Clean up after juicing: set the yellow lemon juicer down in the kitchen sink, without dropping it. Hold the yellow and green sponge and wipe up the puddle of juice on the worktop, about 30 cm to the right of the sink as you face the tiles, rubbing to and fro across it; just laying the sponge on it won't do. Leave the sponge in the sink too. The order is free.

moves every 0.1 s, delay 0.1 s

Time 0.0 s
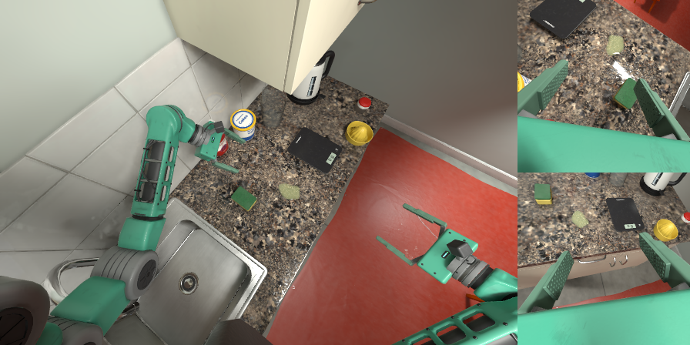C569 R595635267454557567558462572104e546622176 L485649323572569492483507402104e426621236 E535569

hold
B502498502
B506493506
B511486513
B517479520
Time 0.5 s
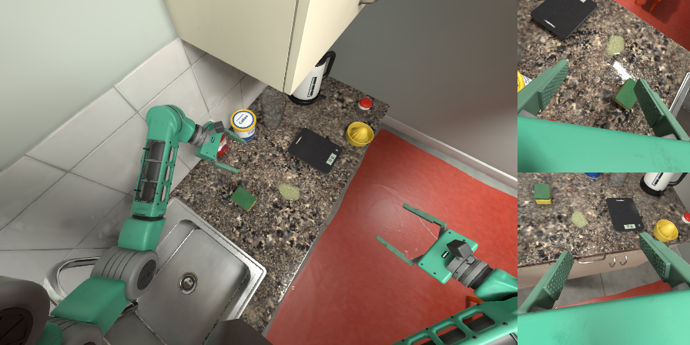C569 R594635266454557568558462572104e544622176 L484649323572569492483507402104e425621236 E535569

B523473527
B529467532
B533461537
B537457542
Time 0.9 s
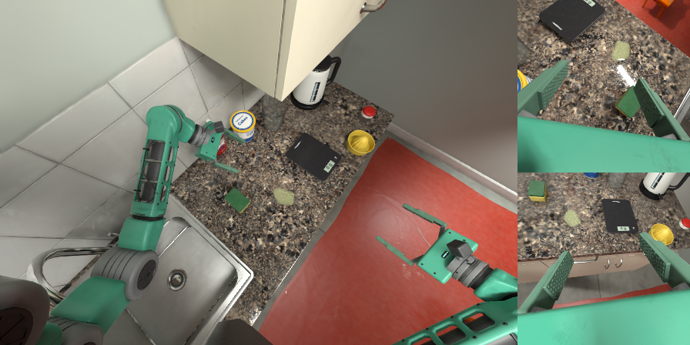C569 R593638267454557568558462572104e541625176 L483652324572569492483507402104e422624237 E535569

B541453546
B544450549
B546448551
B548446553
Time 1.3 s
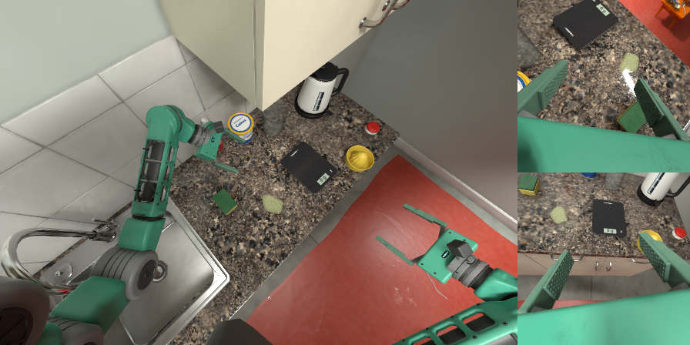C568 R597634269453558567557462573104e545621176 L486648324573568493484507401104e426620236 E535569

B549446554
B548446553
B547448552
B545450550
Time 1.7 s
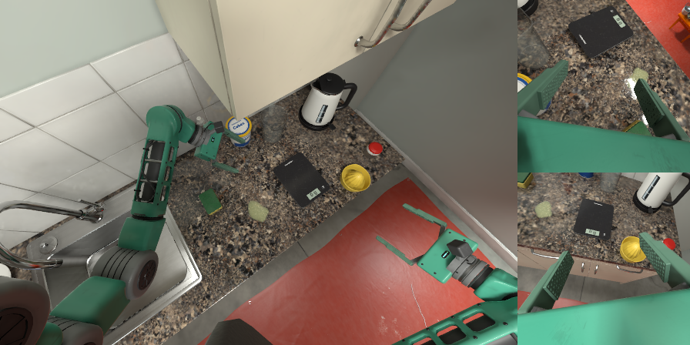C569 R596635267453557567558462572104e544622175 L486649324573568493483507402104e425621237 E535569

B542452547
B538455544
B535460540
B530465534
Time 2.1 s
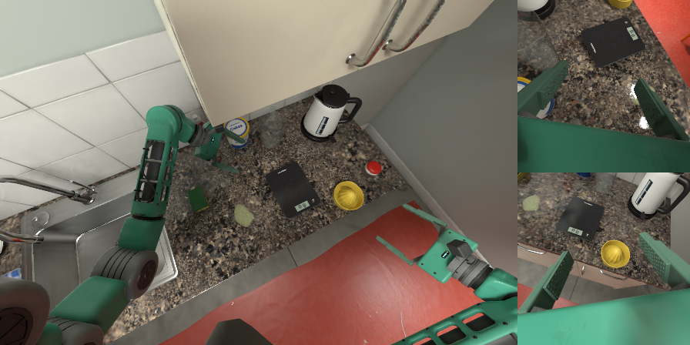C570 R595633268453558567557462573104e544620176 L485647324573568493484507401104e424619236 E535569

B525471528
B519477522
B514483516
B508490510
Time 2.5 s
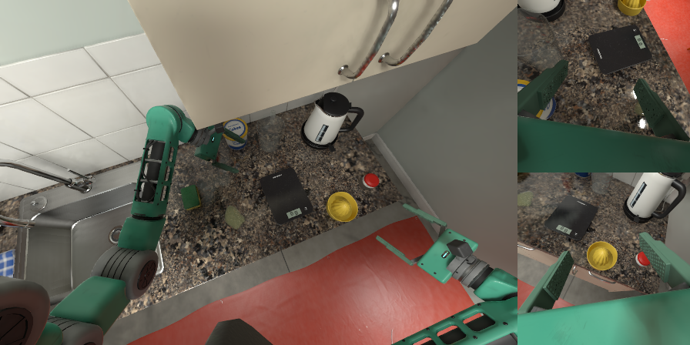C568 R594633269454558568558462572104e543620178 L484647326572568492483507402104e424619239 E535569

hold
hold
hold
hold
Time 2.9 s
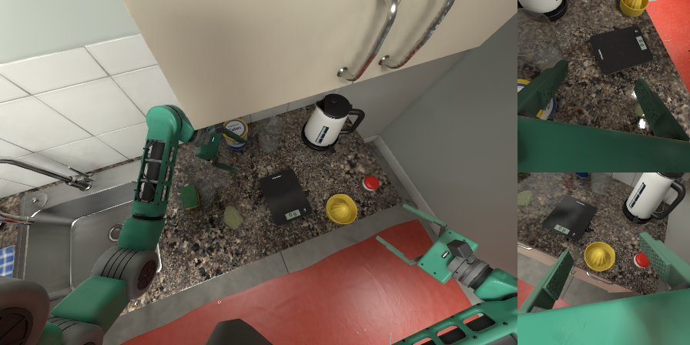C569 R590631265454557568559462572104e541618175 L481645323572569492482507402104e421617236 E535569

hold
E499500
E486500
E459499
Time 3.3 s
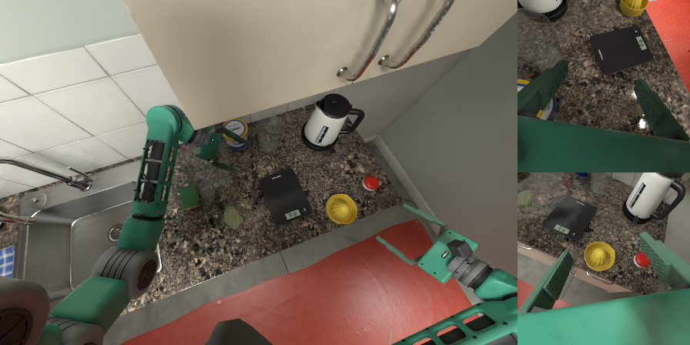C569 R590631265454558568559462572104e541618175 L481645323572569492482507402104e421617236 E535569

E429498
E412497
E416497
E441498
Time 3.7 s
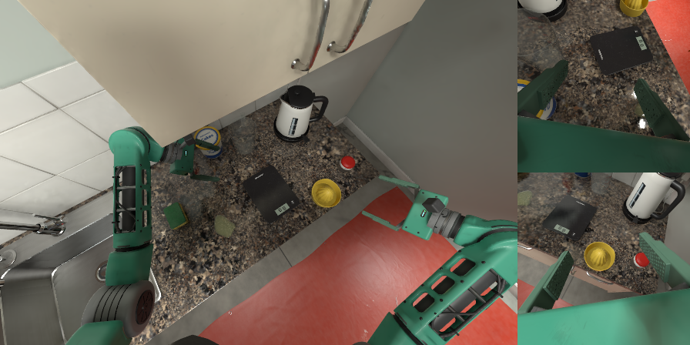C569 R584635279441558557543462582104e554622181 L465649313572569507503507400104e424621215 E519568

hold
hold
hold
hold
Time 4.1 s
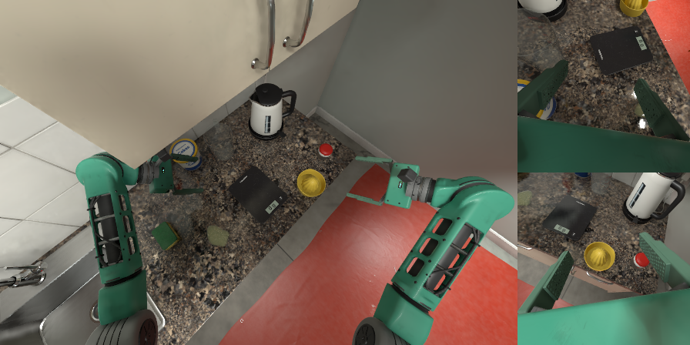C568 R575633302430557543523462590104e567620200 L451647309569569523525507403104e434619205 E510568

hold
hold
R504503496499504499500 L512503499500501501494
R509506491497509498500 L527506497500503502485
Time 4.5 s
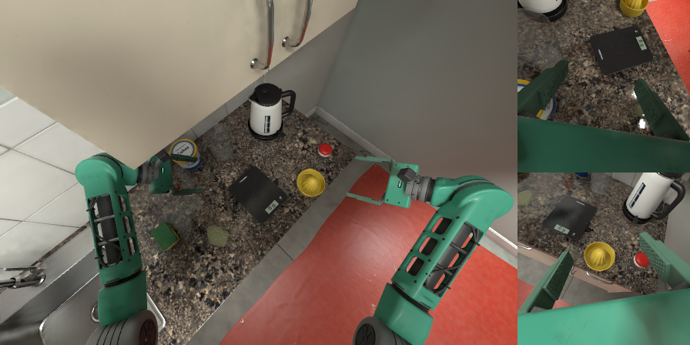C568 R575633302430558542523462590104e567620200 L451647309569569523525507403104e434619205 E510568

R514510485496513498500 L542510495501505503500
R517512483495516497496 L549512495501505503475
R519514481494518497500 L554513494501506503500
R519513481494518498495 L555512494501506504479
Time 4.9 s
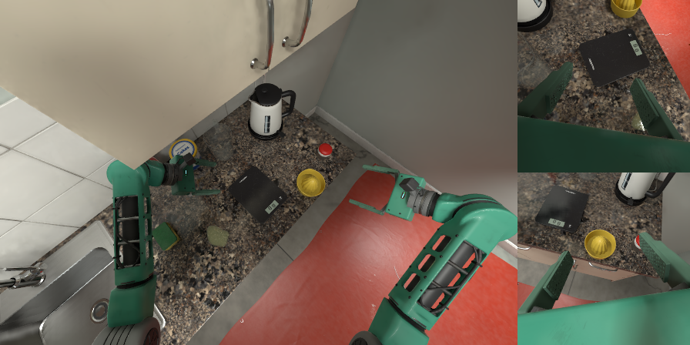C568 R581637296442563551539466586104e563623193 L469651307568571519518508402085e435620202 E510568

R519513481494518499500 L555512495502506504500
R519513481493518499500 L555512495502506503487
R518512481493517499500 L555513494502506503500
R517511482494516500500 L555512495502506503485
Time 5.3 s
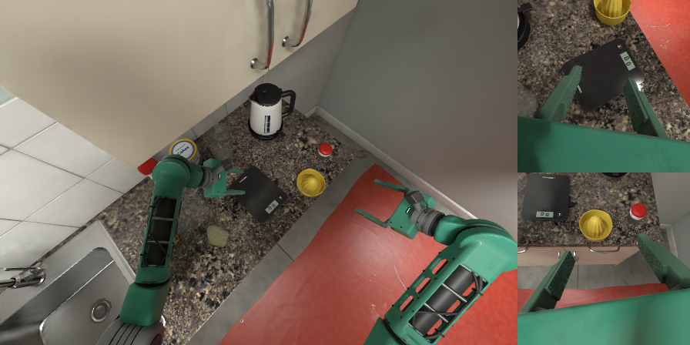C568 R589643288457569558560473576099e557624183 L491657305565575514509511401060e436621202 E510568

R514509485495513500500 L556512495502506503500
R510507489496509500497 L555512495502506503485
R505503495498505500500 L555513495502506503500
L555512495502506503485
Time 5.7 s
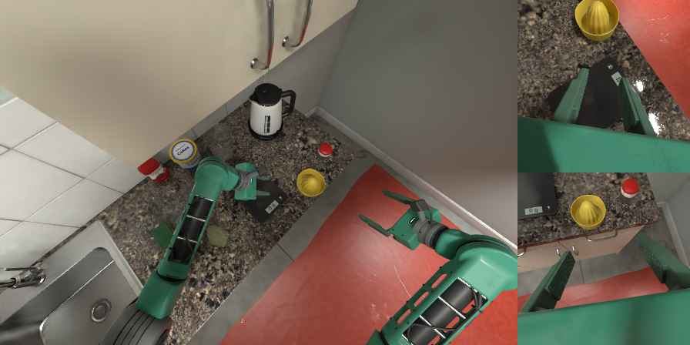C568 R594646283467573560572478566099e553625178 L515662302562577511499514401041e439621207 E510568

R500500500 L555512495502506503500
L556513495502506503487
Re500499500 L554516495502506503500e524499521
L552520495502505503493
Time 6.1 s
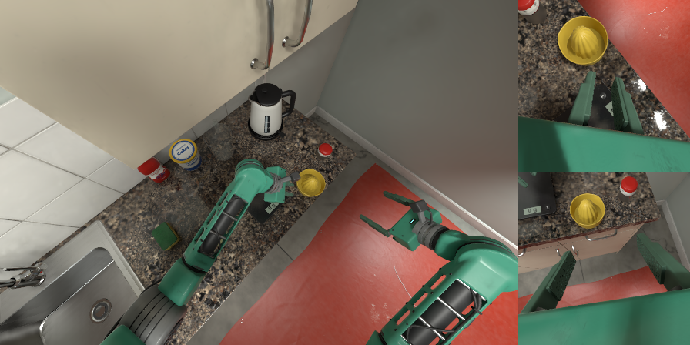C568 R594646283468573560572478565096e552625178 L537668300559580507490516402022e447620215 E510568

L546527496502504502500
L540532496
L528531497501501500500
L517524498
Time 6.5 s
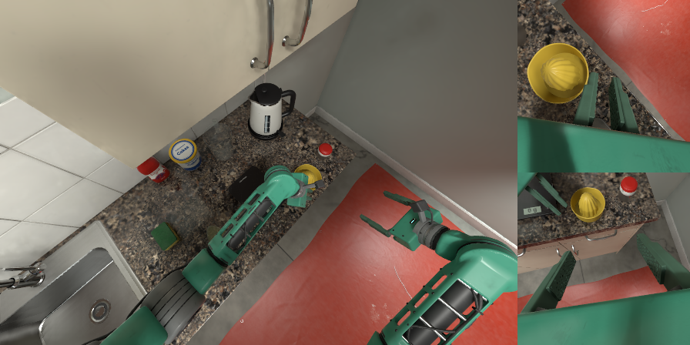C568 R594646283468573560572478566096e552624178 L556679298558581506485518403018e457619223 E510568

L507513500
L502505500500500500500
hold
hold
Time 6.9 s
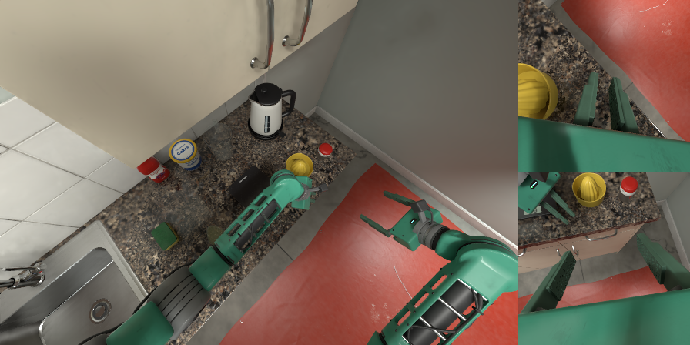C568 R594646283468573560572478566096e552624178 L559683298558581506484518403018e460618224 E510568

hold
L496493507
L491487516
L486484528
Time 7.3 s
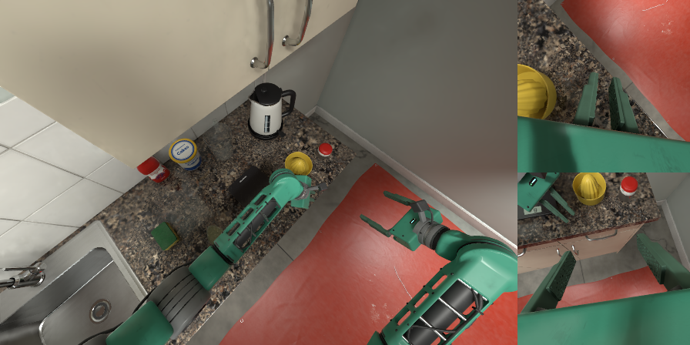C568 R594646283468573560572478566096e552624178 L558682299558581506484518403018e459618225 E510568

L482489534
L480499537
L481509534
L486514526
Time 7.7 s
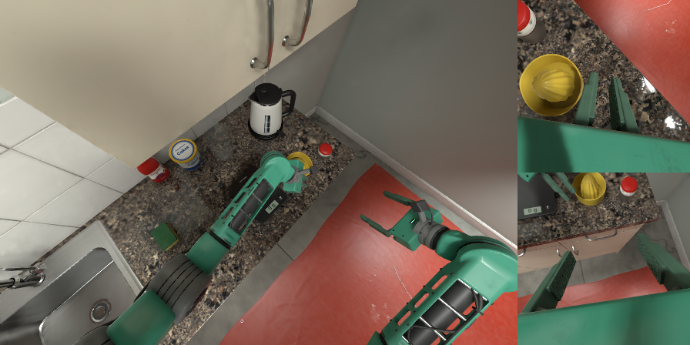C568 R594646283468573560572478566096e552624178 L550679313558581506484518403018e460615231 E510568

L491513517
L495508508
hold
L500500501
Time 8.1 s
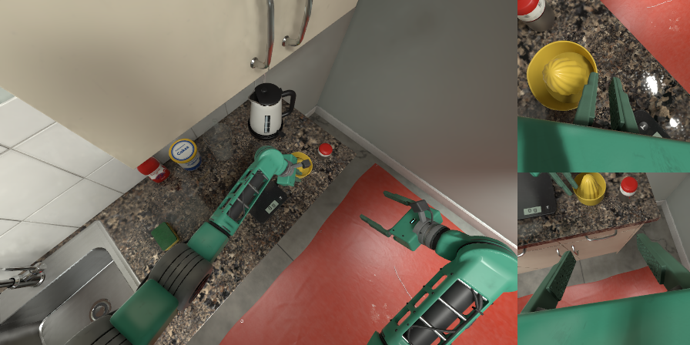C568 R594646283468573560572478566096e552624178 L547683319558581506484518403018e461613237 E510568

hold
hold
L502508503
L503516505
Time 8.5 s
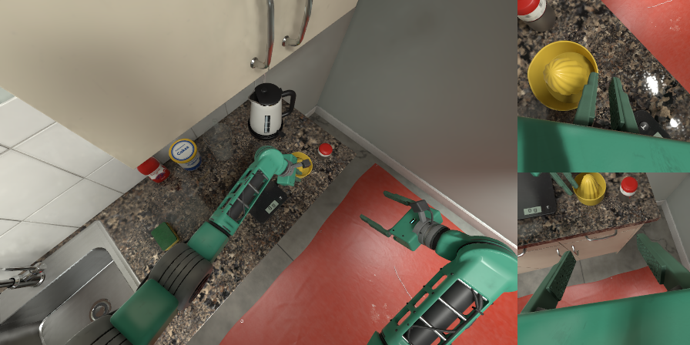C568 R594646283468573560572478566096e552624178 L547683320558581506484518403018e461613237 E510568

L504520506
L503519505
L503518504
L502515503
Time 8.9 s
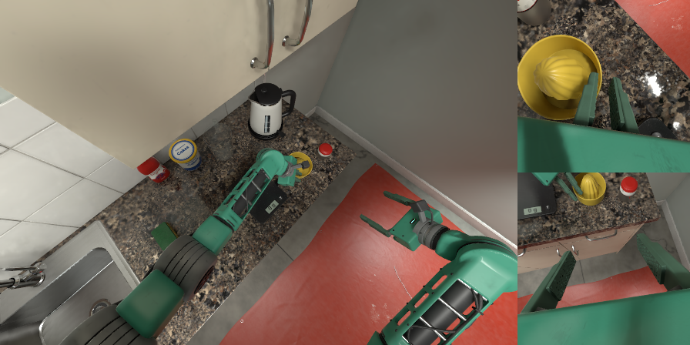C568 R594646283468573560572478566096e552624178 L549691322558581506484518403018e464611242 E510568

L501509502
hold
hold
L500501500500500500482
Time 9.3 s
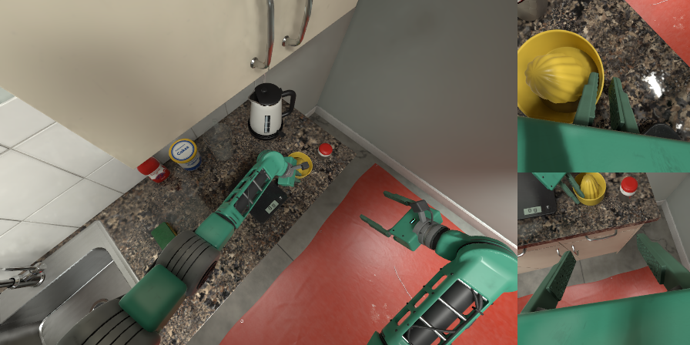C568 R594646283468573560572478566096e552624178 L549695323558581506484518403018e465609244 E510568

hold
L500500500
hold
hold
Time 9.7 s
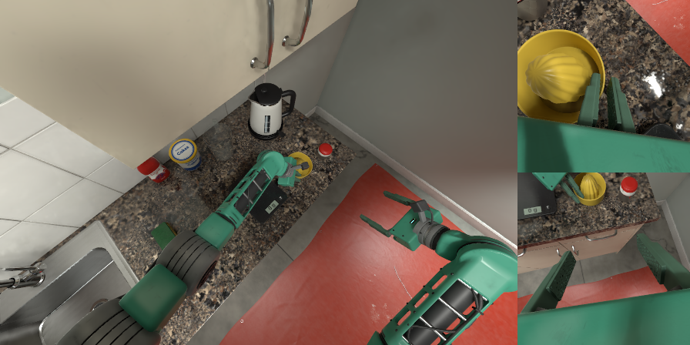C568 R594646283468573560572478566096e552624178 L549695323558581506484518403009e465609244 E510568

hold
hold
hold
L500498500
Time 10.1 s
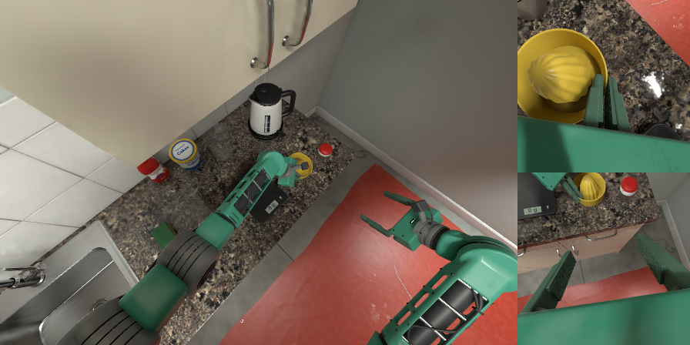C568 R594646283468573560572478566096e552624178 L549695323558581506484518403005e465609244 E510568

L499487498
L498473494
L491461488
L483459479
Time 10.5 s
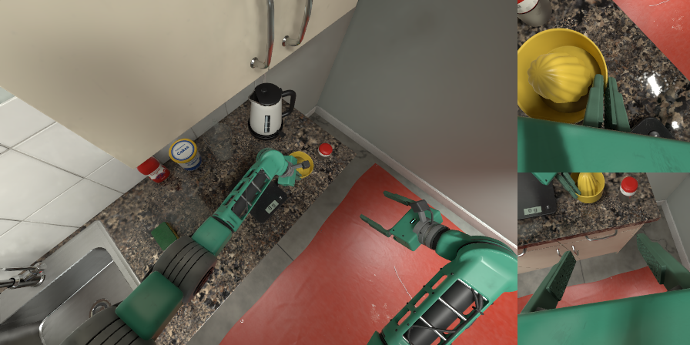C568 R594646283467573560572478566096e552624178 L548688321558581506484518403005e463611241 E510568

L477467467500500500500
L477480456
Re500499500 L478491448e471520451
L480494446
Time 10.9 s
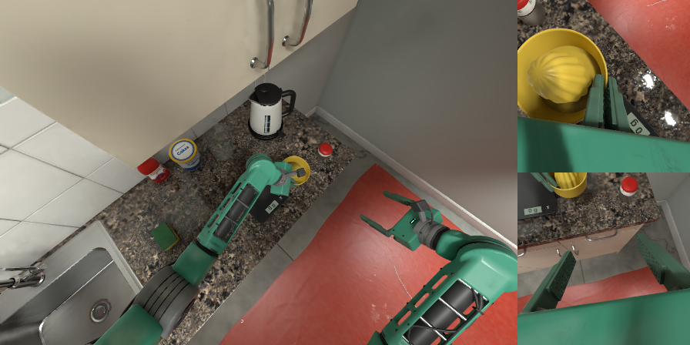C568 R594646283467573560572478566096e552624178 L539676306557582507485519403005e453618225 E510568

L480495445499499500500
L480496445
L480497445
L480496446500500499500
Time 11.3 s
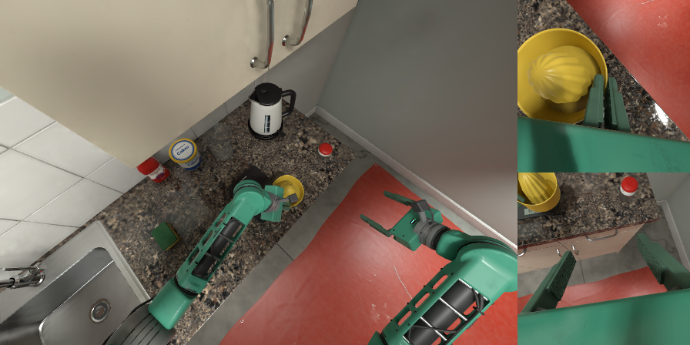C568 R594645283467573560572478566096e552624178 L531674284557582507486518403005e441623205 E510568

L480496447
L481496450
L485497460500500500500
L490498472
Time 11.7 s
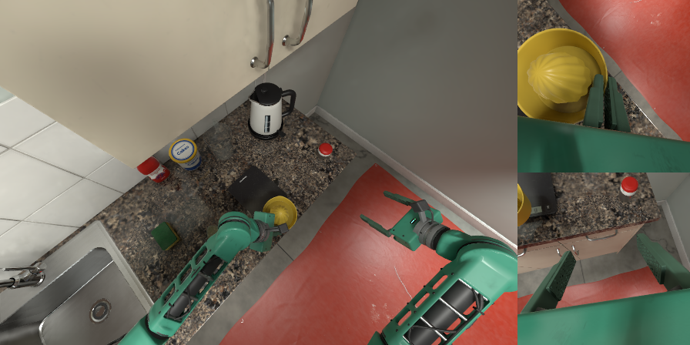C568 R594646283467573560572478566096e552624178 L522672263558581508487518403005e427621187 E510568

L495499485
hold
hold
hold
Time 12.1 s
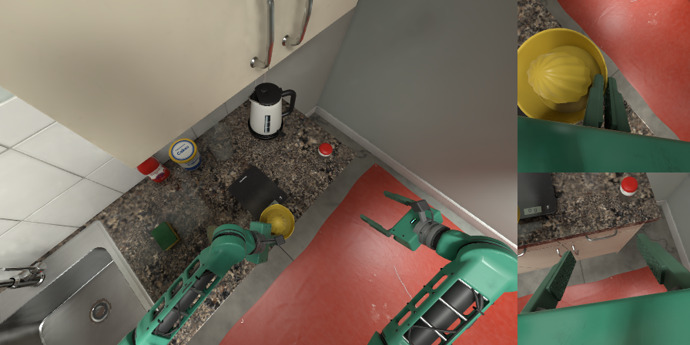C568 R594645283468573560572478566096e552624178 L521672257558581507487518403005e422619182 E510568

hold
B499502502
B496507509
B492515520
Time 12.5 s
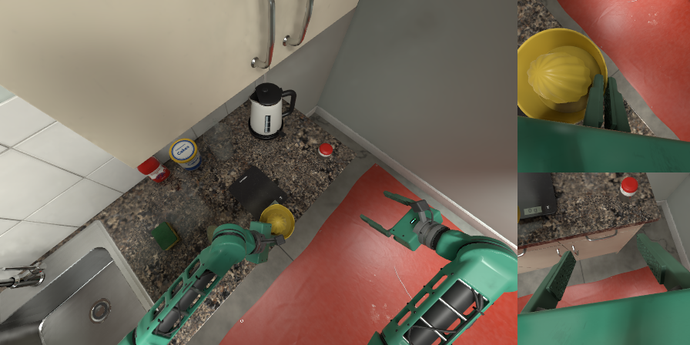C568 R593645283467573560572478566096e552624178 L520672258558581507487518403005e422619182 E510568

B487524531
B483532541
B478538550
B475543558
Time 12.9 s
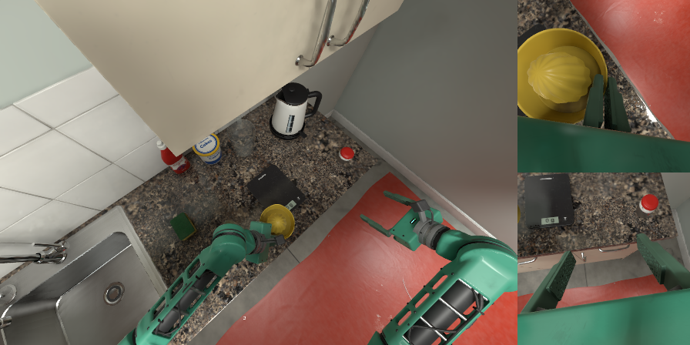C568 R586647281466573560571478567096e548625175 L513674255557581508488518402005e418621180 E510568

B471548566
B468553573
B466557576
B465559580
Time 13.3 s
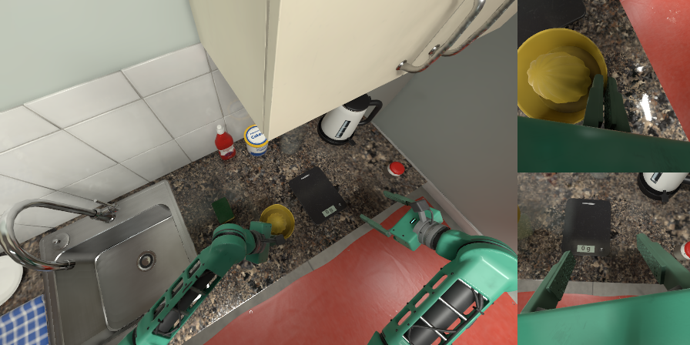C567 R587649287465573559570478568096e552627180 L515676259557581509490518402005e421622183 E510568

B463560582
B463561583
B464559581
B464558580
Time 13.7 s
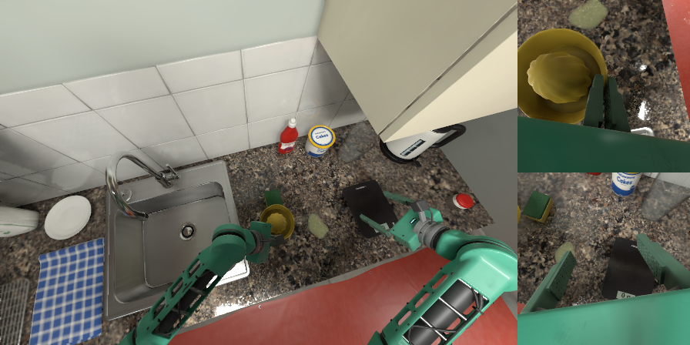C568 R586648285465573559569478569096e552626178 L514675257557581509490518402005e422621181 E510568

B466556576
B469552570
B473547563
B476541556
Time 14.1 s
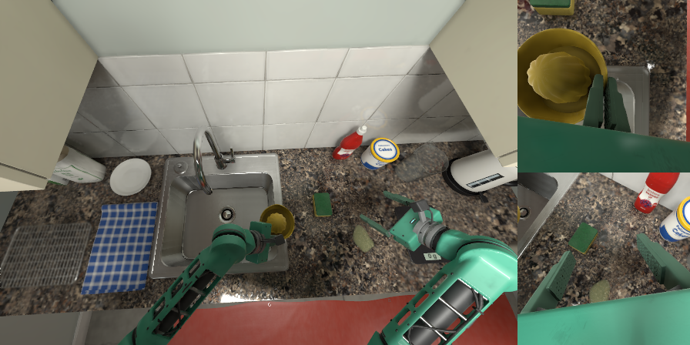C569 R586649280467573560571478567096e549627174 L513675254557581508488518402005e418622179 E510568

B480535547
B484528537
L502499500 B489521528
B493513517
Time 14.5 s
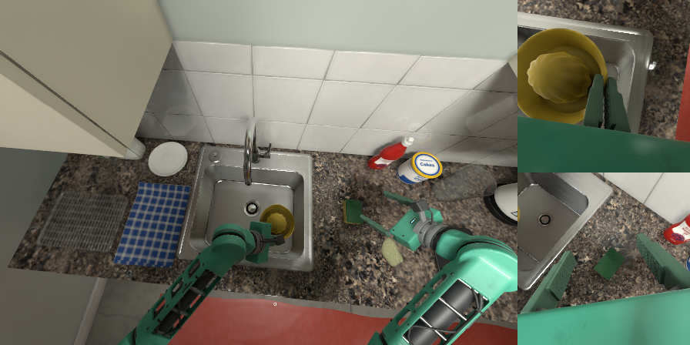C568 R588648280467573560572478566096e548626175 L515674255558581508487518403005e417621180 E510568

B498505507
hold
hold
hold
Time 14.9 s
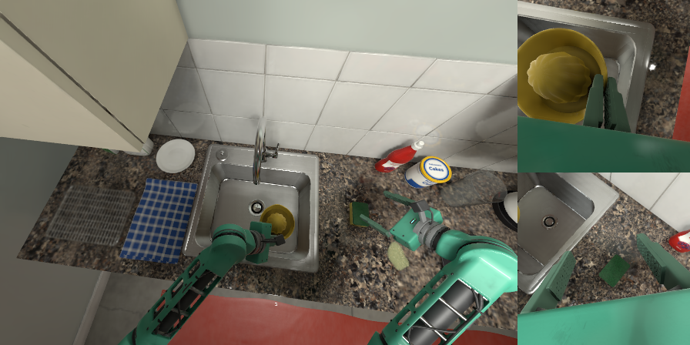C568 R592648281468573561573478565096e549626177 L518675257558581507486518403005e418621182 E510568

hold
hold
R503507500499503500500 L506503512500495500500
R505515500497507501500 L512508526500490500500
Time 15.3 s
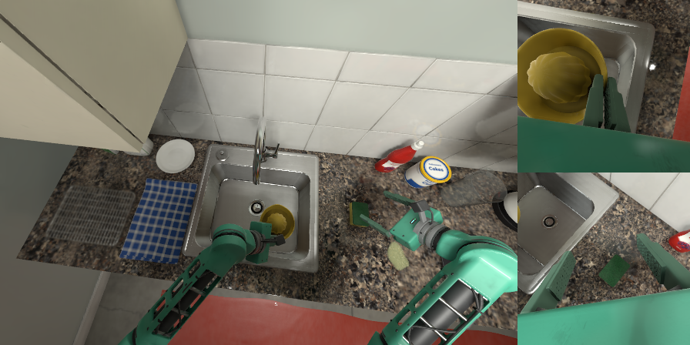C568 R592648281468573561573478565096e549626177 L518675257558581507486518403005e418621182 E510568

R508523501496511501500 L519515539501486500500
R510527501495514502500 L521522545501484500500
R511532500495516502500 L520533543501484500500
R511532500495516502497 L517541536501486500500
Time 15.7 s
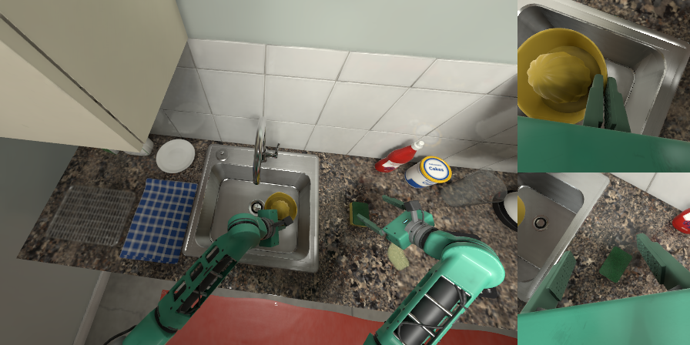C568 R595658281477576560583484553096e547627175 L526682273555582518506517402005e426625191 E510568

R511532500494516503500 L512550524501491500500
R511532500495516504496 L508555515501494500500
R511531500495517504500 L504558508
R510532499495516504500 L503559503
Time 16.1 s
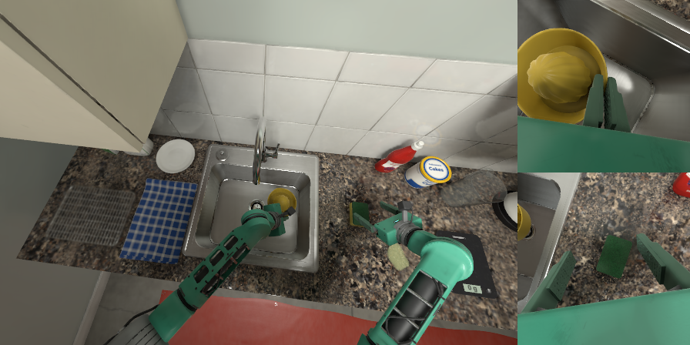C568 R600671282487580559594491533093e546628174 L531703282552582524517518403005e434628200 E510568

R510529500496515504500 L502560501
R510527500497514503500 L502558501
R507521500498512503500 L501551501
R505515500499508502500 L500543501501500500500
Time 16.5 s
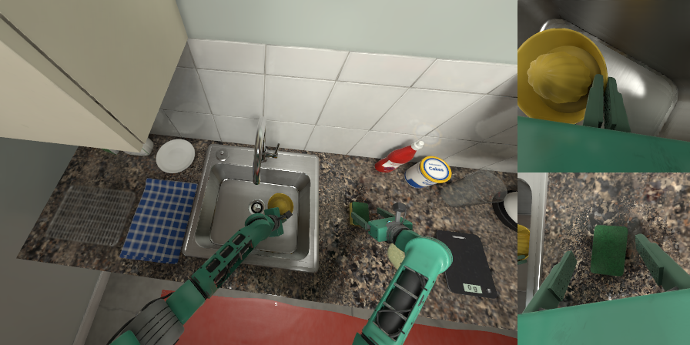C568 R604683281494582556599498513092e546629174 L532728283552582524518518403005e441630206 E510568

R503508500499504501500 L500532501
L499522499
L500511500
L500504500
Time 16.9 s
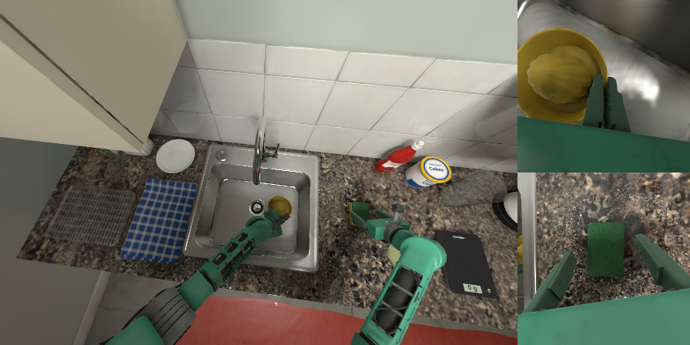C568 R605686281496583556600500507092e546629174 L532740283552581525518518403005e447631213 E510568

hold
hold
R499508503 L499501499500500500510
R499515505
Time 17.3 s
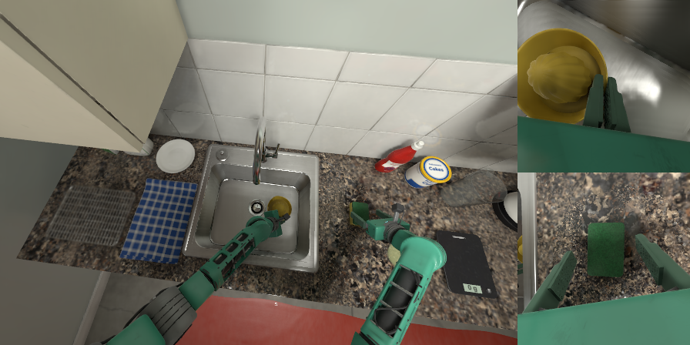C568 R605686282496583556600500507092e546629174 L533740283552581525518519403005e447631213 E510568

R499520505
R500520504
R499520503
R500515503
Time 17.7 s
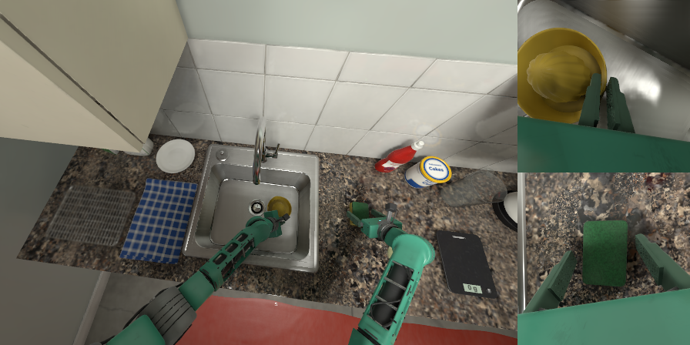C568 R605695284496583556600500508092e548630175 L532740283552581525518518403015e447631213 E510568

R500509501
hold
hold
R500499500500500500460
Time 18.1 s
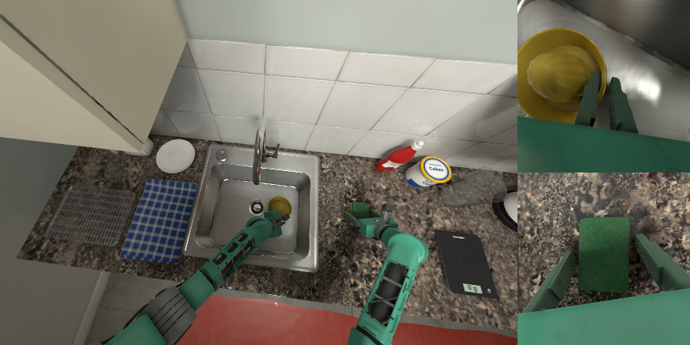C568 R604698284496583556600500508092e548631176 L532740283552581525518519403016e447631213 E510568

R500499500500500500460
R500500500500500500460
hold
R500500500500500500460
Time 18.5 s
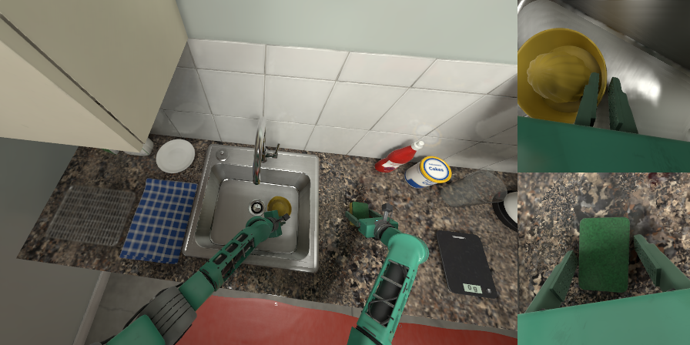C568 R604698284496583556600500508083e548631176 L533740283552581525518519403016e447631213 E510568

R500499500500500500461
hold
R500500500
hold
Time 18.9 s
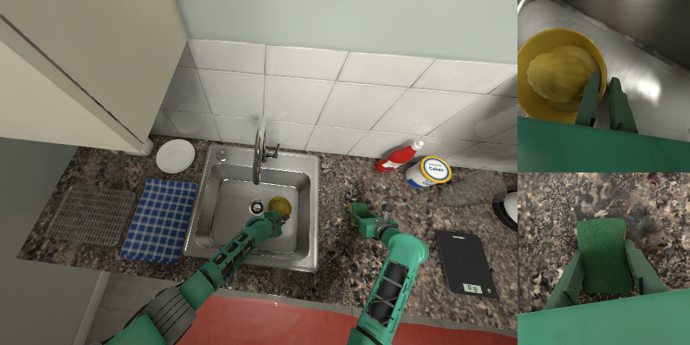C568 R604698284496583556600500508053e548631176 L533740283552581525518519403016e447631213 E510568

hold
hold
hold
hold
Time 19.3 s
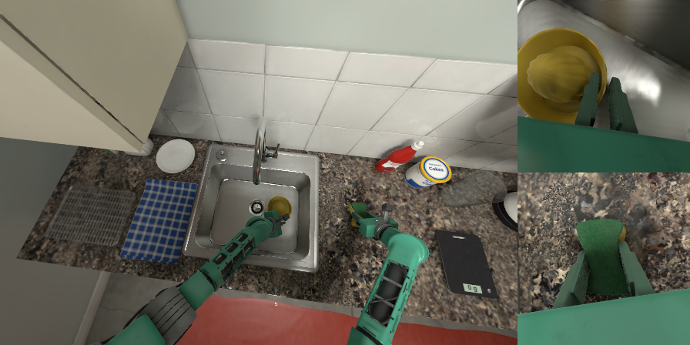C568 R604698284496583556600500508042e548631176 L533740283552581525518519403016e447631213 E510568

hold
L500498499
L499488497
L498475494500500500504
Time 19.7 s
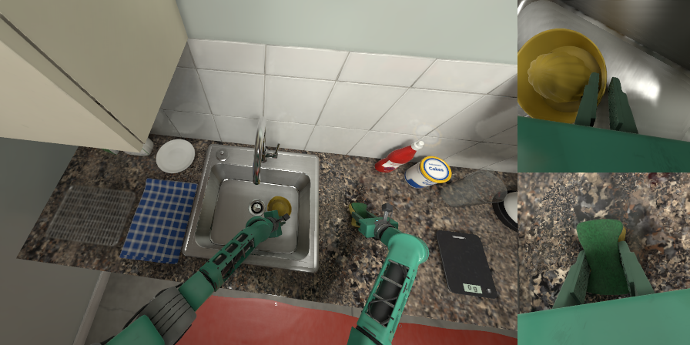C568 R605698284496583556600500508042e548631176 L533739283552581525518519403016e447631213 E510568

L496460492499501500500
L496450492498501500516
L498444497497502500500
L499442500496503500523
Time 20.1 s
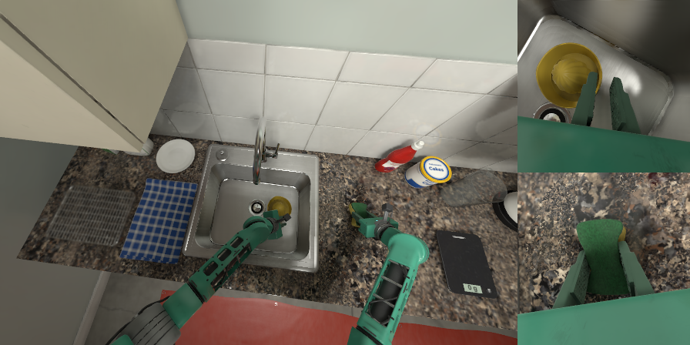C568 R604698284496583556600500508042e548631176 L531722280553582523517517403024e439630205 E510568

L500442502495503499500
R500499501 L499443501495503500517
R500492500 L499445501495503500500
R501483500 L500447502495503500512e501495501
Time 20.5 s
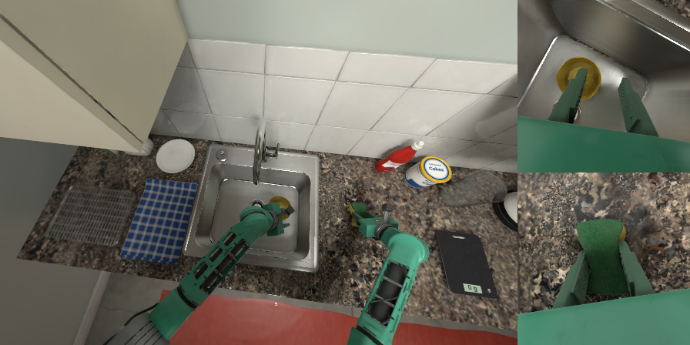C568 R604697284496583556600500508042e548631176 L530699280554583516513511401052e435627201 E510568

R501480500 L499458501496503500500
R500483500 L500469501497503500500
R499490500 L500484500
hold
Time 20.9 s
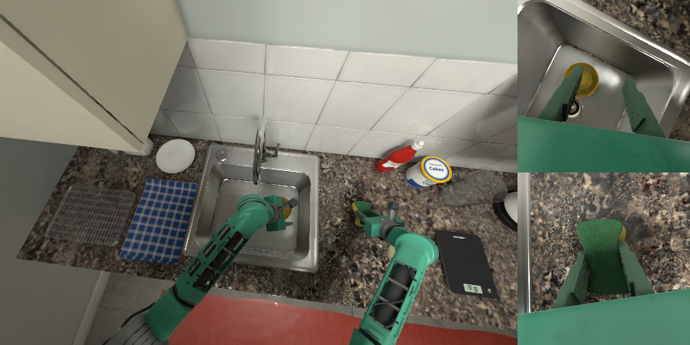C568 R605689285495583556600500509042e550629176 L530681280554583511511506401060e437624200 E510568

hold
hold
hold
hold
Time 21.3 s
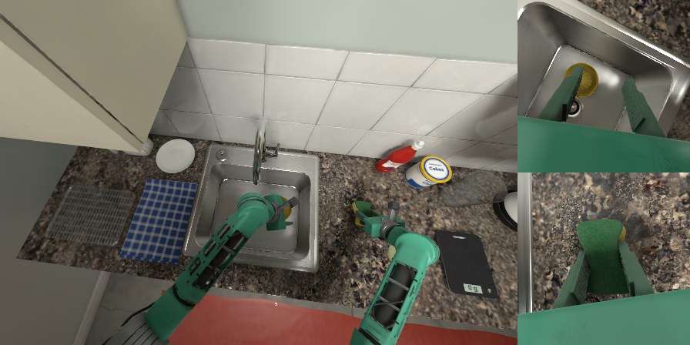C568 R605689285495583556600500509042e549629176 L531681280554583511511506401060e437624200 E510568

R507500490500504500500 L488497497499501499503
R514500478500508500500 L475492493499502499508
R521502465500511500500 L460488488499504499500
R526503457500514500500 L453485486499505499513
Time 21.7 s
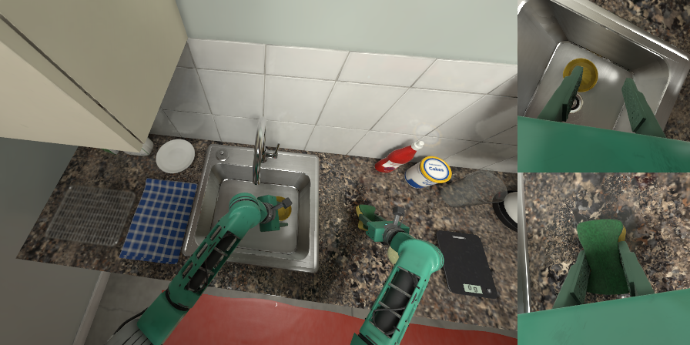C567 R608689279499583556600500502042e548628173 L524679278555583509509505400060e435623197 E510568

R529502454500516500500 L449484485499506499500
R529503453500516500500 L448483484499506498514
R528509460500513500500 L447483484498506498500
R524516468500510499500 L447483485498506499505
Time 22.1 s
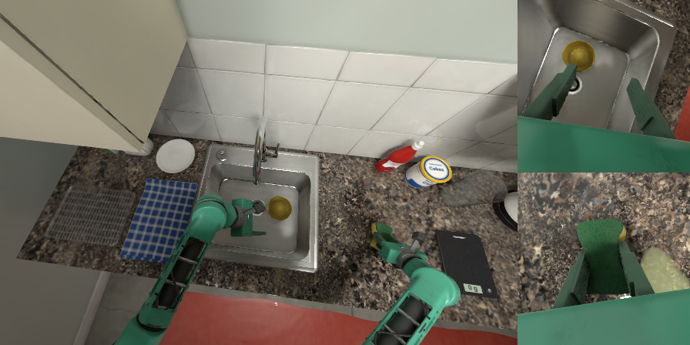C568 R620690260511583555598501480042e540627168 L503672272558582503501504400078e429621185 E510568

R517520482499506499500 L448483485498506499500e506493478
R512519491e501502502 L448483485499506499505e510498481
R515512496e503500503 L449484485499506499500e514502486
R521505494500500500500 L451484486498506499503e515501492
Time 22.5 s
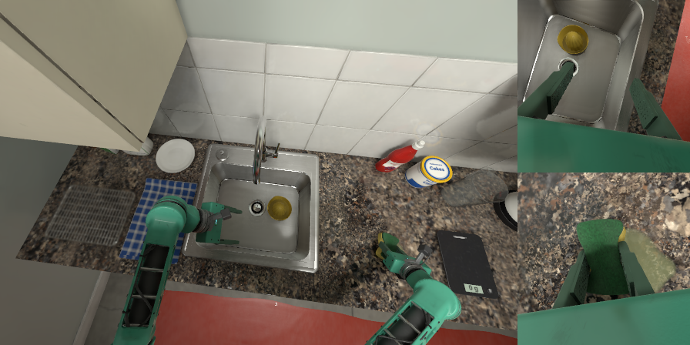C568 R627696254515583554596500474042e539627169 L481664266559580497493502400087e430617174 E510568

R530502492 L461488488498505500500e513498498
R535501490 L473492492499504500500e509497501
R538501489 L485496496
R537501489
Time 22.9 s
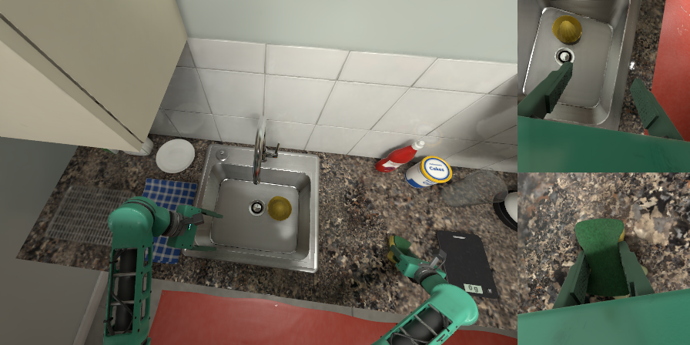C568 R639697250514583554597500474042e545628174 L467660261560580493487501401090e436617172 E510568

R532501491
R524501493
R504501496
R485501500
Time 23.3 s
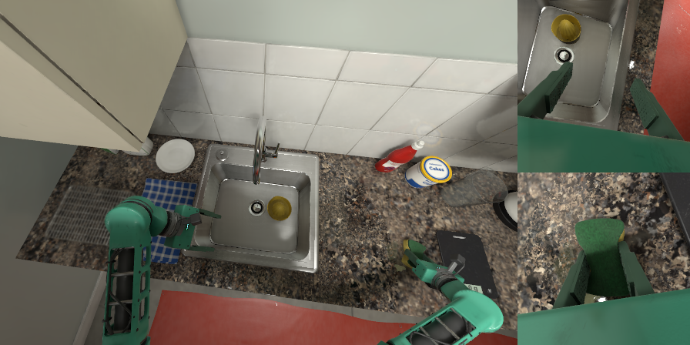C568 R651697247514583554597500474042e555629178 L466659261560580492486501401090e436617172 E510568

R469502502
R462501503
R458501503
R459502503
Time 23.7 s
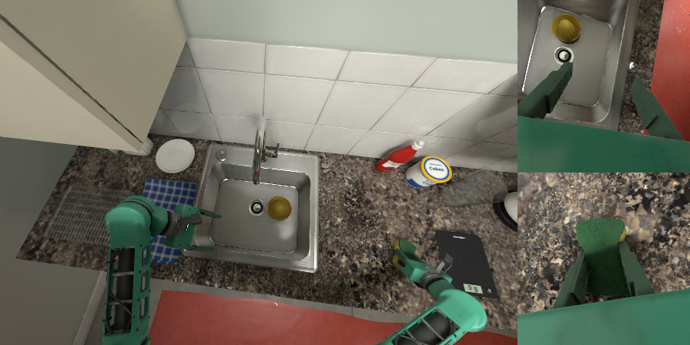C568 R639697248515583554596500474042e547628175 L466660261560580492486500401090e436617172 E510568

R464502503
R472501502
R491501497
R510501492
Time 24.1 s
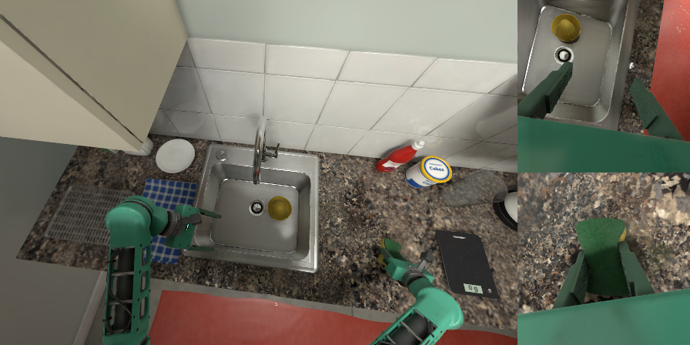C568 R627697248515583554596499474042e537626169 L466660261560580492486500401090e436617172 E510568

R525501487
R533501483
R536500481
R535500482
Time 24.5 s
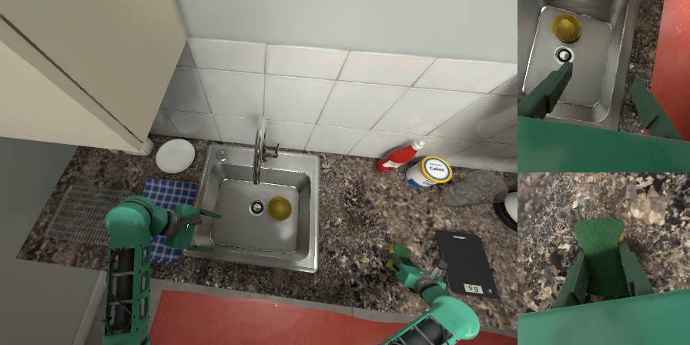C568 R637697243515583554597500474042e541627173 L466659261560580492486501401090e436617172 E510568

R531500484
R523501488
R505501495
R486501503
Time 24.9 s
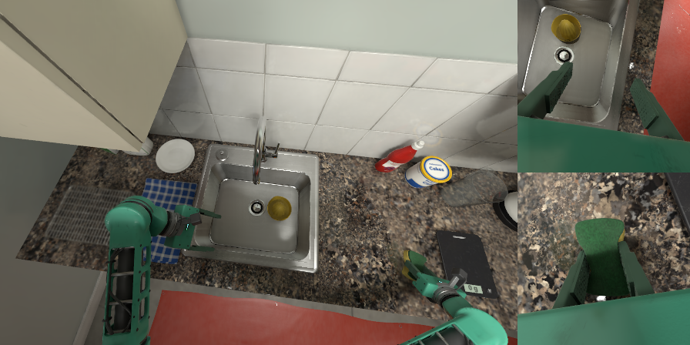C568 R648697237514583554597500474042e549628176 L466660261560580492486500401090e436617172 E510568

R471501508
R463502510
R460502511
R460501511
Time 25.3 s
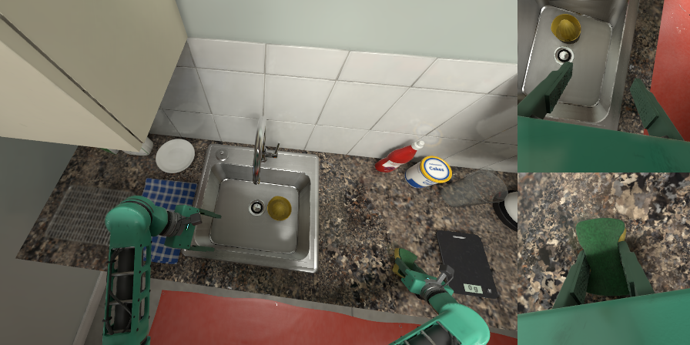C568 R637697240515583554596500474042e542627174 L466660261560580492486500401090e436617172 E510568

R465501510
R472500508
R477495507
R478488507
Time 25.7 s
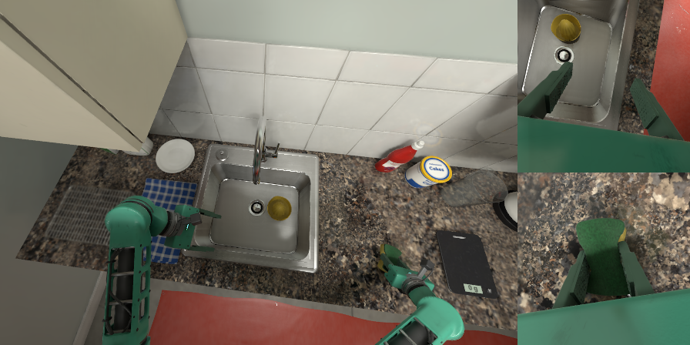C568 R625697243515583554596500474042e533625168 L466660261560580492486500401090e436617172 E510568

R477480508
R476476508
R479479507
R484486505
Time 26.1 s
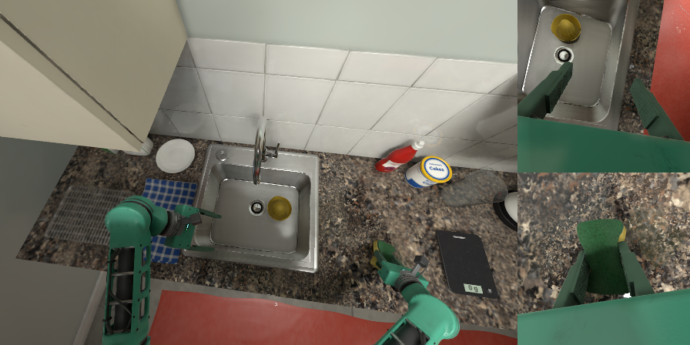C568 R615689246515583554596500474042e528622163 L466659261560580492486500401090e436617172 E510568

R492492504
hold
hold
hold
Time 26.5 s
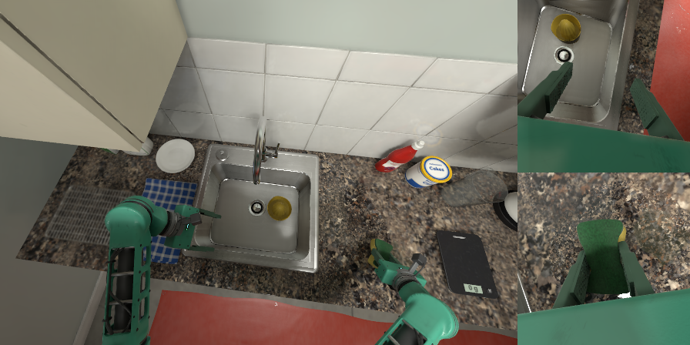C568 R612686248515583554596500474042e526620160 L466659261560580492486500401090e436617172 E510568

R489499503500496500500
R476499507500491500500
R463499512500485500500
R455498514500482500500
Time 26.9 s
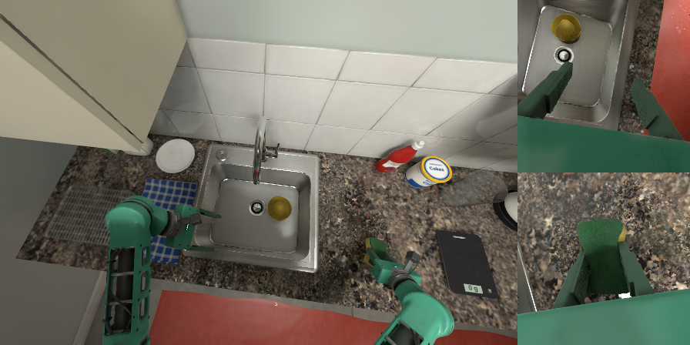C568 R606686249511583555598500482042e525619158 L466660261560580492486500401090e436617172 E510568

R451497515499480500500e503501483 Le500499500
R450497515499480501500
R451498515500480501500
R450497515500479500500
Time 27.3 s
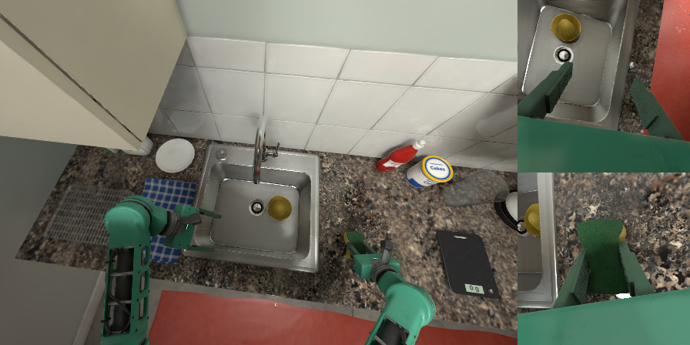C568 R586684255495584555600500509042e527618151 L466659261560580492486500401090e436616172 E510568

R450498514500479500500
R451497515500479501500
R450498514500480501500
R451497514500480500500 L500500500
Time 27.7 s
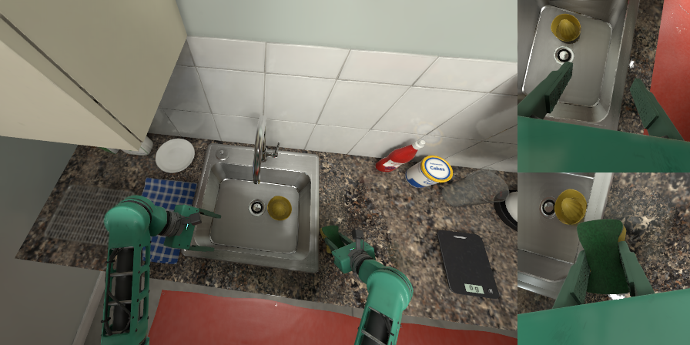C568 R566683261480584551593500537042e533618147 L466659261560580492486500401090e436616172 E510568

R451497513499480500500
R452497514499480500500
R451497514500480501500
R451497513500479501500
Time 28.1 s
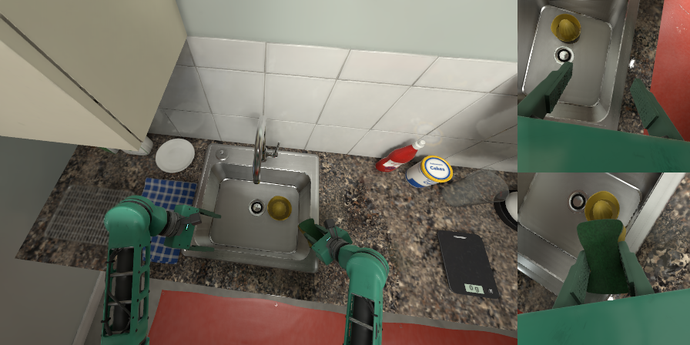C568 R546682266468585542579499562042e542620148 L466659261560580492486500401090e436616172 E510568

R450499513500479500500
R448503514500480500500
R446512513500482500500
R447520513500484500500
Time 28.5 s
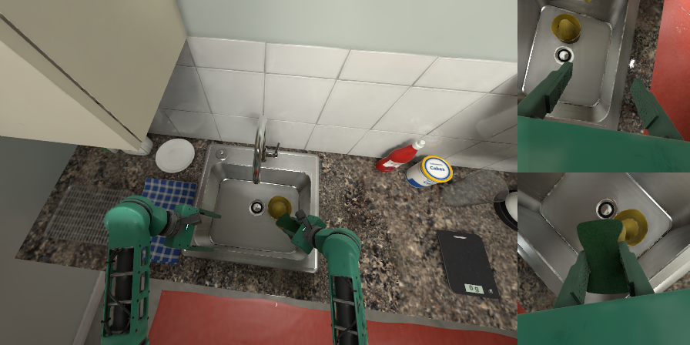C568 R525683272457585531558499581042e549622156 L466659261560580492486500401090e436616172 E510568

R451530511499488501500
R455537511500492501500
R461544509500496500500
R466547507500498500500
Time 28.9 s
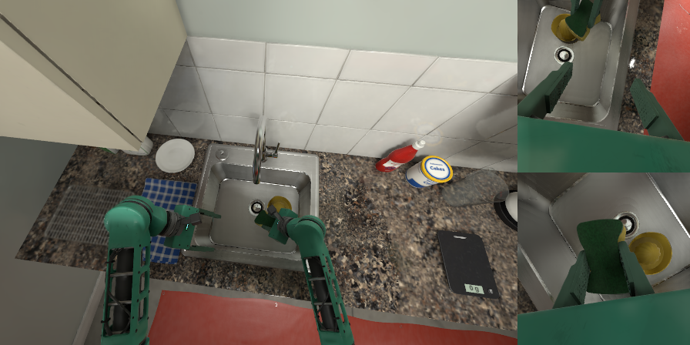C568 R505696276453585524545500589042e552626168 L466659261560580492486501401090e436616172 E510568

R468549507
R468550507
R468549507
R469548507
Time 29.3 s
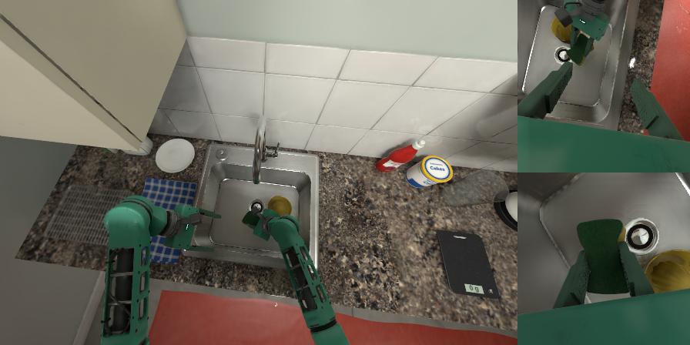C568 R491716278453585523544501590042e550629179 L466659261560580492486501401090e436616172 E510568

R473545506
R479540505
R488531503
R496522502501501500534
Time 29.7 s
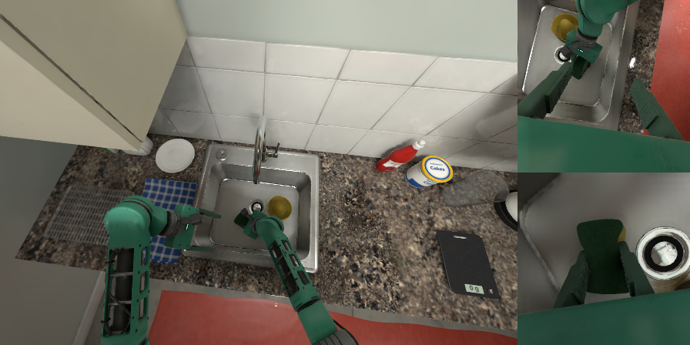C568 R481734280453585523544500590042e544630191 L466659261560580492486501401090e436616172 E510568

R501513501
hold
hold
hold
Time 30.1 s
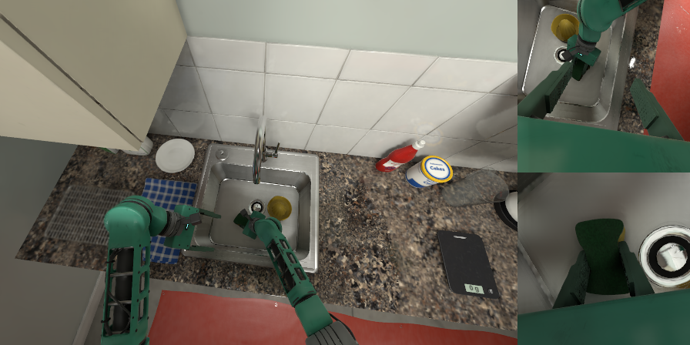C568 R481738281453585524544500590043e542630195 L466659261560580492486500401090e436616172 E510568

hold
hold
hold
hold
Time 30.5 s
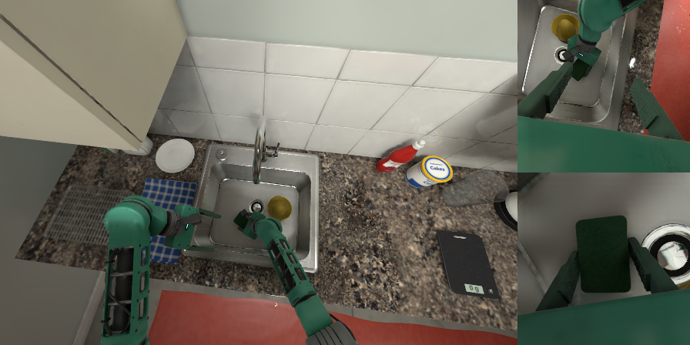C568 R481739281453585524544500590074e542630195 L466659261560580492486500401090e436616172 E510568

hold
hold
hold
R501487499
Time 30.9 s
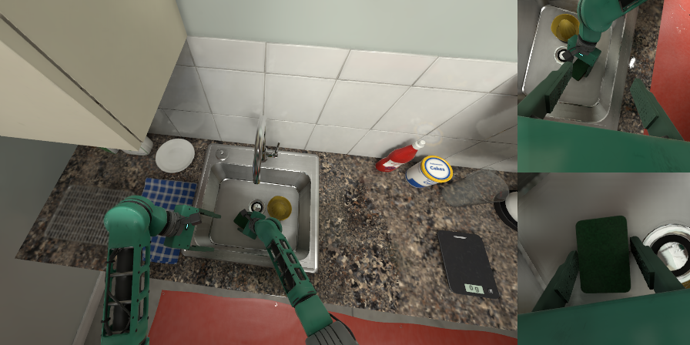C568 R481739281453585524544500590076e542630195 L466659261560580492486500401090e436616172 E510568

R503472499
R508458498
R514451497500500500504
R523449495
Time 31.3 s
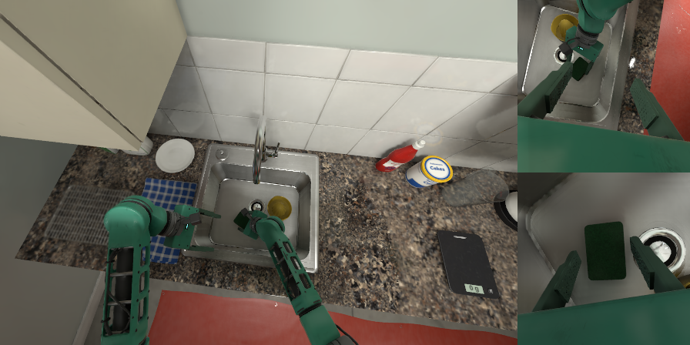C568 R483726280453585524544499590076e545630189 L466659261560580492486500401090e436616172 E510568

R531451494499500500507
R535453494
R535454494500499500506
R536454493
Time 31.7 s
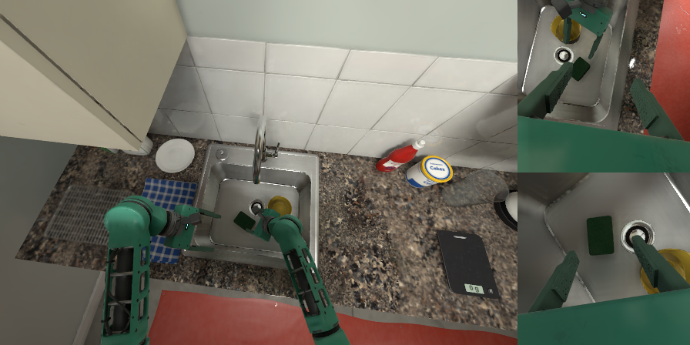C568 R496706278453585524545500590084e551628176 L466659261560580492486500401090e436616172 E510568

R536454493500500501503
R536454493e500495481 Le500499500
R536455492500500501500
R536457490501500502500
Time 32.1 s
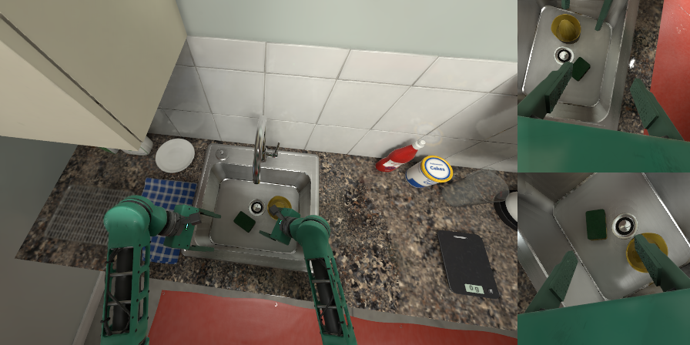C568 R510687275452584524545500590089e552625167 L466659261560580492486500401090e436615172 E510568

R533461488501500504500
R528468489501499504500
R520478492501499503500
R510489496
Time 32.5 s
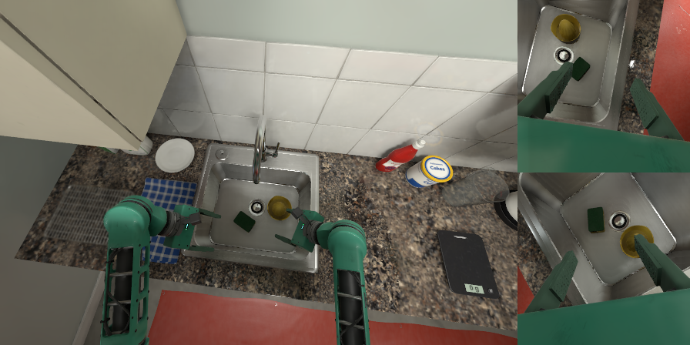C568 R523672270448582526544500590089e550622160 L466659261560580492486500401090e436615172 E510568

R503496498
hold
R500500500
hold
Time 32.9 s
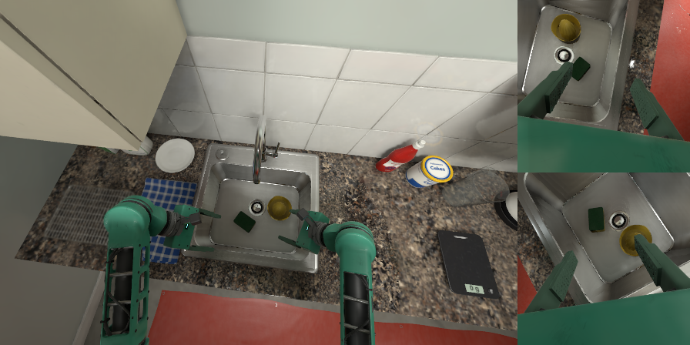C568 R525670269447581526544500590089e549621159 L466659261560580492486500401090e436615172 E510568

hold
hold
hold
hold
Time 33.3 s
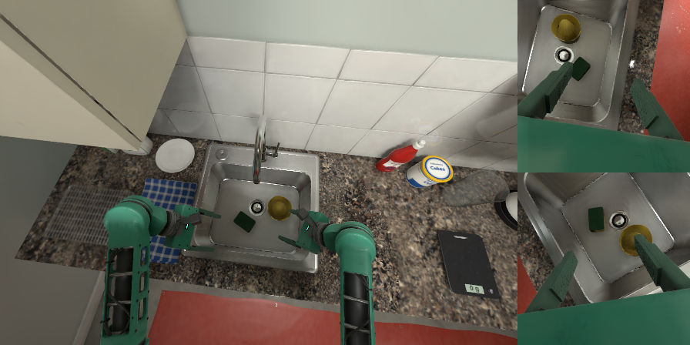C568 R525670269447581526544500590089e549621159 L466659261560580492486500401090e436615172 E510568

hold
hold
hold
hold
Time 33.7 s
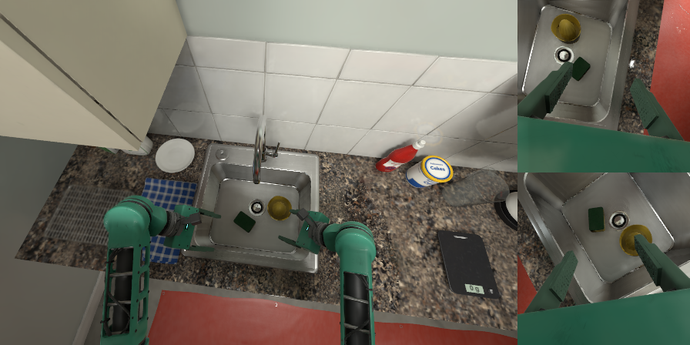C568 R525670269447581526544500590089e549621159 L466659261560580492486500401090e436615172 E510568

hold
hold
hold
hold
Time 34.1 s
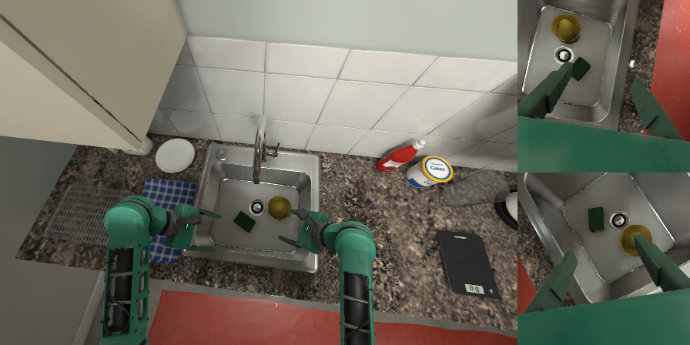C568 R525670269447581526544500590089e549621159 L466659261560580492486500401090e436615172 E510568

hold
hold
hold
hold
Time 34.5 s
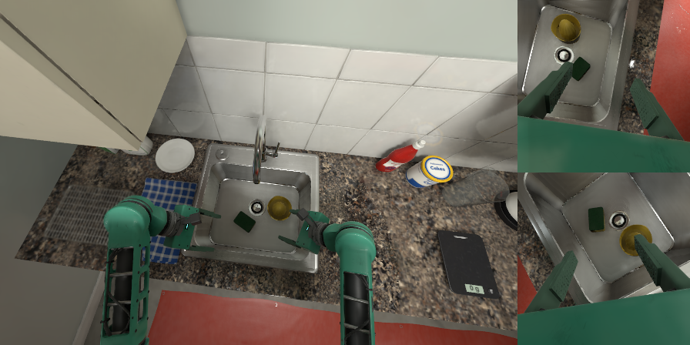C568 R525670269447581526544500590089e549621159 L466659261560580492486500401090e436615172 E510568

done
